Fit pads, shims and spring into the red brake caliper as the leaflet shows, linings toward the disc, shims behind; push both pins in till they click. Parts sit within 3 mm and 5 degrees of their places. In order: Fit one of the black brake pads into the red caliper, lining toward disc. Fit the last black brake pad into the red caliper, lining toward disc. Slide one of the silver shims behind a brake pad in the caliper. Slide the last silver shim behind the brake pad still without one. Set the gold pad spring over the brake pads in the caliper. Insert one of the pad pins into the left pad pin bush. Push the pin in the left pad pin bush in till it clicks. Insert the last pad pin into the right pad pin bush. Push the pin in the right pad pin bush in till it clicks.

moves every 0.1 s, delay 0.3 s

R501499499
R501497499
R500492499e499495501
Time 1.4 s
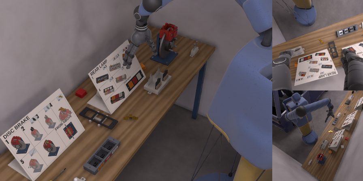C542 R505769610500600500418500443152t500408677i515590678m485590678e599660665

R500485499e499487501
R501480498e499481501
R501476498e500479500
R501473499e500479500
R501475499e500480500
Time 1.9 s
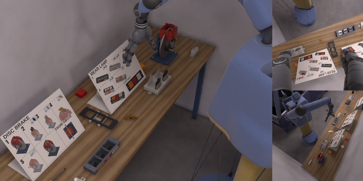C542 R505766611500600499418500443152t500408677i515590678m485590678e599657665

R500479499e499481500
R500479499e499481500
R500479499e499481501
R501479498e499481501
R501479498e499481501
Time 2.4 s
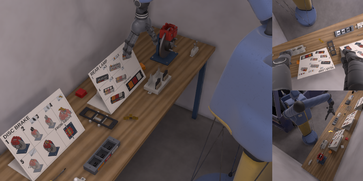C542 R505752610500600499418500442152t500408677i515590678m485590678e599645665

R501479499e499481501
R501479499e499481501
R501479499e499481501
R500481499e498482501
R500487498e497486502
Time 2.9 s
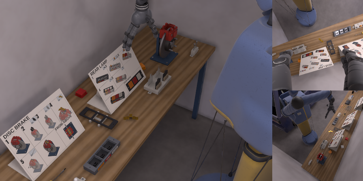C542 R505741610500600500418500442152t500408677i515590678m485590678e599633665

R501494498
hold
hold
hold
hold
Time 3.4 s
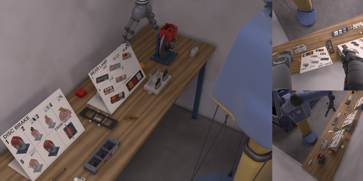C542 R506734610500600500418500442152t500408677i515590678m485590678e599625665

hold
B500507501
R500499499 B501521503
B502534505
B502543506
B502547507
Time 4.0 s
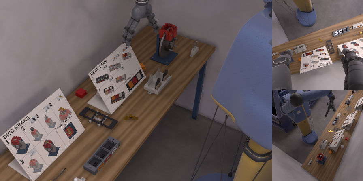C542 R505734610500600499418500442152t500408677i515590678m485590678e598625665

B502544506
B502535505
B501522503
hold
hold
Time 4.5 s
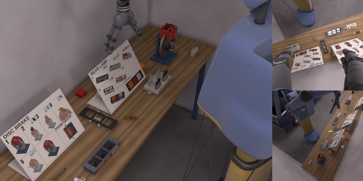C542 R483734593501600500420501441152t500408677i515590678m485590678e576625651

hold
hold
hold
hold
hold
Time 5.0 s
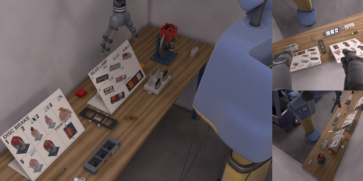C542 R481733591500600499420500440152t500408677i515590678m485590678e572625649

hold
hold
R506505506t500507500i500494500m500494500
R510513513499502500500t500512500i500488500m500488500
R516522523499503501500t500511500i500489500m500489500
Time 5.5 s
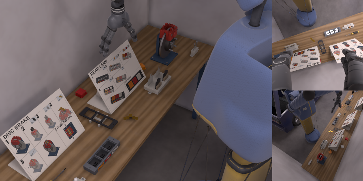C542 R479734590500600500420500440152t500408677i515590678m485590678e571625648

R522529531499504501500t500509499i500490499m500490499
R526535537498504501500t500507499i500489499m500489499e521521544
R528537539498504502500t500506500i500489500m500489500
R529538540499505502500t500506500i500488500m500488500
R528538539499505501500t500507500i500488500m500488500
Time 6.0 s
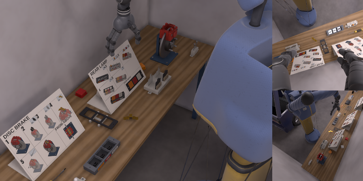C542 R486744600500600498417499444132t500422677i515576678m485576678e576631661

R527539539499505501500t500508500i500488500m500488500e527526539
R527539539499505501500t500508500i500488500m500488500e529526537
R527538539498504501500t500509500i500488500m500488500e531528536
R528538539499504501500t500509500i500488500m500488500e532529535
R528539539499505501500t500509500i500488500m500488500e533529532
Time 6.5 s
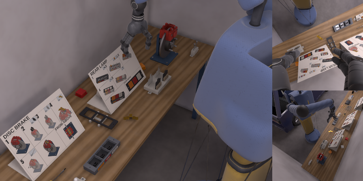C542 R501766623496600495413494451102t500433677i515558678m485558678e590644685

R527539539499505502500t500509500i500488500m500488500e535529530
R527538539499505502500t500510500i500488500m500488500e536530528
R527538539499505501500t500512500i500488500m500488500e536530526
R527539539499505501500t500512500i500488500m500488500e537531524
R527538539499504502500t500512500i500488500m500488500e539531522
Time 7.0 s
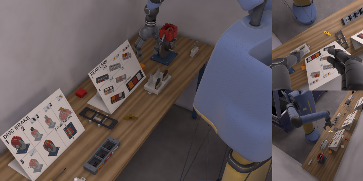C542 R515786643494599492409491459074t500445677i515541678m485541678e609660703

R527538540499504502500t500512500i500495500m500495500e541530520
R527538539499505502500t500512500i500495500m500495500e540530517
R528539539500505502500t500512500i500496500m500496500e540531515
R527539539500505502500t500503499i500497499m500497499e537529512
R525540536499504501500t500511496i500489497m500489497
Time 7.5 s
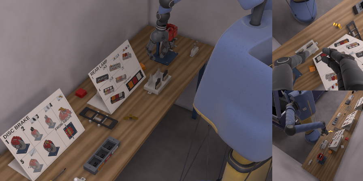C542 R532810668489599490406486468035t500465677i515523678m485523678e630676716

R522540532499504501500t500503500i500499500m500499500
R517541523500503501500t500510497i500494498m500494498
R511540515501502501500t500498502i500504502m500504502
R505531507t500502500i500499500m500499500
R502519502501501501500t500498502i500505501m500505501e507526502
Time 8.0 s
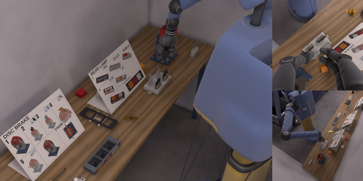C542 R546833689486598488404483477013t500479675i515515677m485515677e648692722

R500508499e509520502
Ri500503501m500503501e505510501
hold
hold
hold
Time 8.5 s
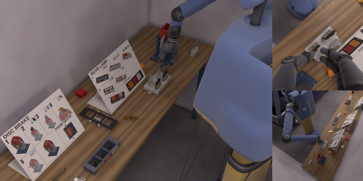C542 R549848694484598489404482479016t500480676i515518678m485518678e653706724

hold
R499498498
R498497497
hold
hold
hold
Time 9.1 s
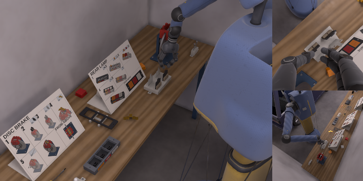C542 R549848694484598489404482479017t500480676i515519678m485519678e653706724

R503512497t500505500i500495500m500495500
R506524495500500499500
R504524496t500505500i500494500m500494500
R501517498t500505500i500494500m500494500
R500511498t500505500i500494500m500494500e497508500
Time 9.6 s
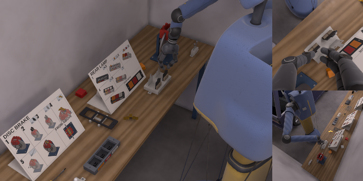C542 R550852693485598489404482479012t500482676i515517678m485517678e652707724

R500506498t500505500i500494500m500494500e499504499
Rt500502500i500499499m500499499e501501500
R500499499t500505498i500496498m500495498
Rt500511494i500492496m500490495
Rt500515492i500488495m500487494
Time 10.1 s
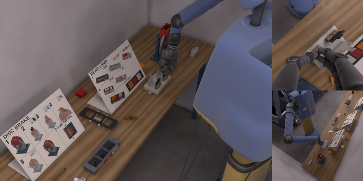C542 R550859693485598489404483479000t500489677i515508678m485510679e650713724

Ri500491496
Ri500492496m500487494
hold
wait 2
R500497499
R500492499
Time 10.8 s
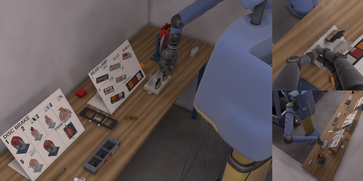C542 R551860692485598489404483479000t500492675i515503675m485508677e650713724

R500485499
R500477498
R500472498
R500470499e506483500
R499471499t500513494m500487494e506484500
R499479499e504487500
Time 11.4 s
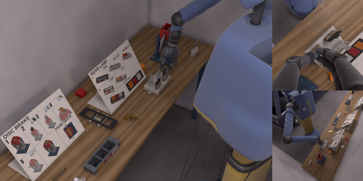C542 R551854692485598489404483479000t500492675i515503675m485508677e652710724

R500487498
R500493498
hold
hold
hold
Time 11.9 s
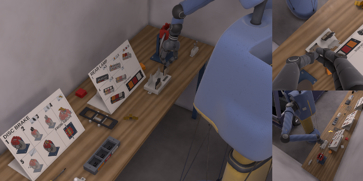C542 R551842692485598489404483479000t500492675i515503675m485508678e654702724

hold
hold
R500499499
hold
hold
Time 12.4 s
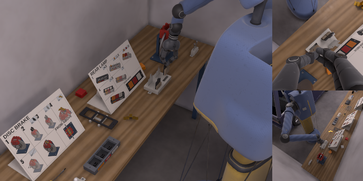C542 R551842692485598489404483479000t500492675i515503675m485508678e654702724

hold
R500488499
R500477500
R500464506e508480498
R501455512501500499500e509472497
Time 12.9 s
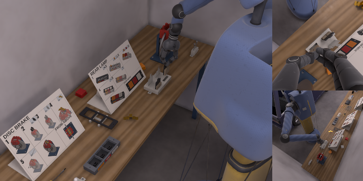C542 R551842693485598489404483479000t500492675i515503675m485508678e654702724

R500448520e510469496
R500446527502500499500e513470496
R500446531502500499500e509470494
R500447532502499498500e508471494
R499446532502499498500e504471493
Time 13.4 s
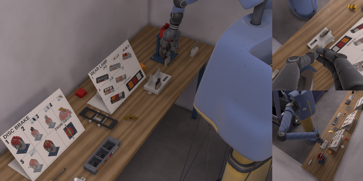C542 R551823699485598490404483479000t500492675i515503675m485508678e659690723

R499447532502500498500e503472493
R500451536502500498500e501475493
R500456541503500498500e497479494
R499465547503500498500e492483495
R499474552504499498500e486487496
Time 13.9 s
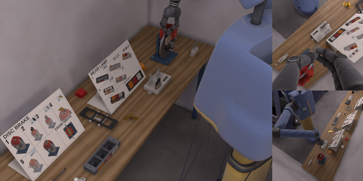C542 R551794717487599493404486477000t500492675i515503675m485508678e665673719

R499484555504499498500e482492497
R499492553504500498500
R500504543504500498500
R500513529
R500517514
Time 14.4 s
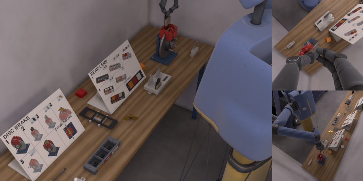C542 R551778745490599498404490476000t500492675i515503675m485508678e660663716

R500515504
R500508499502500500500
hold
hold
hold
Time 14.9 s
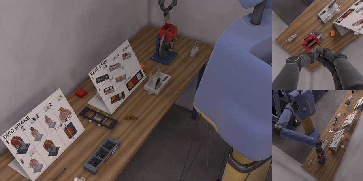C542 R550784760492600500403492475000t500492675i515503675m485508678e655667717

hold
R500501498
R501503498501500499500
R502503498
R502502498501500499500
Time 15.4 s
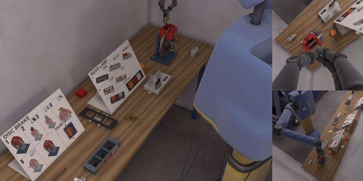C542 R550785760492600502403493475000t500492675i515503675m485508678e655668717

R502503498
R501503498501500499500
R501503499
R501503499
R501503498
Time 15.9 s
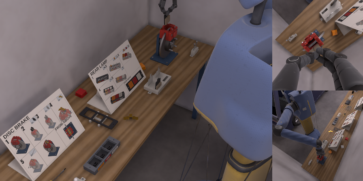C542 R551788760493600503403494475000t500492675i515503675m485508678e654669718

R500503498t500512494m500486494e494501500
R499503498e494501500
R499502498501500500500e496506502
R500503498e499507502
R500504499501500501500
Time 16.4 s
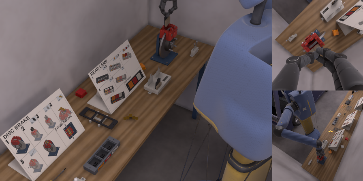C542 R552791760494600503403495475000t500492675i515503675m485508678e654670718

R500504499501500502500
R499503498501500502500
R499503497
R498503496
R497503496
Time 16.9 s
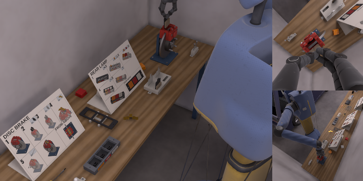C542 R552794761493600504403494475000t500492675i515503675m485508678e655671719

R499502498499500501500
R501502500497500502500
R503502502496500503500
R503501503496500503500
R502501503496500503500
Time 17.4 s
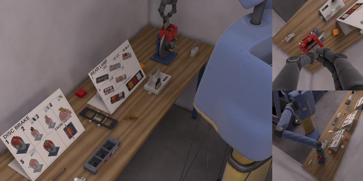C542 R551797760491600504403493475000t500492675i515503675m485508678e655673719

R501502501496500502500
R501502501497500502500
R501502501498500501500
R502503500498500500500
R501503499498500500500
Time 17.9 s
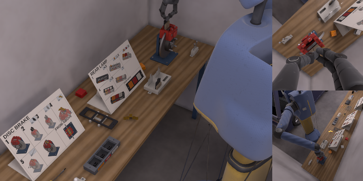C542 R552799762487599497404486476000t500492675i515503675m485508678e658677720

R501503499498500500500
R501504499
R501504499499500500500
R501503499499500499500
R500502498
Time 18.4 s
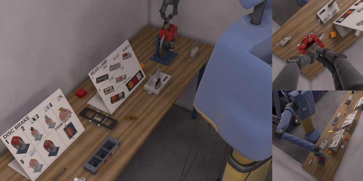C542 R553802763486599491404484477000t500492675i515503675m485508678e658680721

R499503498500500499500
R500503499
R500503499499501499500
R500503498e491502500
R500504498500500499500e490502500
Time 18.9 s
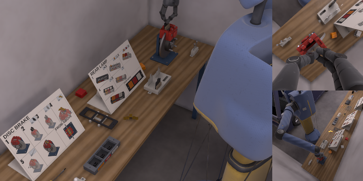C542 R553805763487599490404485477000t500492675i515503675m485508678e656682721

R500503498
R500503498
R500503498
R500504498500500499500
R500503498
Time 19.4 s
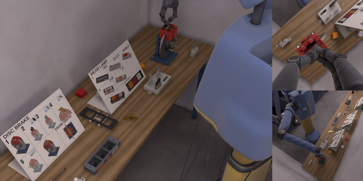C542 R553808763488599489404486477000t500492675i515503675m485508678e654682721

R499503499500500500500
R500502499m500485493
hold
R500499498
hold
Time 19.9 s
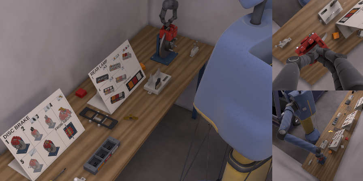C542 R553811763489599489404487477000t500492675i515503675m485508678e653684722

hold
Rt500508497i500495498m500490496
Rt500502499i500499499m500498499
Rt500499500i500501500m500501500
R500500498t500498500i500502500m500502500
Rt500497500i500503500m500504500
Rt500494500i500507500m500506500
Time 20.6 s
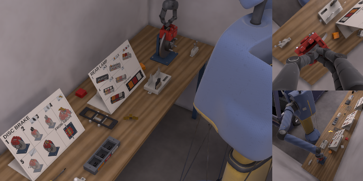C542 R553811763489599489404486477000t500491675i515504676m485509678e653685722

Rt500490501i500511502m500511501
Rt500489501i500511502m500513502
Rt500495501i500509502m500514503
Ri500508502m500513503
R498498497t500501500i500507502m500513503
R498497497i500507502
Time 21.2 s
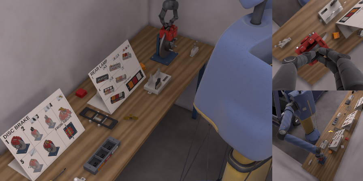C542 R554812763489599489403487478010t500480676i515513677m485513676e653685722

R497494497i500507502m500512504
R498486497
R499477496i500502500m500505502
R500467495i500497499m500494499
R499465489m500492498e501482496
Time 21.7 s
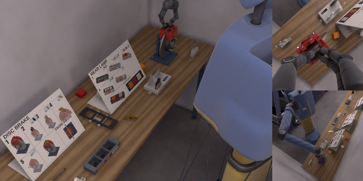C542 R553810763489599489403486478019t500479677i515520678m485522678e653684722

R497473478
R494485467
R491496456500500500500i500499500m500498500
R490504449m500499500
R490512444499500501500e504508502
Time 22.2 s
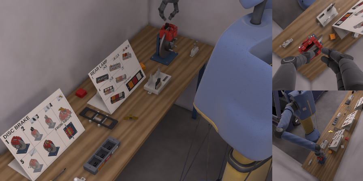C542 R553796758489599489404486477019t500479677i515520678m485521678e656676720

R490517442
R490522443500500501500
R490527445
R491532447499500501500e490520504
R490532448e488521504
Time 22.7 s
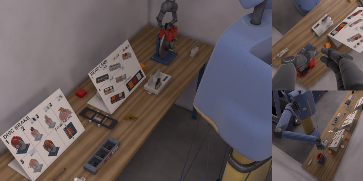C542 R548799734488599489404486478018t500479677i515519678m485519678e659677720

R491532449499501501500e486524504
R491532449e483524503
R491533448500500501500e479525502
R491533449e477526501
R492534453500500501500e477528500
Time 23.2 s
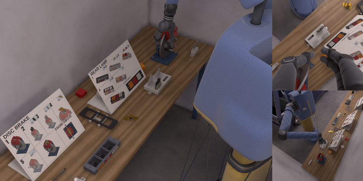C542 R543816705487599489404485478018t500479677i515519678m485519678e652688722

R493537460e479528500
R495538470e484530500
R497536481500500501500e488529499
R499528490e495522500
R500516496e499513501
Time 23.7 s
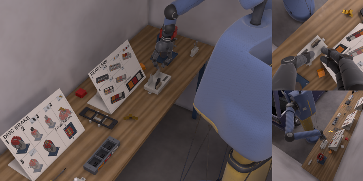C542 R538837676486598489404484479018t500479677i515519678m485519678e638701722

hold
hold
R499497499
hold
R500502499t500505500i500495500m500495500
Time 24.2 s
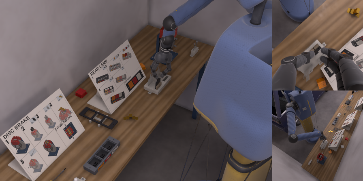C542 R537851671485598489404483479018t500479677i515519678m485519678e634711722

R500509499
R500515498t500505500i500495500m500495500
R500517498t500505500i500495500m500495500
R499514499t500505500i500495500m500495500
R500509499t500505500i500495500m500495500
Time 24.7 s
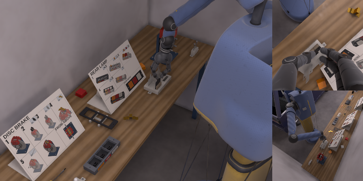C542 R537851671485598489404483479013t500482677i515517678m485517678e634712722

R500505499t500505500i500495500m500495500
Rt500503499i500498499m500497499
Rt500507496i500495497m500494497
Rt500510494i500493496m500490495
hold
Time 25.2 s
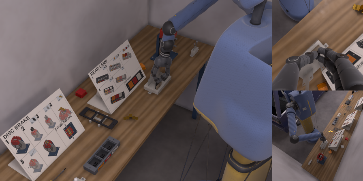C542 R537859671485598489404483479000t500490677i515509678m485510679e633717721

Rt500510496i500494498m500490496
Rt500509496
hold
Rm500489496
hold
R500497499
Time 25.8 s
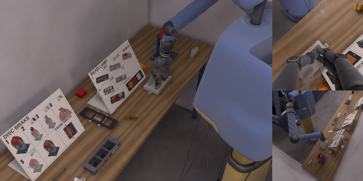C542 R537860671485598489404483479000t500492675i515504676m485509678e633718721

R500491498e502493501
R500484498e502488501
R499476499
R500471499
R500469499t500512495i500493497m500487494
R500473498t500514493i500492496m500486493e506485501
R500481498e502488500
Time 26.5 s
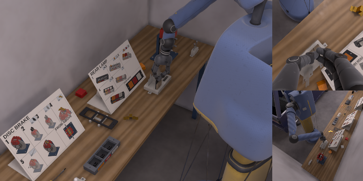C542 R537854671485598489404483479000t500492675i515504676m485509678e634713722

R500488499m500485493e502494500
Re501498500
hold
hold
hold
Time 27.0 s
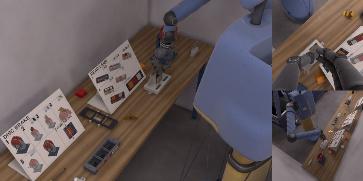C542 R537842671485598489404483479000t500493675i515503676m485509678e636705722

R500488499
R500478501500498500500
R502469506500492500500e509476500
R504464512501486499500
R506463523502477499500
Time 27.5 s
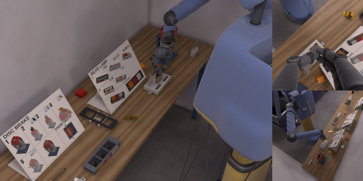C542 R537841671485598489404483479000t500493675i515503676m485508678e636704722

R508465531501468499500
R509464536501463499500e508464495
R510463539502460499500e504461493
R510463539502460499500e502462492
R510463538502461500500e498464490
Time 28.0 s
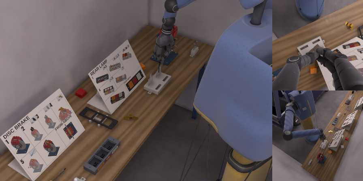C542 R540825680488598487414483452000t500493675i515503676m485508678e642689721

R510463537503461500500e496464489
R510464537503460500500e495465488
R509464537502461500500e493466487
R510464537502461500500e493467486
R510464537502461501500e493467485
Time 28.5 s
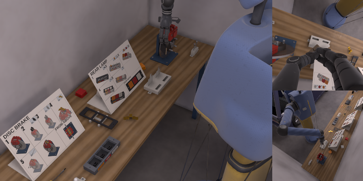C542 R546803704500599485477485404000t500493675i515503676m485508678e644668717

R510468537502461501500e493470485
R510472536502461501500e491474486
R511479537502460501500e491480488
R510485538501459501500e490485490
R510491538501460501500e489489492
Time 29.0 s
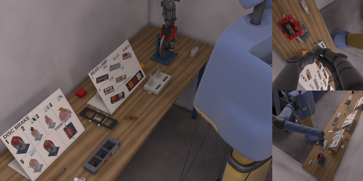C542 R552785726507599490549488414000t500493675i515503676m485508678e643649709

R510495537501461502500e491494495
R511497535500462501500t500513494m500484492e497505502
R510498533500464501500e504518511
R509500529500469501500e508524515
R507507521500476501500e506526515
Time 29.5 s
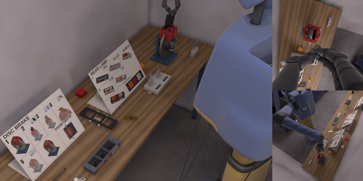C542 R557779746508600496593491464000t500493675i515503676m485508678e639639703

R504514514500484501500e503527514
R501516506501491500500e502527513
R500513500e502526512
R500507498
hold
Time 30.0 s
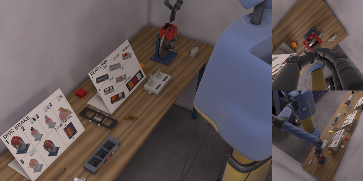C542 R562783763507600499597493523000t500493675i515503676m485508678e643650709

hold
hold
hold
R499500499499500501500
R499503499498499501500e498513505
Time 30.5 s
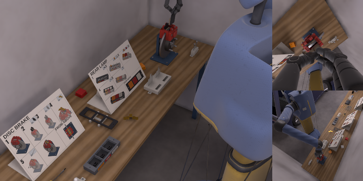C542 R562787763508600500596493525000t500493675i515503676m485508678e645655712

R499504498498499500500e498516506
R499504498498500500500e498515506
R499502499e498514505
R500503498499500500500e498514505
R499503498498499501500e497514505
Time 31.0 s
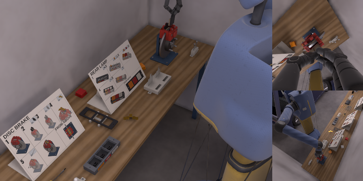C542 R562789763507600498596494526000t500493675i515503676m485508678e645659713

R499503498498499501500e496513505
R500504498498500500500e495514504
R500503499e494514504
R499503499499500499500e493513503
R500503498
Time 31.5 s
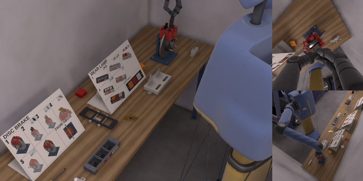C542 R561792763506600495596496527000t500493675i515503676m485508678e646664716

R501504497499500498500
R501503498
R501503500
R502502501
R501502499501500499500
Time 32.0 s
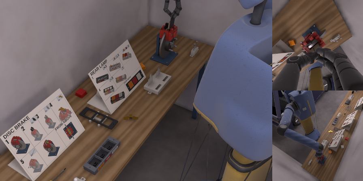C542 R562795763508599493596494527000t500493675i515503676m485508678e644668717

R499503496503500498500
R497502494505499497500
R497501494505500497500
R497501494505500498500
R498502494504500498500
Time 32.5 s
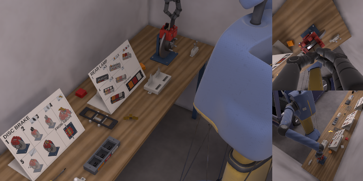C542 R562798764510599494596492527000t500493675i515503676m485508678e642669717

R498502495503500498500
R498502496503500499500t500512495i500492497m500483492
R498503496
R498503496502500500500
R499503497502500500500
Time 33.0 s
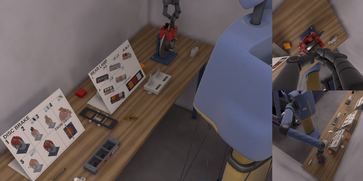C542 R561800762514599502595486526000t500493675i515503676m485508678e639668716

R499503497502500500500
R499503497
R500504497501500501500
R500504498
R500503498501500501500
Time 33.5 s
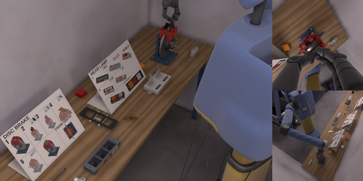C542 R560803761514599506595484526000t500492676i515503676m485508678e639669716

R499503498
R500503498
R500503498501500501500
R500503498
R500503498500500501500e502512504
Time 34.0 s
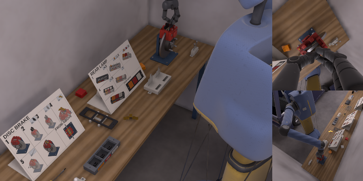C542 R560806761513599508596485525000t500492676i515503676m485508678e640671717

R500503499500500501500e503515505
R500504499e502514504
R500504498e500512503
R500503498e499512503
R499503498e498509502
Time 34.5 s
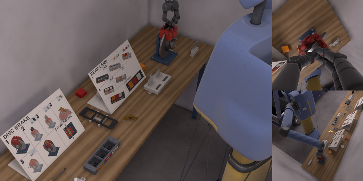C542 R560809761512599508596486525000t500492676i515503676m485508678e642674718

R500503498
hold
hold
R500498499
hold
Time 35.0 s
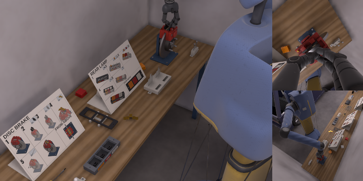C542 R560811761512599509596487525000t500492676i515503676m485508678e642678719

hold
hold
R500497498
hold
hold
hold
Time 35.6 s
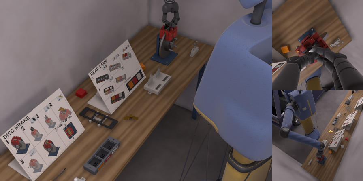C542 R560811761512599508596487525000t500492676i515503676m485508678e642678719

hold
R500499498t500507497i500496498m500490496
Rt500500499i500501500m500499500
Rt500497500i500503500m500501500
Rt500496500i500504500m500502500
Rt500496500i500504500m500504499
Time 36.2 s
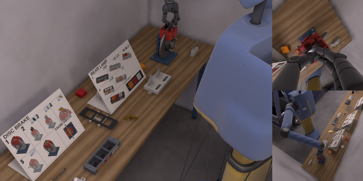C542 R560811761512599508596487525000t500492676i515503676m485509678e642678719

Rt500493500i500508501m500508500
Rt500489500i500513501m500514500
Ri500511502m500514501
R500498499t500496500m500514501
Ri500505501m500512502
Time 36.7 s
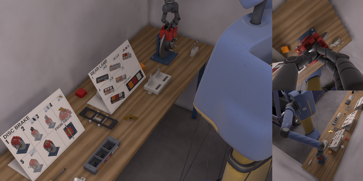C542 R560811761512599508596487525005t500484676i515511677m485512677e642678719

R501499499
R501499498i500504501m500509503
R501495498m500508503
R501487498
R500476497i500501500m500496500
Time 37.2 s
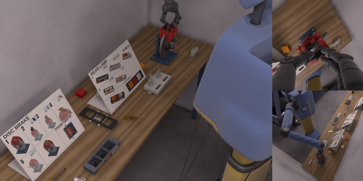C542 R560811761512599508596487525021t500478676i515520678m485523677e642678719

R499465495i500499499m500493499
R495465488500499500500m500493499
R491475476498499500500i500499500
R485488464497498500500
R481501454497498501500e490501499
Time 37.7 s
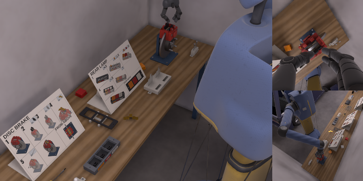C542 R560800760511599509596487526022t500478676i515521678m485524678e645672718

R479511449496498501500m500499500
R479519448496498501500
R480528450496498501500
R482535455496498501500
R484541459496498501500
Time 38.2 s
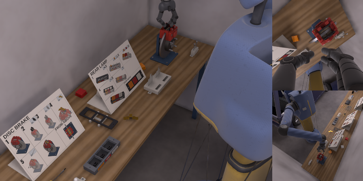C542 R550799737510599504595490530020t500478676i515521678m485521678e642669717

R484543460497498501500e478528502
R485543463497498501500
R486543467497498501500
R490543474498499501500
R493542481
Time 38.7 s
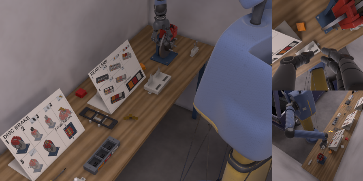C542 R541821714509600498594492534020t500478676i515521678m485521678e631682718

R497536489499500501500
R499525494
R499513497
R499504498
R500499498
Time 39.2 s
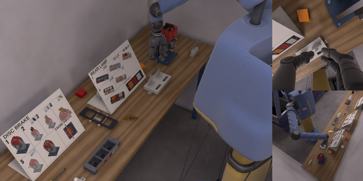C542 R537842704508600495593494535020t500478676i515521678m485521678e622698718

hold
hold
hold
hold
R500499499
hold
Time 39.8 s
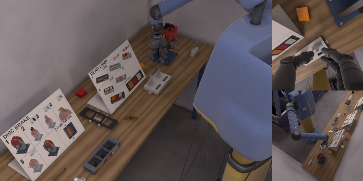C542 R537846703508600495593495535020t500478676i515521678m485521678e621701718

R500498499
R500498499
hold
R500500499t500502500i500496500m500497500
R499508499t500504500i500495500m500495500
R498516498i500495500m500495500e491510498
R499519498t500504501i500495500m500495500e492513498
R499516498t500504501i500495500m500495500
R500511498t500504500i500495500m500495500
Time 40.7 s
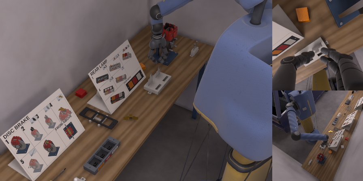C542 R537846704508600495593495535018t500479676i515519678m485519678e621702718

R500504499t500506500i500495500m500495500
R501502499t500506500i500495500m500495500
R500500499t500505500i500496500m500496500
Rt500503499i500497499m500497499
Rt500508496i500493497m500493497
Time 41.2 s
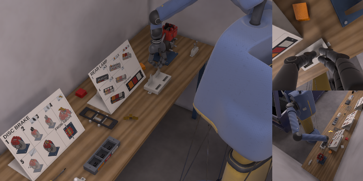C542 R537855703508600495593495535002t500486677i515511678m485511678e619707718

Rt500512494i500490496m500489496
Rt500513494i500490496m500489496
Ri500491496m500490496
hold
Ri500491496
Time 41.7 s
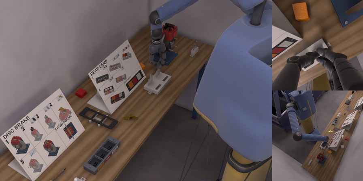C542 R537856704508600495593495535000t500493675i515504677m485506677e619707718

hold
Rm500490495
hold
R500493498
R500487498
R500479499
R500472499
R499469498
R500472498
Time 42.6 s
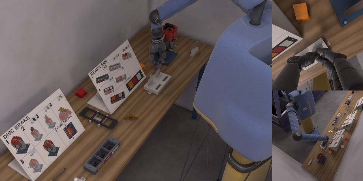C542 R537853703508600495593495535000t500493675i515504677m485505677e619705718

R500479499
R500487498
R499492499
hold
hold
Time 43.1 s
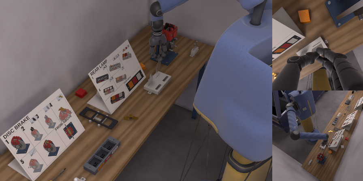C542 R537840703507600495593495535000t500493675i515504677m485505677e623697718

R500499498
hold
Rt500511495
R500494499
R500486499
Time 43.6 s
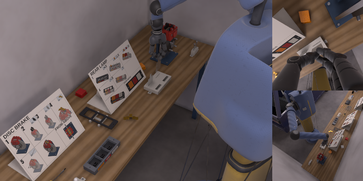C542 R537838704508600495593495535000t500493675i515504677m485505677e623696718

R500474501m500490495e503484499
R502462506e508475499
R503452513499500500500
R505448520
R505446526498500501500
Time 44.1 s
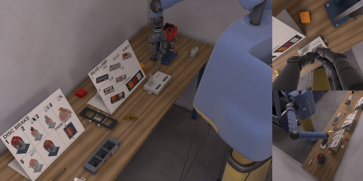C542 R537832704508600495593495535000t500493675i515504677m485505677e624692718

R505445527
R505446527498500501500e516472496
R505446527498500501500
R506448530498501501500
R507453535498501501500
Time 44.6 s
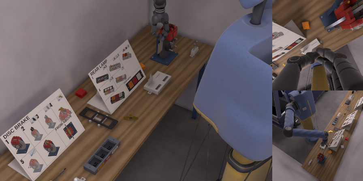C542 R539805716506600493593497535000t500493675i515504677m485505677e634676717

R508460542498500501500
R510468549498500502500
R511479552497501502500
R511488553497501502500e490503499
R509498547498501502500e485507500
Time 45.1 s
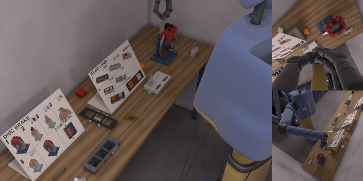C542 R543779736503599488594502535000t500493675i515504677m485505677e642663715

R507509535499500501500
R504516521500500501500
R502517508m500489495
R501512501
R500505498
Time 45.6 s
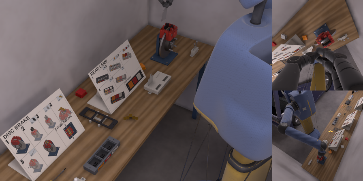C542 R548775763498598482594508534000t500493675i515504677m485505677e638665715

R500500497
hold
hold
hold
hold
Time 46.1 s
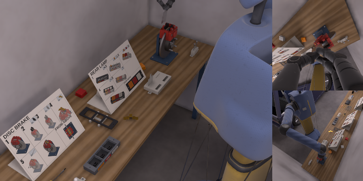C542 R549781766498598483594508533000t500493675i515504677m485505677e638668716

hold
hold
R500499497
R500502497
R501504498500500501500
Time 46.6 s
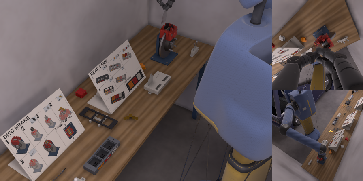C542 R549781766498598483594508533000t500493675i515504677m485505677e638668716

R501504498
R501503498
R500503498500499501500
R500503498499499500500
R501504498
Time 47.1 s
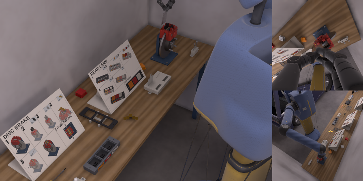C542 R549783765497598483594509533000t500493675i515504677m485505677e639669716

R501504499498500498500
R501503498495500493500t500510495
R499502498494500491500e445503488
R497503498497500494500
R500503498499500497500e476503494
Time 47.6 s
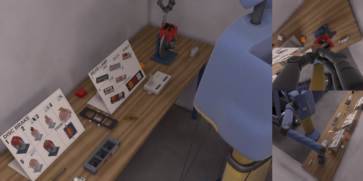C542 R549786765498598480594509534000t500493675i515504677m485505677e637671717

R503504497
R503503498500500499500
R501504499
R500504500
R501503501500499500500
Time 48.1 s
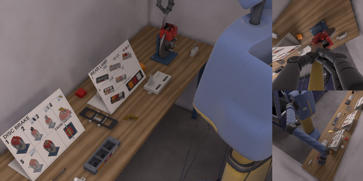C542 R550788765507596475594502534000t500493675i515504677m485505677e623671713

R502501502
R503500502500500501500
R503499502500500501500
R504499502
R503500502
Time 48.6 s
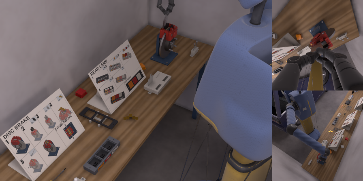C542 R550791767508596474594502534000t500493675i515504677m485505677e622673713

R503500502500499501500
R502501502
R502502501500499501500
R502503501500499502500
R503502501
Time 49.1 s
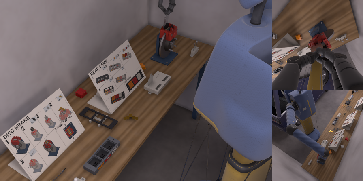C542 R552792769506596474594503535000t500493675i515504677m485505677e623673714

R503502501501499502500
R502502501502499501500
R502501500504500500500e503508503
R500501497505500500500
R499502495504500499500
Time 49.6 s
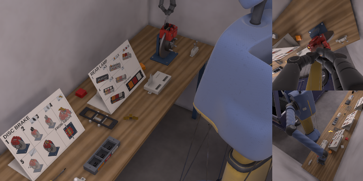C542 R553794771504597474593506537000t500493675i515504677m485505677e626675715

R498502493504500498500
R496501493504500499500
R497501494504500499500
R498502495504500499500
R498502495504500499500
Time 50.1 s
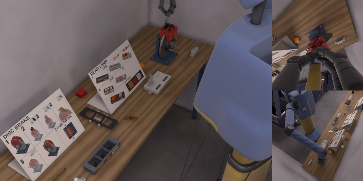C542 R553796771505598482593502537000t500493675i515504677m485505677e629675716

R498502495503500499500
R497502494503500499500
R497502494503500499500
R498502495503500499500t500510496m500488494
R499503496503500499500
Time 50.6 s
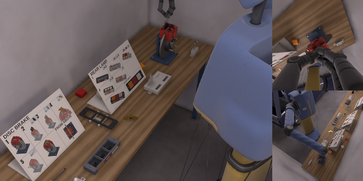C542 R552798769507599488593498537000t500493675i515504677m485505677e631674716

R499504497
R499504497
R499504498
R500504498
R500504497
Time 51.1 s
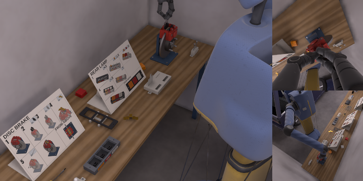C542 R551800767509599493593495537000t500493676i515504677m485505677e630674716

R500504497501500500500
R500504498
R500504498500500499500
R499504498
R499504497
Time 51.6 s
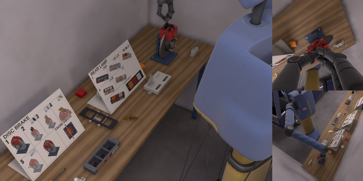C542 R551803767509599493593495537000t500493676i515504677m485505677e630676716

R500503498501500500500
R500503498
R500503498
R499503498
R499498498
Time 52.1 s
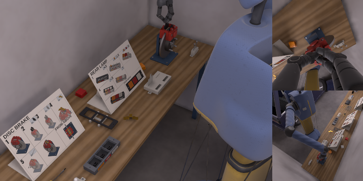C542 R551807767510599494593493537000t500493676i515504677m485505677e629678717

hold
hold
hold
hold
hold
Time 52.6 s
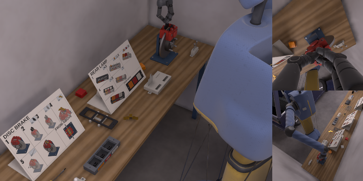C542 R551807767510599494593493537000t500494676i515504677m485505677e629678717

Rt500505497i500495498m500494497
Rt500499500i500499500m500499500
Rt500499500i500501500m500502500
Rt500498500i500503500m500503500
Rt500496500i500504500m500504500
Rt500491500i500509500m500509500
Rt500486501i500513501m500515501
Rt500490501m500514501
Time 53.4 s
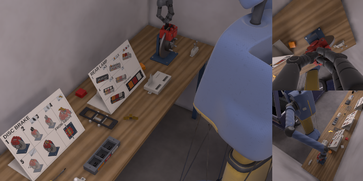C542 R550807767510599494593493537000t500491676i515506677m485507677e629678717

Ri500507501m500506501
Rt500499500i500503500
R500497498
R500495498i500501500
R500490498
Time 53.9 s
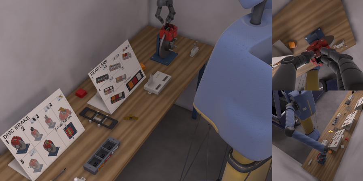C542 R550807767510599494593493537020t500478677i515519678m485522678e629678717

R500483497
R498477492
R496475484
R492480473
R489491463
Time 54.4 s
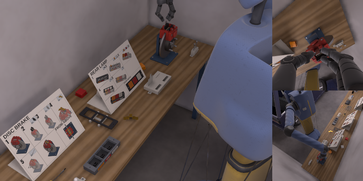C542 R551803767509599494593493537020t500478677i515520678m485521678e630675716

R486501455
R483507448
R482513444
R482518443500501500500e490511501
R483523445e487514501
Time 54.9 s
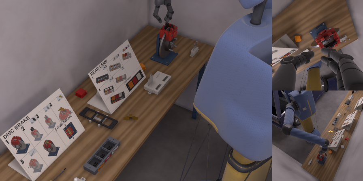C542 R546796751509599495593493537020t500478677i515520678m485521678e632670715

R483528447e485518501
R483530449499500501500e482522501
R484531449e482524501
R484531449500500501500e479522499
R484531449
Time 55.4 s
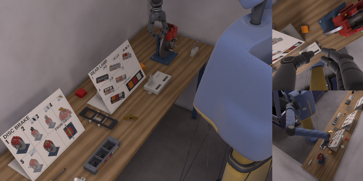C542 R535810719509599495593493536020t500478677i515520678m485521678e626675715

R484531451
R486534455500501501500
R489536463
R492538474
R495533484
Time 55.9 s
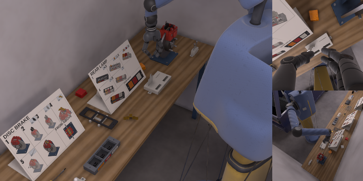C542 R527826694509599495593494536020t500478677i515520678m485521678e613687714

R498524492
R500513497
hold
R500499499
hold
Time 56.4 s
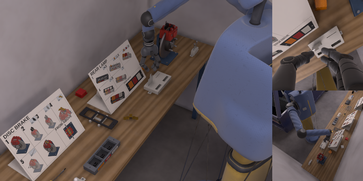C542 R523845682508600495593494536020t500478677i515520678m485521678e604701712

hold
hold
hold
R500499499
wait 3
R498508500t500505500i500495500m500495500
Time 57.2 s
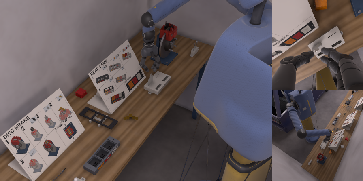C542 R524846682508600495593494536020t500478677i515520678m485521678e605702712

R497517501
R498519500t500505500i500495500m500495500
R499515500t500505500i500495500m500495500e495510498
R500510499t500505500i500495500m500495500
R500505498t500505500i500495500m500495500
R500502498t500505500i500494500m500494500
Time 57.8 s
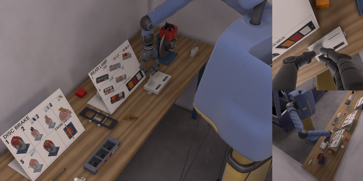C542 R523853683508600495593494536010t500483677i515515678m485516678e603706712

Rt500502500i500498500m500498500
Rt500504498i500496498m500496498
Rt500509496i500493497m500493497
Rt500514494i500489496m500489496
Ri500491496m500490496
hold
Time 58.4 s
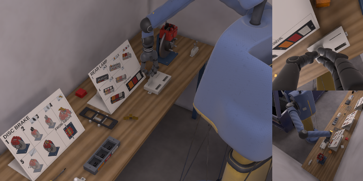C542 R523856683508600495593494536000t500490677i515509678m485509678e602708711

Ri500492496m500490496
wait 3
R500497498
R500493498
R500487499
R500478499
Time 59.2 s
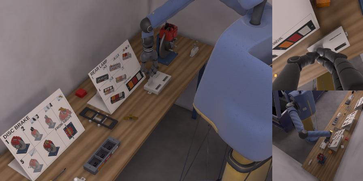C542 R523856683508600495593494536000t500494675i515505677m485506677e602708711

R500472498
R500470499
R500472499
R499479499m500490495
R499487498
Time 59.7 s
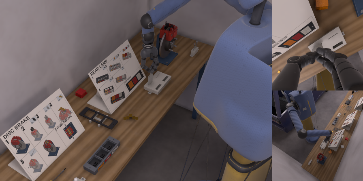C542 R523849683508600495593495536000t500494675i515505677m485506677e604702712

hold
hold
hold
R501489499
R501478501
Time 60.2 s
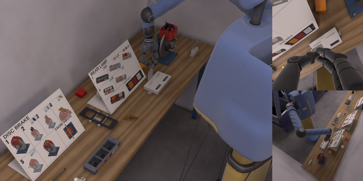C542 R523838683508600495593494536000t500494675i515505677m485506677e606697712

R504466507e512477502
R508458514499500500500e518473503
R513454525498500500500e527471505
R517454532497499500500
R518455536
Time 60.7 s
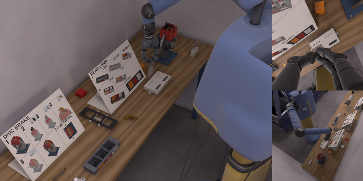C542 R523830684508600495593495536000t500494675i515505677m485506677e609691713

R518455537498499500500
R518455536498499500500
R517455535498500500500
R518455536498500500500
R519457537498499500500e522479497
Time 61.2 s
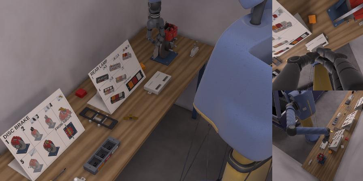C542 R531808700507599492593497537000t500494675i515505677m485506677e626675715

R520461540497499500500e519482497
R521465543497499501500e515485497
R523473547498499500500
R525480549498499500500
R525488549498499501500
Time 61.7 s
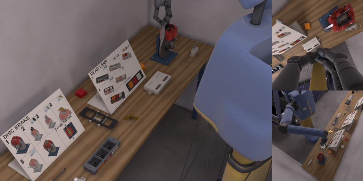C542 R543782724505599486592501538000t500494675i515505677m485506677e641663714

R523495547498499501500
R519505537498499500500
R513514525
R506517512
R502515503
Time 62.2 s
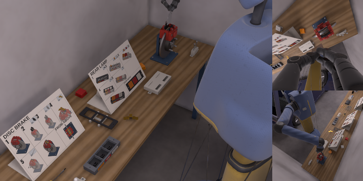C542 R556773751503598481592505540000t500494675i515505677m485506677e647660714

R500507499
R500500498500500500500
hold
R500499498
hold
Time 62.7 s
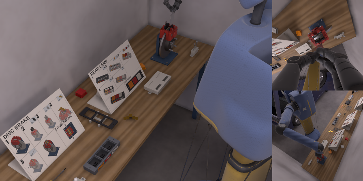C542 R560781759504598480591505540000t500494675i515505677m485506677e645665716

hold
R499498497
hold
hold
hold
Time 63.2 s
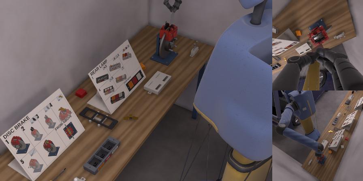C542 R560781759504598479591505540000t500494675i515505677m485506677e645665716

R500500498
R500502498
R500503498
R500504498
R500504498
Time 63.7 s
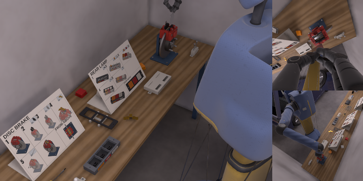C542 R560781759504598479591505540000t500494675i515505677m485506677e645665716

R500504498499500500500
R499504498
R499504498501499501500
R500502498503499505500m500489495
R501500499505500509500
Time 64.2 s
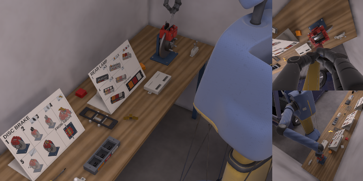C542 R560784759504598479591505540000t500494675i515505677m485506677e645667716

R502500499505500509500
R501501498
R499503498501500502500
R497504498
R499504499
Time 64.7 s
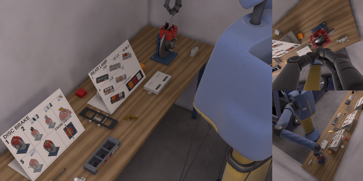C542 R560787759494599484590512542000t500494675i515505677m485506677e656669718

R501503500
R503502501
R503501502500501500500
R502501502
R502501502e494503501
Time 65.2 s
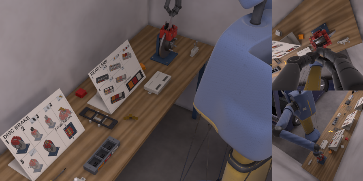C542 R559790760493599485590513542000t500494675i515505677m485506677e658671719

R502500503499500500500e495501500
R502499503499501500500
R503500503
R503500502
R503501502499501500500
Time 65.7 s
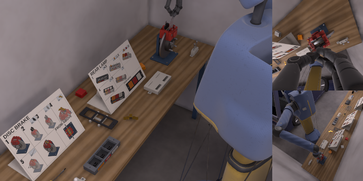C542 R561791762493598484590513541000t500494675i515505677m485506677e657671719

R502502501
R501503501499501500500
R501503501499501499500
R501502501499501498500
R501501501500500497500
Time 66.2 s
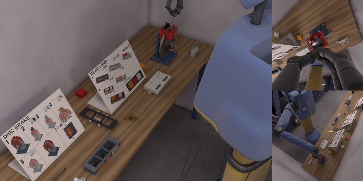C542 R562792764493598483591514539000t500494675i515505677m485506677e657673719

R501501500502500496500
R500501498503500496500
R498501495503500497500
R497501494503500497500
R497502494503500497500
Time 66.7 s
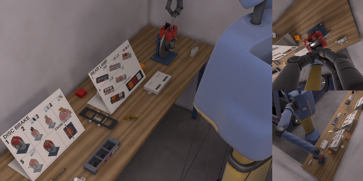C542 R563795766497598482592510538000t500494675i515505677m485506677e653673719

R497502494503500497500
R498502495503501497500
R498502495503500498500
R498503494502500498500
R498503494502500498500
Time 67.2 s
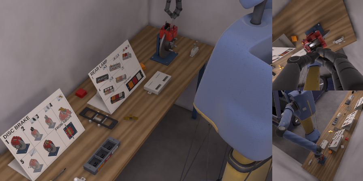C542 R562796764502599487592503538000t500494675i515505677m485506677e649672718

R497502495503500498500
R497502495503500497500
R498503496
R499504497501500499500
R500504497
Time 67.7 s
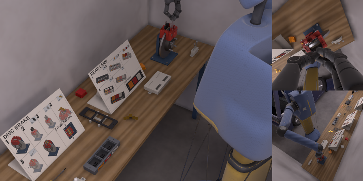C542 R561799762506599491592498538000t500494675i515505677m485506677e646672718

R500504497
R500504498
R500504498
R499504497501500500500
R499504497
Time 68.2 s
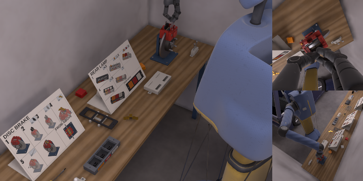C542 R561802761508599494592495538000t500494675i515505677m485506677e644673718

R500503498
R500503498
R500504498
R500504498
R500503498501500500500
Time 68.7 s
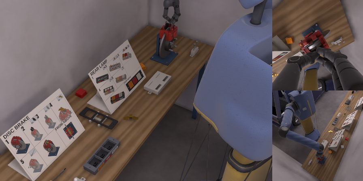C542 R560805761508600495592494538000t500494675i515505677m485506677e644675719

R500504498
R500498498500500500500t500509496m500489494
hold
hold
hold
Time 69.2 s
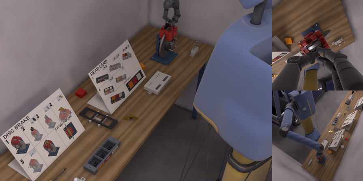C542 R560807761508600495592494538000t500495675i515505677m485506677e644676719

hold
hold
Rt500495500i500506500m500506501
Rt500495499i500505500m500505500
Rt500495499i500509503m500505500
Rt500494498i500510503m500505499
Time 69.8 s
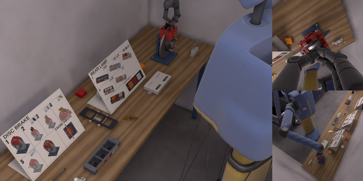C542 R561807761508600495592494538000t500494675i515505676m485506677e644676719

Rt500492501i500509503m500506500
Rt500489502i500508501m500506500
Rt500488503i500508501m500507501
Rt500490502i500508501m500508501
Ri500508501m500508501
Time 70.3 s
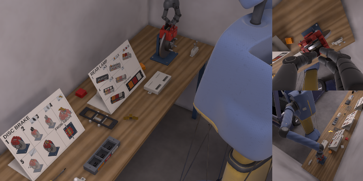C542 R561807761508600495592494538007t500486673i515516679m485513676e644676719

Ri500508501m500507501
Ri500508500
Ri500508500
R500497498i500508500
R500489498i500509500
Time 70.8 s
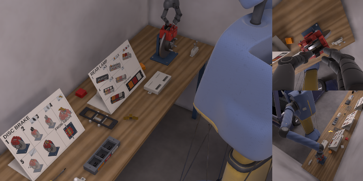C542 R561807761508600495592494538031t500473677i515528681m485524678e644676719

R499480497500501499500i500509500
R497475492500504500500i500508500
R494475485500508500500i500508500
R491483475501514500500i500508499
R485493464501519500500i500508499
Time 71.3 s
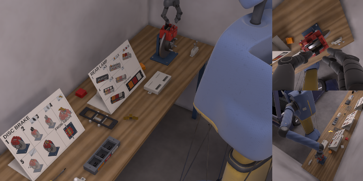C542 R560803761509600495593494537039t500472677i515541681m485526678e644674718

R481501455500525500500i500508499
R477504448500530501500i500508499e497512503
R476508445500531501500i500508499
R477512444500531501500i500507499
R477518445501532501500i500505499
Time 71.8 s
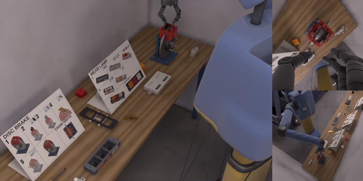C542 R554796745506600494600494507045t500472677i515553680m485526678e647673718

R477521446501531500500
R477522446500531500500
R477522446500531501500e479524501
R477522446501530501500
R478521446501530500500
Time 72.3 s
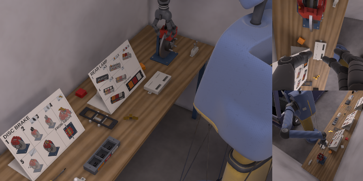C542 R541805716502600494586496450049t500472677i515562678m485526678e642683720

R478521446500531500500e469524496
R477522447500531500500e463511492
R477522447501531500500e459508489
R477521447501531500500e459519488
R478522446500530500500e460528487
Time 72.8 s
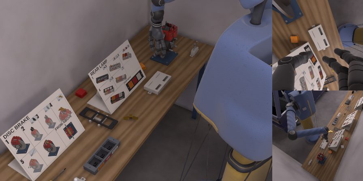C542 R529817686499600496544497410050t500472677i515563678m485526678e626695719

R478521447500530500500
R478522446500531500500
R477522446500531500500
R477522446501530499500
R476521446501530499500e449508468
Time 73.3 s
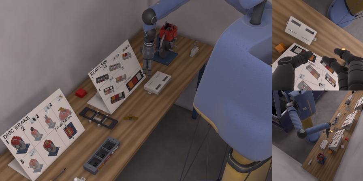C542 R516830658498600499486499401050t500472677i515563678m485526678e602705711

R477521446500531500500e454509468
R477521447500531500500e462521470
R480524450500529500500e460516466
R481527456500526500500e465517467
R486530468500519500500e479527476
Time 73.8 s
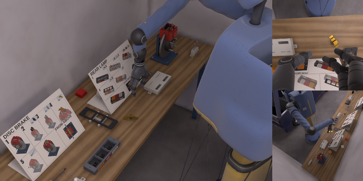C542 R504841631500600501438500421050t500472677i515563678m485526678e576716695

R491534479499511501500e489530484
R497529489499505501500
R500519497500502501500
R501508499
R501502499
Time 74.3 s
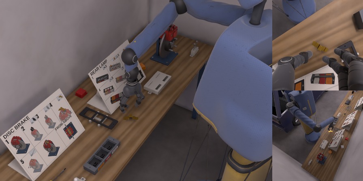C542 R494859608501600500409501459050t500472677i515563678m485526678e560729679

R500499499500500500500
hold
R500500499
R499506498
R498513497500499500500
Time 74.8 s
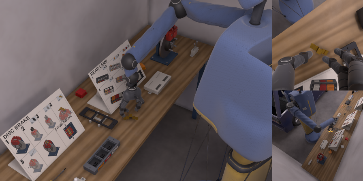C542 R494865607501600500408501460050t500472677i515563678m485526678e560733678

R498518497
R498520498
R499517498500500501500
R500513499
R501507499
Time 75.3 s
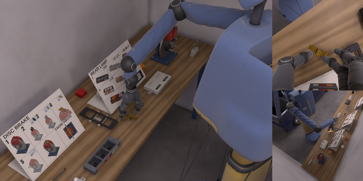C542 R493870606501600500408501460050t500472677i515563678m485526678e559737677

Re499500499
hold
hold
hold
hold
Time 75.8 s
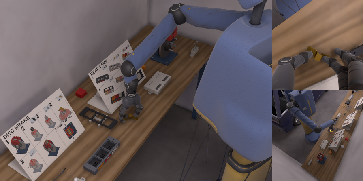C542 R493876606500600500408500460050t500472677i515563678m485526678e559741675

R501499500
hold
hold
hold
Rt500506501m500495500
hold
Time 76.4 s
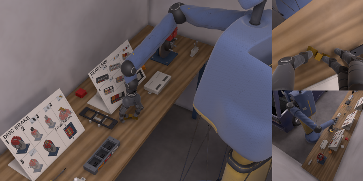C542 R493876606500600500408500460050t500472677i515563678m485526678e559741676

Rt500507500m500495500
Rt500508499m500494500
Rt500509498m500494499
Rt500509498m500493499
Rt500509498m500493498
Rt500509498
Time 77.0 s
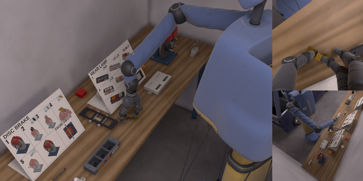C542 R493876606500600500408500460038t500481677i515563678m485521678e559741676

Rt500509498
Rt500510497
Rt500511496
Rt500513494
R500498499
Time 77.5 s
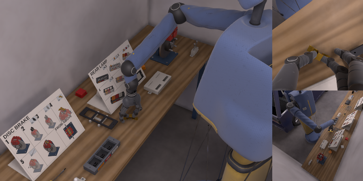C542 R493876606500600500408500460032t500487677i515563678m485521679e559741676

R501492499
R501484499
R500474499
R500468499e499478505
R500472499
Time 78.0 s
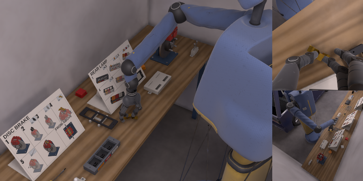C542 R493875606500600500408500460030t500490675i515563678m485524680e559740676

R500482499
R500491499
hold
hold
R500490500
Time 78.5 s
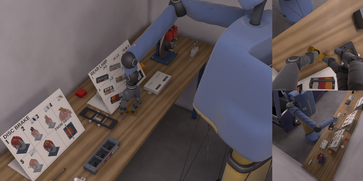C542 R493861606500600500409500460030t500491675i515563678m485524680e559731679

R502479502500499500500
R506469513500497500500
R512464526499495501500
R517466538498492502500e536471536
R521470549498491502500e544472539
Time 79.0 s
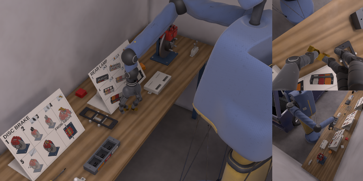C542 R494855608500600500409500458030t500491675i515563678m485524680e560728680

R523472553498490501500
R523473553497490501500
R521473552497490501500
R521472552498489501500e549475527
R521472552498490501500e548473523
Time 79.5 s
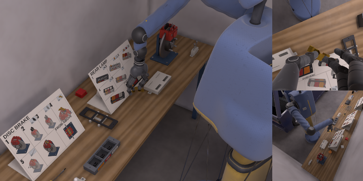C542 R504838632497600496417495444030t500491675i515563678m485524680e580713698

R522472551497490501500e550476521
R522472552497490501500e549479518
R522473552498490500500e544482514
R521473552498490500500e541482511
R521473552497490500500e538481508
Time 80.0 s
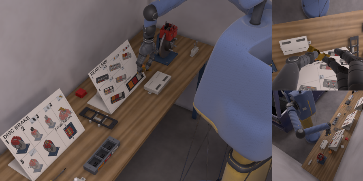C542 R516823662495599489430489430030t500491675i515563678m485524680e608699713

R521472552497490500500e535482506
R521472551498490501500e532483504
R521472551498490501500e527483502
R521472552497490500500e520482500
R521473552497490499500e513481498
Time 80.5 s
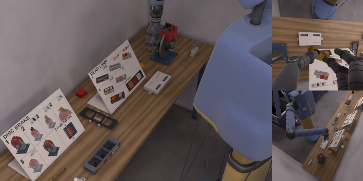C542 R528809691496598483445483418030t500491675i515563678m485524680e631688719

R521473551498490499500
R521475552498489500500
R522479553497489500500
R523483554497489499500e488488495
R522487555498489499500e478489494
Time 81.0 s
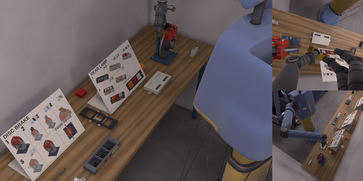C542 R539796718498597477461478411030t500491675i515563678m485524680e643678719

R521491555498489499500e470494494
R521497552498490498500e462499493
R517505542499492498500e460499491
R512512530500494499500e464504493
R507515516501496499500
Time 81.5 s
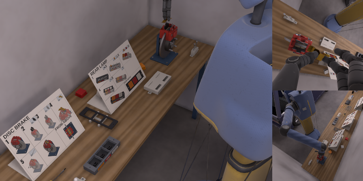C542 R552788749503595470480471406030t500491675i515563678m485524680e639671717

R503516505
R501510499
hold
hold
R499499497
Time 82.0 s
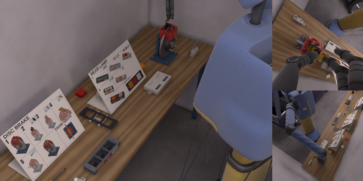C542 R558795764508595469489469405030t500491675i515563678m485524680e627673715

hold
R500499498
hold
R500498497
hold
hold
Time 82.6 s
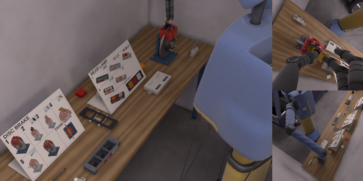C542 R558795764508595469489470405030t500491675i515563678m485524680e627673715

hold
R501506500499499499500
R502514501498498498500
R501519501
R500519499
R501517498
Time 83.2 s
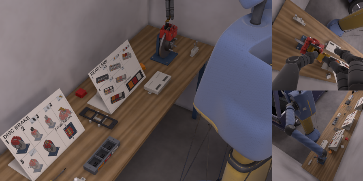C542 R558796765508595469490470405030t500491675i515563678m485524680e625674715

R501514497
R501508497
hold
hold
hold
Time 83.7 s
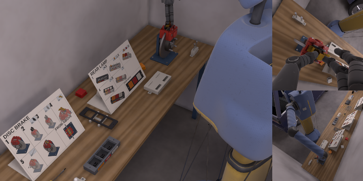C542 R558807765510594467490468406030t500491675i515563678m485524680e622681716

hold
hold
R500497498
hold
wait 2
R500500498
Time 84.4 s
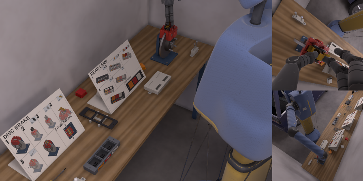C542 R558807765510594468490469406030t500491675i515563678m485524680e622682716

R501502498
R501503498
R500504498
R500504498
R500504497
R501503498
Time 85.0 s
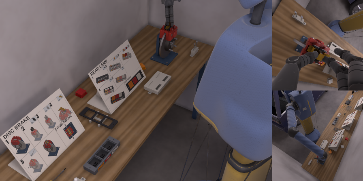C542 R558809765510594468490469406030t500491675i515563678m485524680e622683716

R502501500
R502499501502500499500
R500499498505500497500
R498500497506500496500
R497500497504500497500
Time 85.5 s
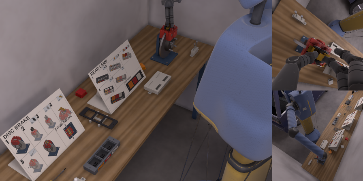C542 R559811766510594468490469405030t500491675i515563678m485524680e622684716

R497499499503500499500
R497498500
R500498499502500503500
R502500497504500506500
R505499497506500509500
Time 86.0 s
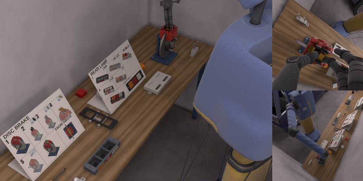C542 R558811766514596475489476403029t500492675i515563678m485525680e621683716

R505499496506500510500e548507511
R504499496505501508500e541513509
R503501496504500506500
R501500497502500504500
hold
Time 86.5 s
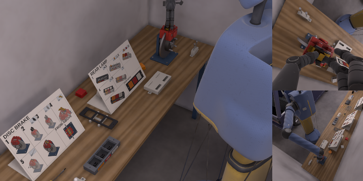C542 R559812765502599483492483402029t500493675i515563678m485526680e639682720

hold
Rt500493501m500503500
Rt500495500m500505500
Rt500496499m500506500
Rt500494500m500503500
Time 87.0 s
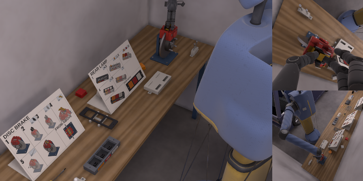C542 R559813765497599485492485401029t500492675i515563678m485526680e648684721

Rt500492502m500500499
hold
Rt500496502m500500499
Rt500495502m500500499
hold
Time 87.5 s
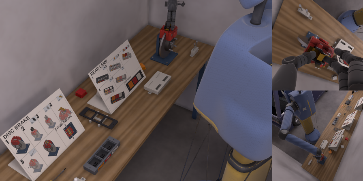C542 R559813765497599485492485401041t500483675i515563678m485530680e648684721

hold
R500496498t500498500i500496500m500495500
R500492497i500489500m500494500
R500484498i500489500m500494500
R500477498i500489500m500500499
R502470498500501500500i500488500
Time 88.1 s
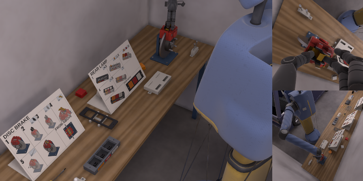C542 R559812765497599485492485401045t500478677i515562678m485529678e648684721

R505465498500503500500i500488500m500502500
R513472500501508499500i500488499
R523484502502515499500i500488499
R535493503502522499500i500488500e536502501
R544499504503527498500i500489501
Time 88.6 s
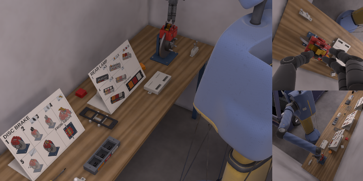C542 R560799765496599486490486402035t500477677i515544678m485526678e652677720

R550510505503530497500i500489501
R550522505503532497500t500503498i500500499m500497499
R544535505503529497500t500500499i500497500m500496500e533525501
R536544504502524497500t500502499i500497499m500498499e522527502
R531550502502520498500t500506499i500492499m500496499e517528502
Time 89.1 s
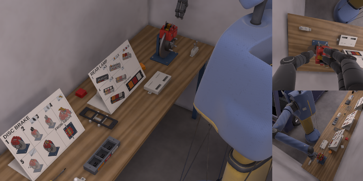C542 R577797767495600492454491411028t500477677i515528678m485526678e675678720

R528552502502518498500t500510497i500491498m500494498
R527551502501517498500t500509497i500492498m500494498
R522549501501514498500t500493502i500502501m500501501
R516546500501510499500m500503502e497526503
R509540500501506500500
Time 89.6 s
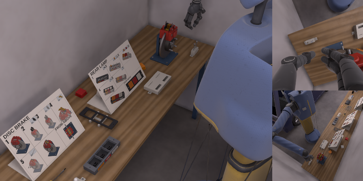C542 R601823771498600499416498446014t500484675i515519677m485521677e688692720

R504529499501503500500
R502519498
R500507499i500501500
hold
hold
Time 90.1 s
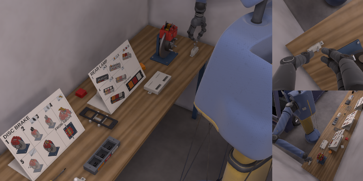C542 R609846772500600499408500461021t500477677i515521678m485521678e688705722

hold
hold
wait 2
R499498499
hold
hold
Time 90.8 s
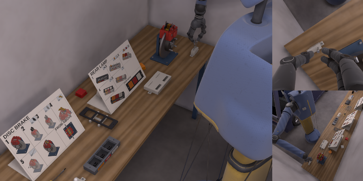C542 R609849772500600500408500461022t500477677i515521678m485521678e688706722

hold
R501505498
R502511497
R502516497
R501517497
R500515497
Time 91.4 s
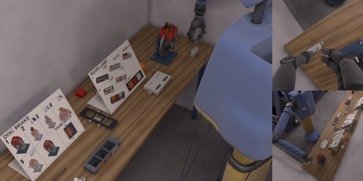C542 R609850772500600500408500461022t500477677i515521678m485521678e688707722

R500509498
R500504498
hold
hold
hold
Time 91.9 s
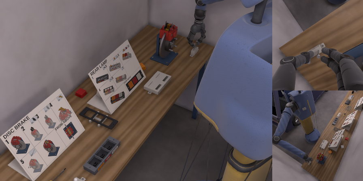C542 R610859771500600500408500461022t500477677i515521678m485521678e687712722

Rt500511497m500490496
hold
Rt500511497m500490496
Rt500510497m500491496
Rt500508498m500491496
Rt500507499m500490496
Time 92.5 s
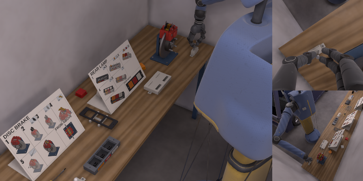C542 R610860771500600500408500461010t500486674i515521678m485515675e687712722

hold
hold
hold
R499492499
R500485499
R500481498
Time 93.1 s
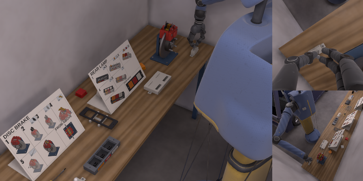C542 R610860771500600500408500461007t500489675i515521678m485515675e687712722

R500479498
R500474499
R500471499
R500476498
R500483498
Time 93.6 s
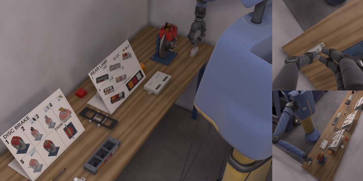C542 R610853771500600500408500461007t500489675i515521678m485515675e689709722

R500491498
hold
hold
hold
R499490497501500501500
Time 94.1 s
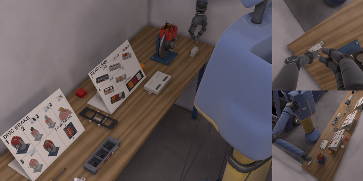C542 R610843771500600500408500461007t500489675i515521678m485515675e692704721

R499481494502500503500
R498479488506500509500
R497483481510500516500e557502482
R496484476513500520500e568504475
R494484473514500522500e570511470
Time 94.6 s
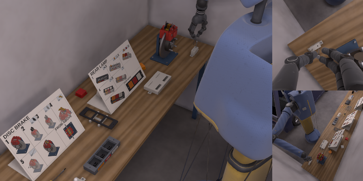C542 R609839770498600501408499461007t500489675i515521678m485515675e695703720

R493486472514500524500e569518466
R492487471515500525500e567522461
R492487472516500525500e559522462
R493487473515500524500
R493488474514500523500
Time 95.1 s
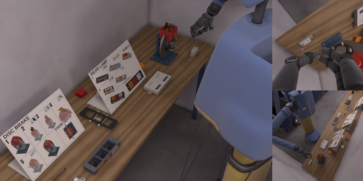C542 R606831760468592521411479459007t500489675i515522678m485515675e730706707

R494489476513500522500
R494490478513499521500
R493490478513499520500
R494491478513500520500
R494491478513500520500
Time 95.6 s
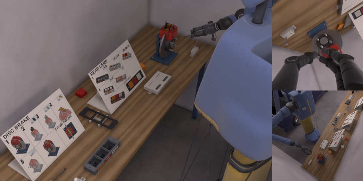C542 R600823746433559544427454450007t500489675i515522678m485515675e752716691

R492491480513500519500e476525516
R486492486512501518500e468529521
R480494493510501515500e468534518
R480497499506500509500e479529509
R484498502503500504500e489520503
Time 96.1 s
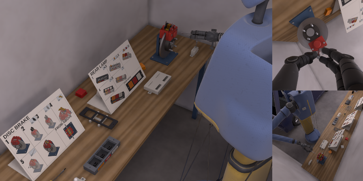C542 R596817735418522553445444438007t500489675i515522678m485515675e748726693

R492498501
R498499499501500501500
R500498499
hold
hold
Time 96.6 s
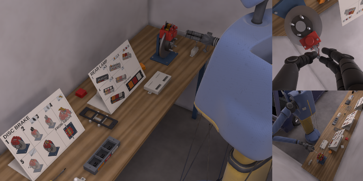C542 R588815735416505554453443433007t500489675i515522678m485515675e739737698

R499501499500501500500
R498503500
R497503501
R497503501
R497503500500501500500
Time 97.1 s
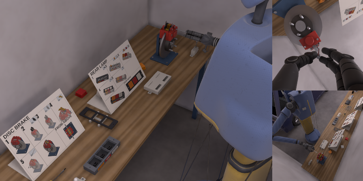C542 R588816735417505555453443433007t500489675i515522678m485515675e738738698

R498503500
R498503501
R497502501
R496499501
R495498502
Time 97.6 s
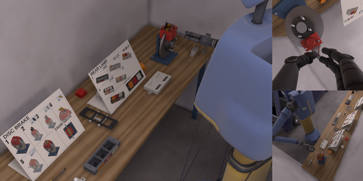C542 R587818737417505556452443433007t500489675i515522678m485515675e736740699

R495498502
R495499501
R496499501
R496498500
R497498500
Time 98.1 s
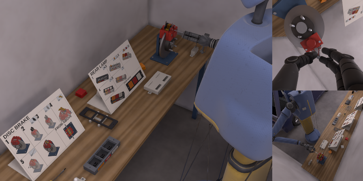C542 R584819738417505556452443433007t500489675i515522678m485515675e734741700

R497498500
R497498500
R497498500
R497498500
R496498501
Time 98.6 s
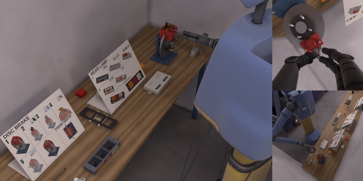C542 R583819739417505556452443433007t500489675i515522678m485515675e733741701

R496498501
R496498501
R496498502
R495498502
R495498502
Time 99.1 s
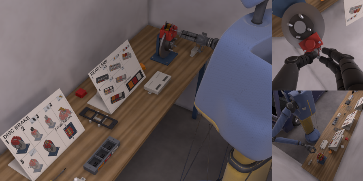C542 R581819740417505556452443433007t500489675i515522678m485515675e731742701

R495498501
R495499501
R495499501
R495498501
R495498501e494500503
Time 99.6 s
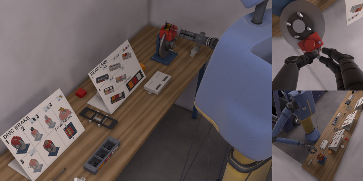C542 R578819742417504556452443433007t500489675i515522678m485515675e730742702

R496499501e494500503
R496499501
R497498501
R497497500
hold
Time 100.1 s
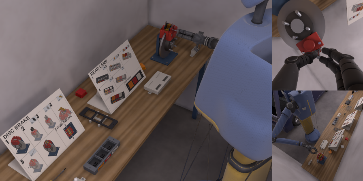C542 R576819744417504556452443433007t500489675i515522678m485515675e727743704

hold
R499498499
hold
R499498499
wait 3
Rt500504498m500493497
Rt500501499m500498499
Rt500499500i500501500m500501500
Rt500498500i500503500m500502500
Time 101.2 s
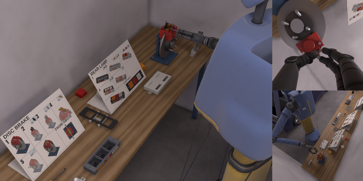C542 R575819744417505556452443433007t500489675i515522678m485515675e727743704

Rt500497500i500504500m500503500
Rt500497500i500502500m500503500
Ri500498500m500502500
R502498497t500498500i500497500m500499500
R508498493t500494501m500500501
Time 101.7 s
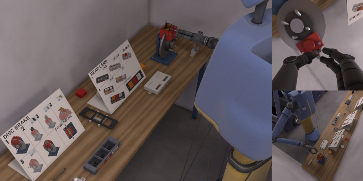C542 R575819744417505556452443433013t500486675i515525678m485518675e727743704

R514498489t500494501m500501502
R519498487499499498500t500495501m500502502
R519498487497498495500m500502501
R513496493493495489500
R505495499490492484500
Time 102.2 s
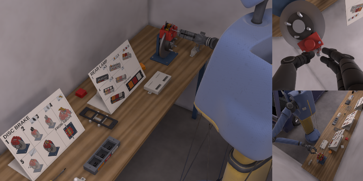C542 R579819741417505556452443433019t500479676i515522678m485520677e730742702

R502494502490491481500
R502494503490490480500
R502494503490490480500e512469495
R501494504491491479500
R501494504491490478500
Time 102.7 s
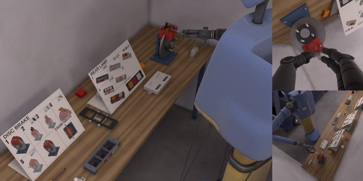C542 R584818740416533544445447435021t500478677i515522678m485521678e744727696

R501494504491490477500
R500494504492490475500
R498494504493489473500
R498493505493489471500e443469534
R498493504494489471500e436470534
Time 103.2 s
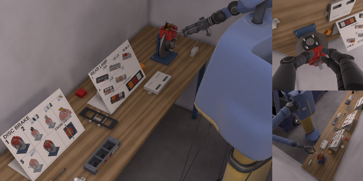C542 R586818741430568522439459432021t500478677i515522678m485521678e744715698

R497493504496489471500e431474532
R498495502497490472500e425476529
R497494502499490474500e424473524
R497495501500491477500
R498496500500494483500
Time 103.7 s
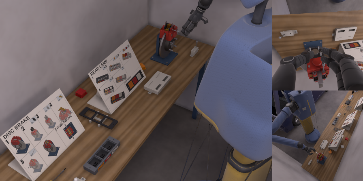C542 R586817744469595503440482422021t500478677i515522678m485521678e716701713

R499497499500497489500
hold
R499498499
hold
hold
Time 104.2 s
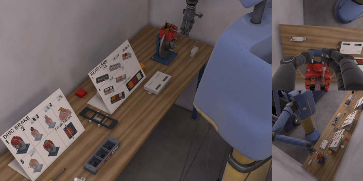C542 R587816745499600500446499416021t500478677i515522678m485521678e687691721

hold
R496499499500500499500
R495499500
R494499501501499499500
R495499501
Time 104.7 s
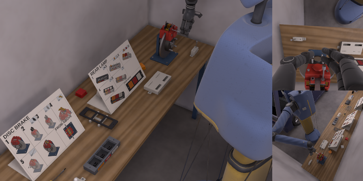C542 R586816745499600500446500416021t500478677i515522678m485521678e685691721

R495499500
R495499501
R495499501
R495498501
R494498501m500501501
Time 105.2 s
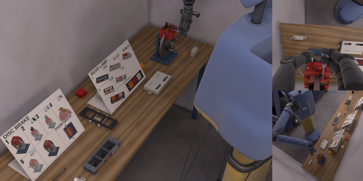C542 R584816746501600501447501415021t500478677i515522678m485521678e681691722

R493497502
R494497502
R494496501
R494495502
R493495503
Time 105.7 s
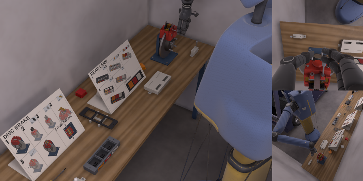C542 R581816748501600500447501415022t500478677i515522678m485522678e678691722

R491495503500501500500
R490495503
R490496503m500500499
R490496503
R491496503
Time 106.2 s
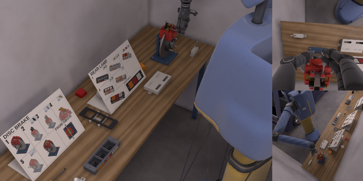C542 R580815749502600500447501415022t500478677i515522678m485522679e676691722

R491495503
R491495503
R490496503
R490496503
R490495503
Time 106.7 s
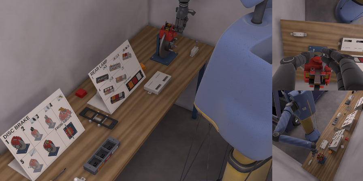C542 R577815750502600500448501415022t500478677i515522678m485522678e673691723

R490495503
R490495503
R490495503
R490495503e494498500
R491495503
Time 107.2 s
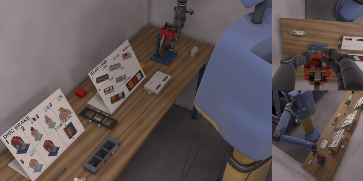C542 R574815752502600500448501415022t500478677i515522678m485522678e670691723

R490495503
R490495503
hold
Rm500499499
hold
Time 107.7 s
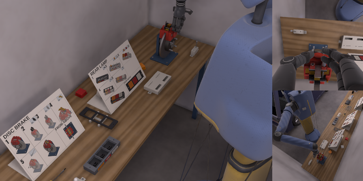C542 R573815753502600500448501415022t500478677i515522678m485522678e667690723

hold
R496495499
R503495495
R515497493501504501500
R527501494501506501500
R533508503500509501500
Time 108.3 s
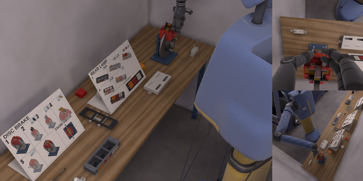C542 R573815753502600500448501414022t500478677i515522678m485522678e667690723

R534514516499513501500m500500501e522513499
R535519527500516500500e519514499
R536522531500518500500e517518499
R538523532500519500500e519517498
R539522532501519500500
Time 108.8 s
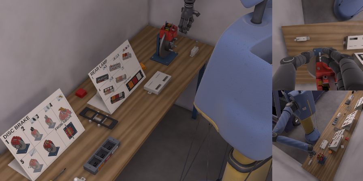C542 R586819755501600500437501422022t500478677i515522678m485521678e681693722

R537524530501518500500
R534528526501517500500
R524531519501512500500
R514534511501507500500e495520503
R505528504e491514502
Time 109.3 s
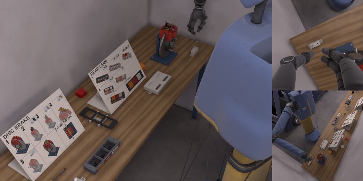C542 R609835775501600499412500452022t500478677i515522678m485521678e691702721

R501518500501501500500e493512502
R500508498
hold
hold
hold
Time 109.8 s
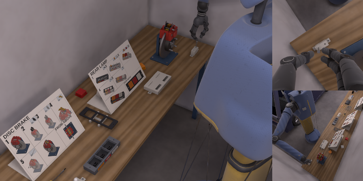C542 R615850780501600500408501461022t500478677i515522678m485521678e690710721

R499504499
R498511499
R499515498500500501500
R500516498
R501514498
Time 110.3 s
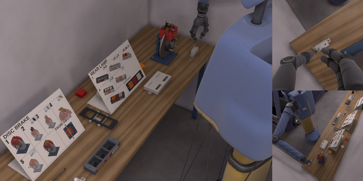C542 R615851780501600500408501461022t500478677i515522678m485521678e690711721

R500510498
R500504498
hold
hold
hold
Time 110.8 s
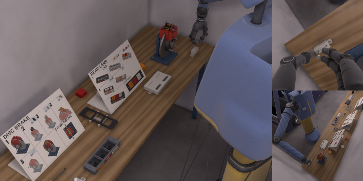C542 R615860780500600500408500461022t500478677i515522678m485521678e689716722

R500498499
hold
R500498499
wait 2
Rt500507500m500496501
Rt500511497m500490496
Rt500512497m500490497
Rt500512496m500490496
Rt500510497m500490496
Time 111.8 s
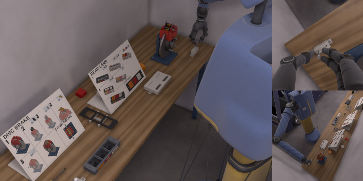C542 R615860780500600500408500461020t500479677i515522678m485521679e689717722

Rt500510497
Rt500511496
hold
hold
R500492498t500508496
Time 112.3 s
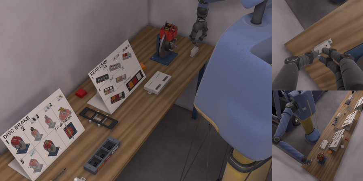C542 R615860780500600500408500461006t500489675i515522678m485515677e689717722

R500485498
R500480499
R500478499e499489500
R500474498
R500471498
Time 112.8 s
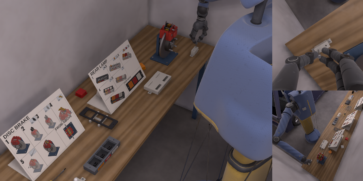C542 R615858780500600500408500461005t500491675i515522678m485516677e690715721

R500476498
R499483499
R500492499
hold
R500498498
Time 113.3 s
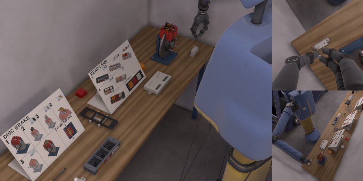C542 R615844780500600500408500461005t500491674i515522678m485516677e693708721

hold
hold
hold
R499490498501500501500
R499483496502500503500
R499481490506500508500
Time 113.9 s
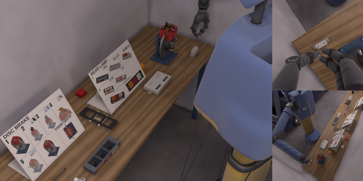C542 R615843780500600500408500461005t500491674i515522678m485516677e693708721

R497483483509499514500e553499483
R497485479511499518500e562502477
R495487477513499520500e565508472
R494488475514500522500e567514467
R493488474514499524500e566518462
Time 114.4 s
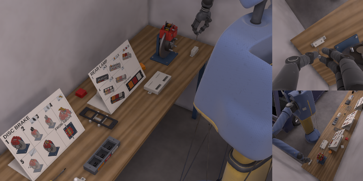C542 R614836776488599508408492460005t500491674i515522678m485516677e709705716

R493487474515499525500e562519460
R493488474515499526500e551519462
R493488474514499525500
R494489476514499523500
R494491477514499523500
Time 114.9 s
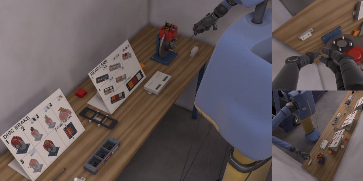C542 R610830766455584529416470455005t500491674i515522678m485516677e742712699

R494491477513499523500
R494491478513499522500
R493491478514499522500
R492491478514499522500e478525516
R491491479513500522500
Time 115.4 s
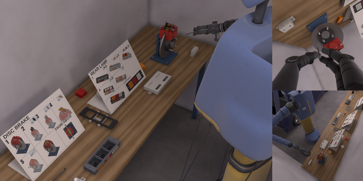C542 R605823752424545546435449443005t500491674i515522678m485516677e756719687

R485493486512500519500
R480496494509500514500
R480496500506500509500
R485497503
R492499501
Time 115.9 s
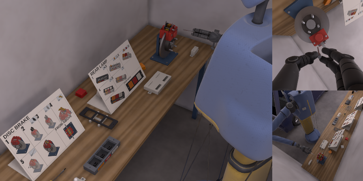C542 R600817743414504551456443431005t500491674i515522678m485516677e745732694

hold
hold
hold
hold
hold
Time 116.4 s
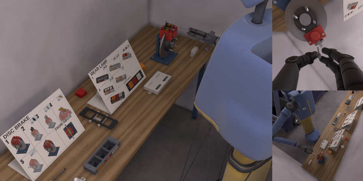C542 R594816744414495551460443428005t500491674i515522678m485516677e738738698

hold
hold
R499499498
hold
hold
R500498499
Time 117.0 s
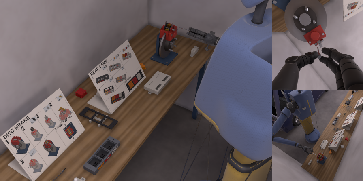C542 R594816744414495551460443428005t500491674i515522678m485516677e737738698

R499499499
R498501500500500501500
R497502501
R497502501
R497502501
R497503501501500501500
R497502501
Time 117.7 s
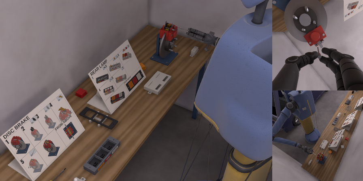C542 R593817745414494551461443428005t500491674i515522678m485516677e736740699

R496500501e493501504
R495498501
R494498501
R496499501
R497498501
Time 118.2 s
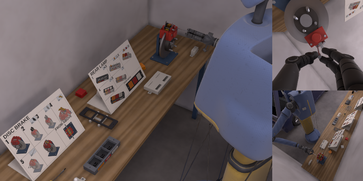C542 R591819746414493551461443427005t500491674i515522678m485516677e733741700

R497498501
R496498501
R496498501
R497498500
R497498500
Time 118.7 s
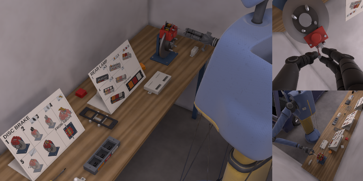C542 R589819748414493551461443427005t500491674i515522678m485516677e731742701

R497498500
R497498500
R496498501
R495498501
R495498501
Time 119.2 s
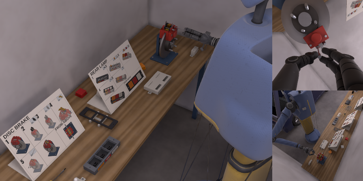C542 R587819749414493551461443427005t500491674i515522678m485516677e730742702

R495498501
R495498501
R496499501
R496499502
R495498502
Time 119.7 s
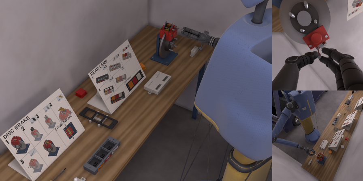C542 R585819750414493551461443427005t500491674i515522678m485516677e728743703

R495498501
R495498501
R495498501
R496498501
R497498501
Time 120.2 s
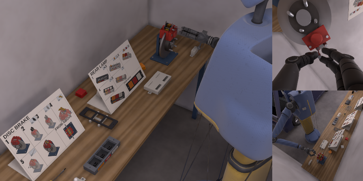C542 R583819752414493551461443427005t500491674i515522678m485516677e727743704

R497498500e496498503
hold
hold
hold
Rt500505498m500492497
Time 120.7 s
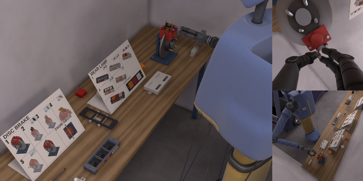C542 R581819753414493551461443427005t500492674i515522678m485516677e725743704

Rt500501499m500498499
Rt500499500i500501500m500501500
Rt500497500i500503500m500502500
Rt500496500i500504500m500503500
R499498499m500503500
Rt500498500i500499500m500501500
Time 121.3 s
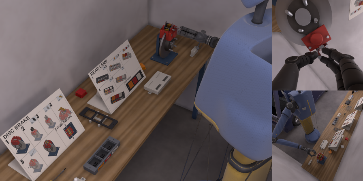C542 R581819753414493551461443427006t500491674i515522678m485518677e725743705

R502498497t500495501i500496500
R508498493t500492502
R515498489500500499500t500492502i500498500m500500501
R519498487498499497500m500501501
R519497487497497494500
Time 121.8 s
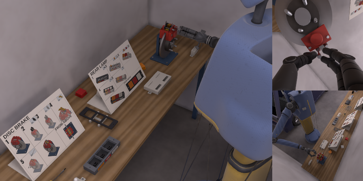C542 R580819753414493551461443427013t500487674i515524678m485521677e725743705

R512496493494494489500t500498500e534473485
R505495499491493483500e538466482
R502493501490492480500e533462484
R502493501490491478500
R502494502491491477500
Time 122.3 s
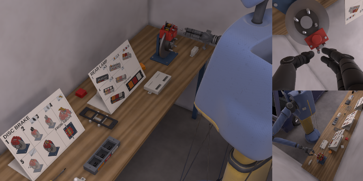C542 R589819748412504548459443429021t500478676i515522678m485521678e737736699

R501494503491491477500
R501494503491491476500
R501493503492491475500
R500493503493491474500
R499493503493491472500
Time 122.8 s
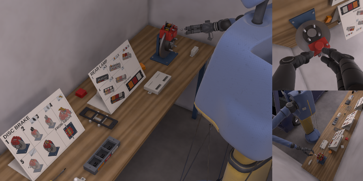C542 R590818749416544531448449431022t500477676i515522678m485521678e749719693

R498493503493490470500e449471534
R497493503495490470500e440470536
R497493503497491471500e434474534
R498494501497491471500
R497495501498491472500
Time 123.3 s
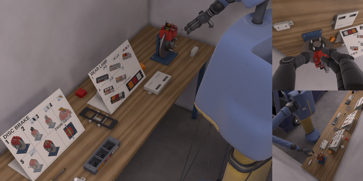C542 R591817750442581510441467427022t500477676i515522678m485521678e735708704

R497494501499492474500
R498495500500494479500
R498496500501496486500
R499498499501498493500
hold
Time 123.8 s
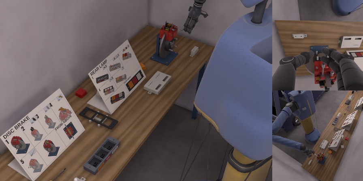C542 R592816752487599500444493417022t500477676i515522678m485521678e700694718

R500498499500500499500
hold
R498498498
R496499499
R495499500500500499500
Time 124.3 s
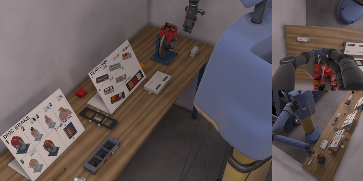C542 R592815752499600501447500415022t500477676i515522678m485521678e689691720

R495500501
R495500501
R495500501e492499501
R495499501
R495498501
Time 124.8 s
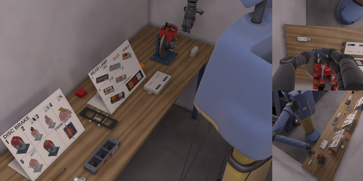C542 R590816753500600500447500415022t500477676i515522678m485521678e686691721

R495499501500500499500
R495499502
R494498502
R493497502m500501500
R493496503
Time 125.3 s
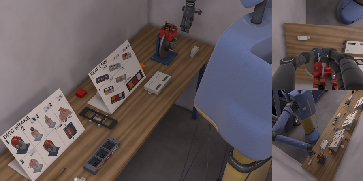C542 R588816754501600500447501415022t500477676i515522678m485521678e682690721

R494496502
R494495502
R492494503500501501500
R491494504
R489495504
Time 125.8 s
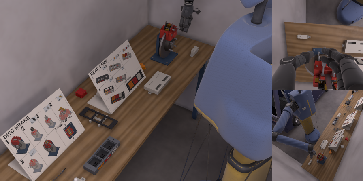C542 R586816756502600500447501415022t500477676i515522678m485522678e679690722

R488495505
R489496504
R490495503
R491495503
R491495503
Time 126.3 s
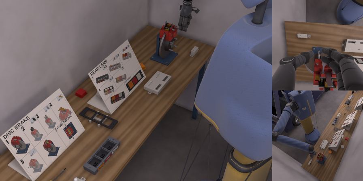C542 R584815757502600499448500415023t500477676i515522678m485522678e676690722

R490495503
R489496503
R489496504
R490495504m500499499
R491495503
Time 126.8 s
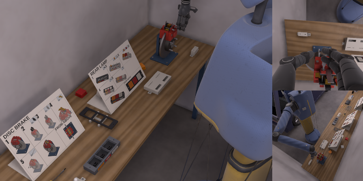C542 R581815759502600499447500415023t500477676i515522678m485522678e674690722

R491495503
R490495503
R490495503
R490495504
R490495504
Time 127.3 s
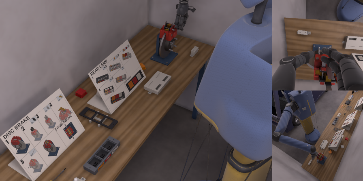C542 R579815761502600499447500415022t500477676i515522678m485522678e670690723

R490495503
hold
hold
R496495499t500491500i500509500m500509499
R503494494t500483500i500517500m500520499
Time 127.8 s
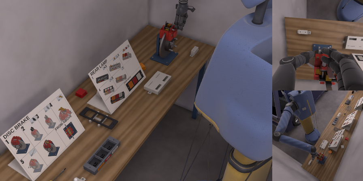C542 R578815761502600499448500415023t500477676i515522678m485522678e669691723

R511491487t500483500i500517500m500524499e520496498
R517487479m500522500
R517481474t500496500m500506501
R513475473m500497501
R507473475
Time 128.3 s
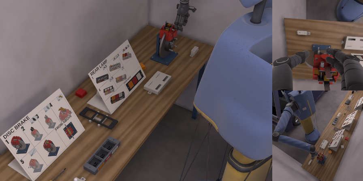C542 R579814759501600500447500415052t500462676i515536678m485538677e673689722

R504475478m500496500e505484496
R501482483e499480496
R500487488e498485497
R500493493e498494499
R501496497
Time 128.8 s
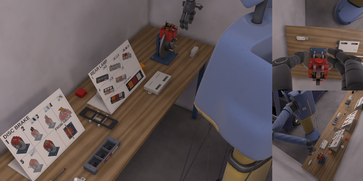C542 R586801745500600500446500416060t500458676i515540678m485541678e685683720

hold
hold
hold
hold
hold
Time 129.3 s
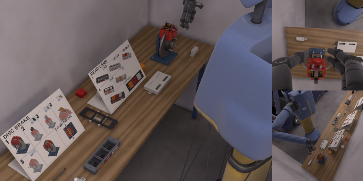C542 R586799743501600499446500416060t500458676i515540678m485541678e685678719

hold
hold
hold
hold
hold
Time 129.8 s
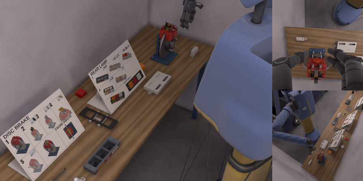C542 R586799743501600499447500416060t500458676i515540678m485541678e685678719

hold
hold
hold
hold
hold
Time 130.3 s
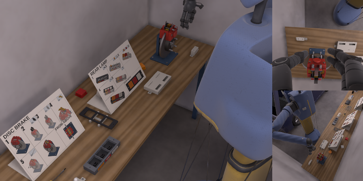C542 R586799743501600499446500416060t500458676i515540678m485541678e685678719

done
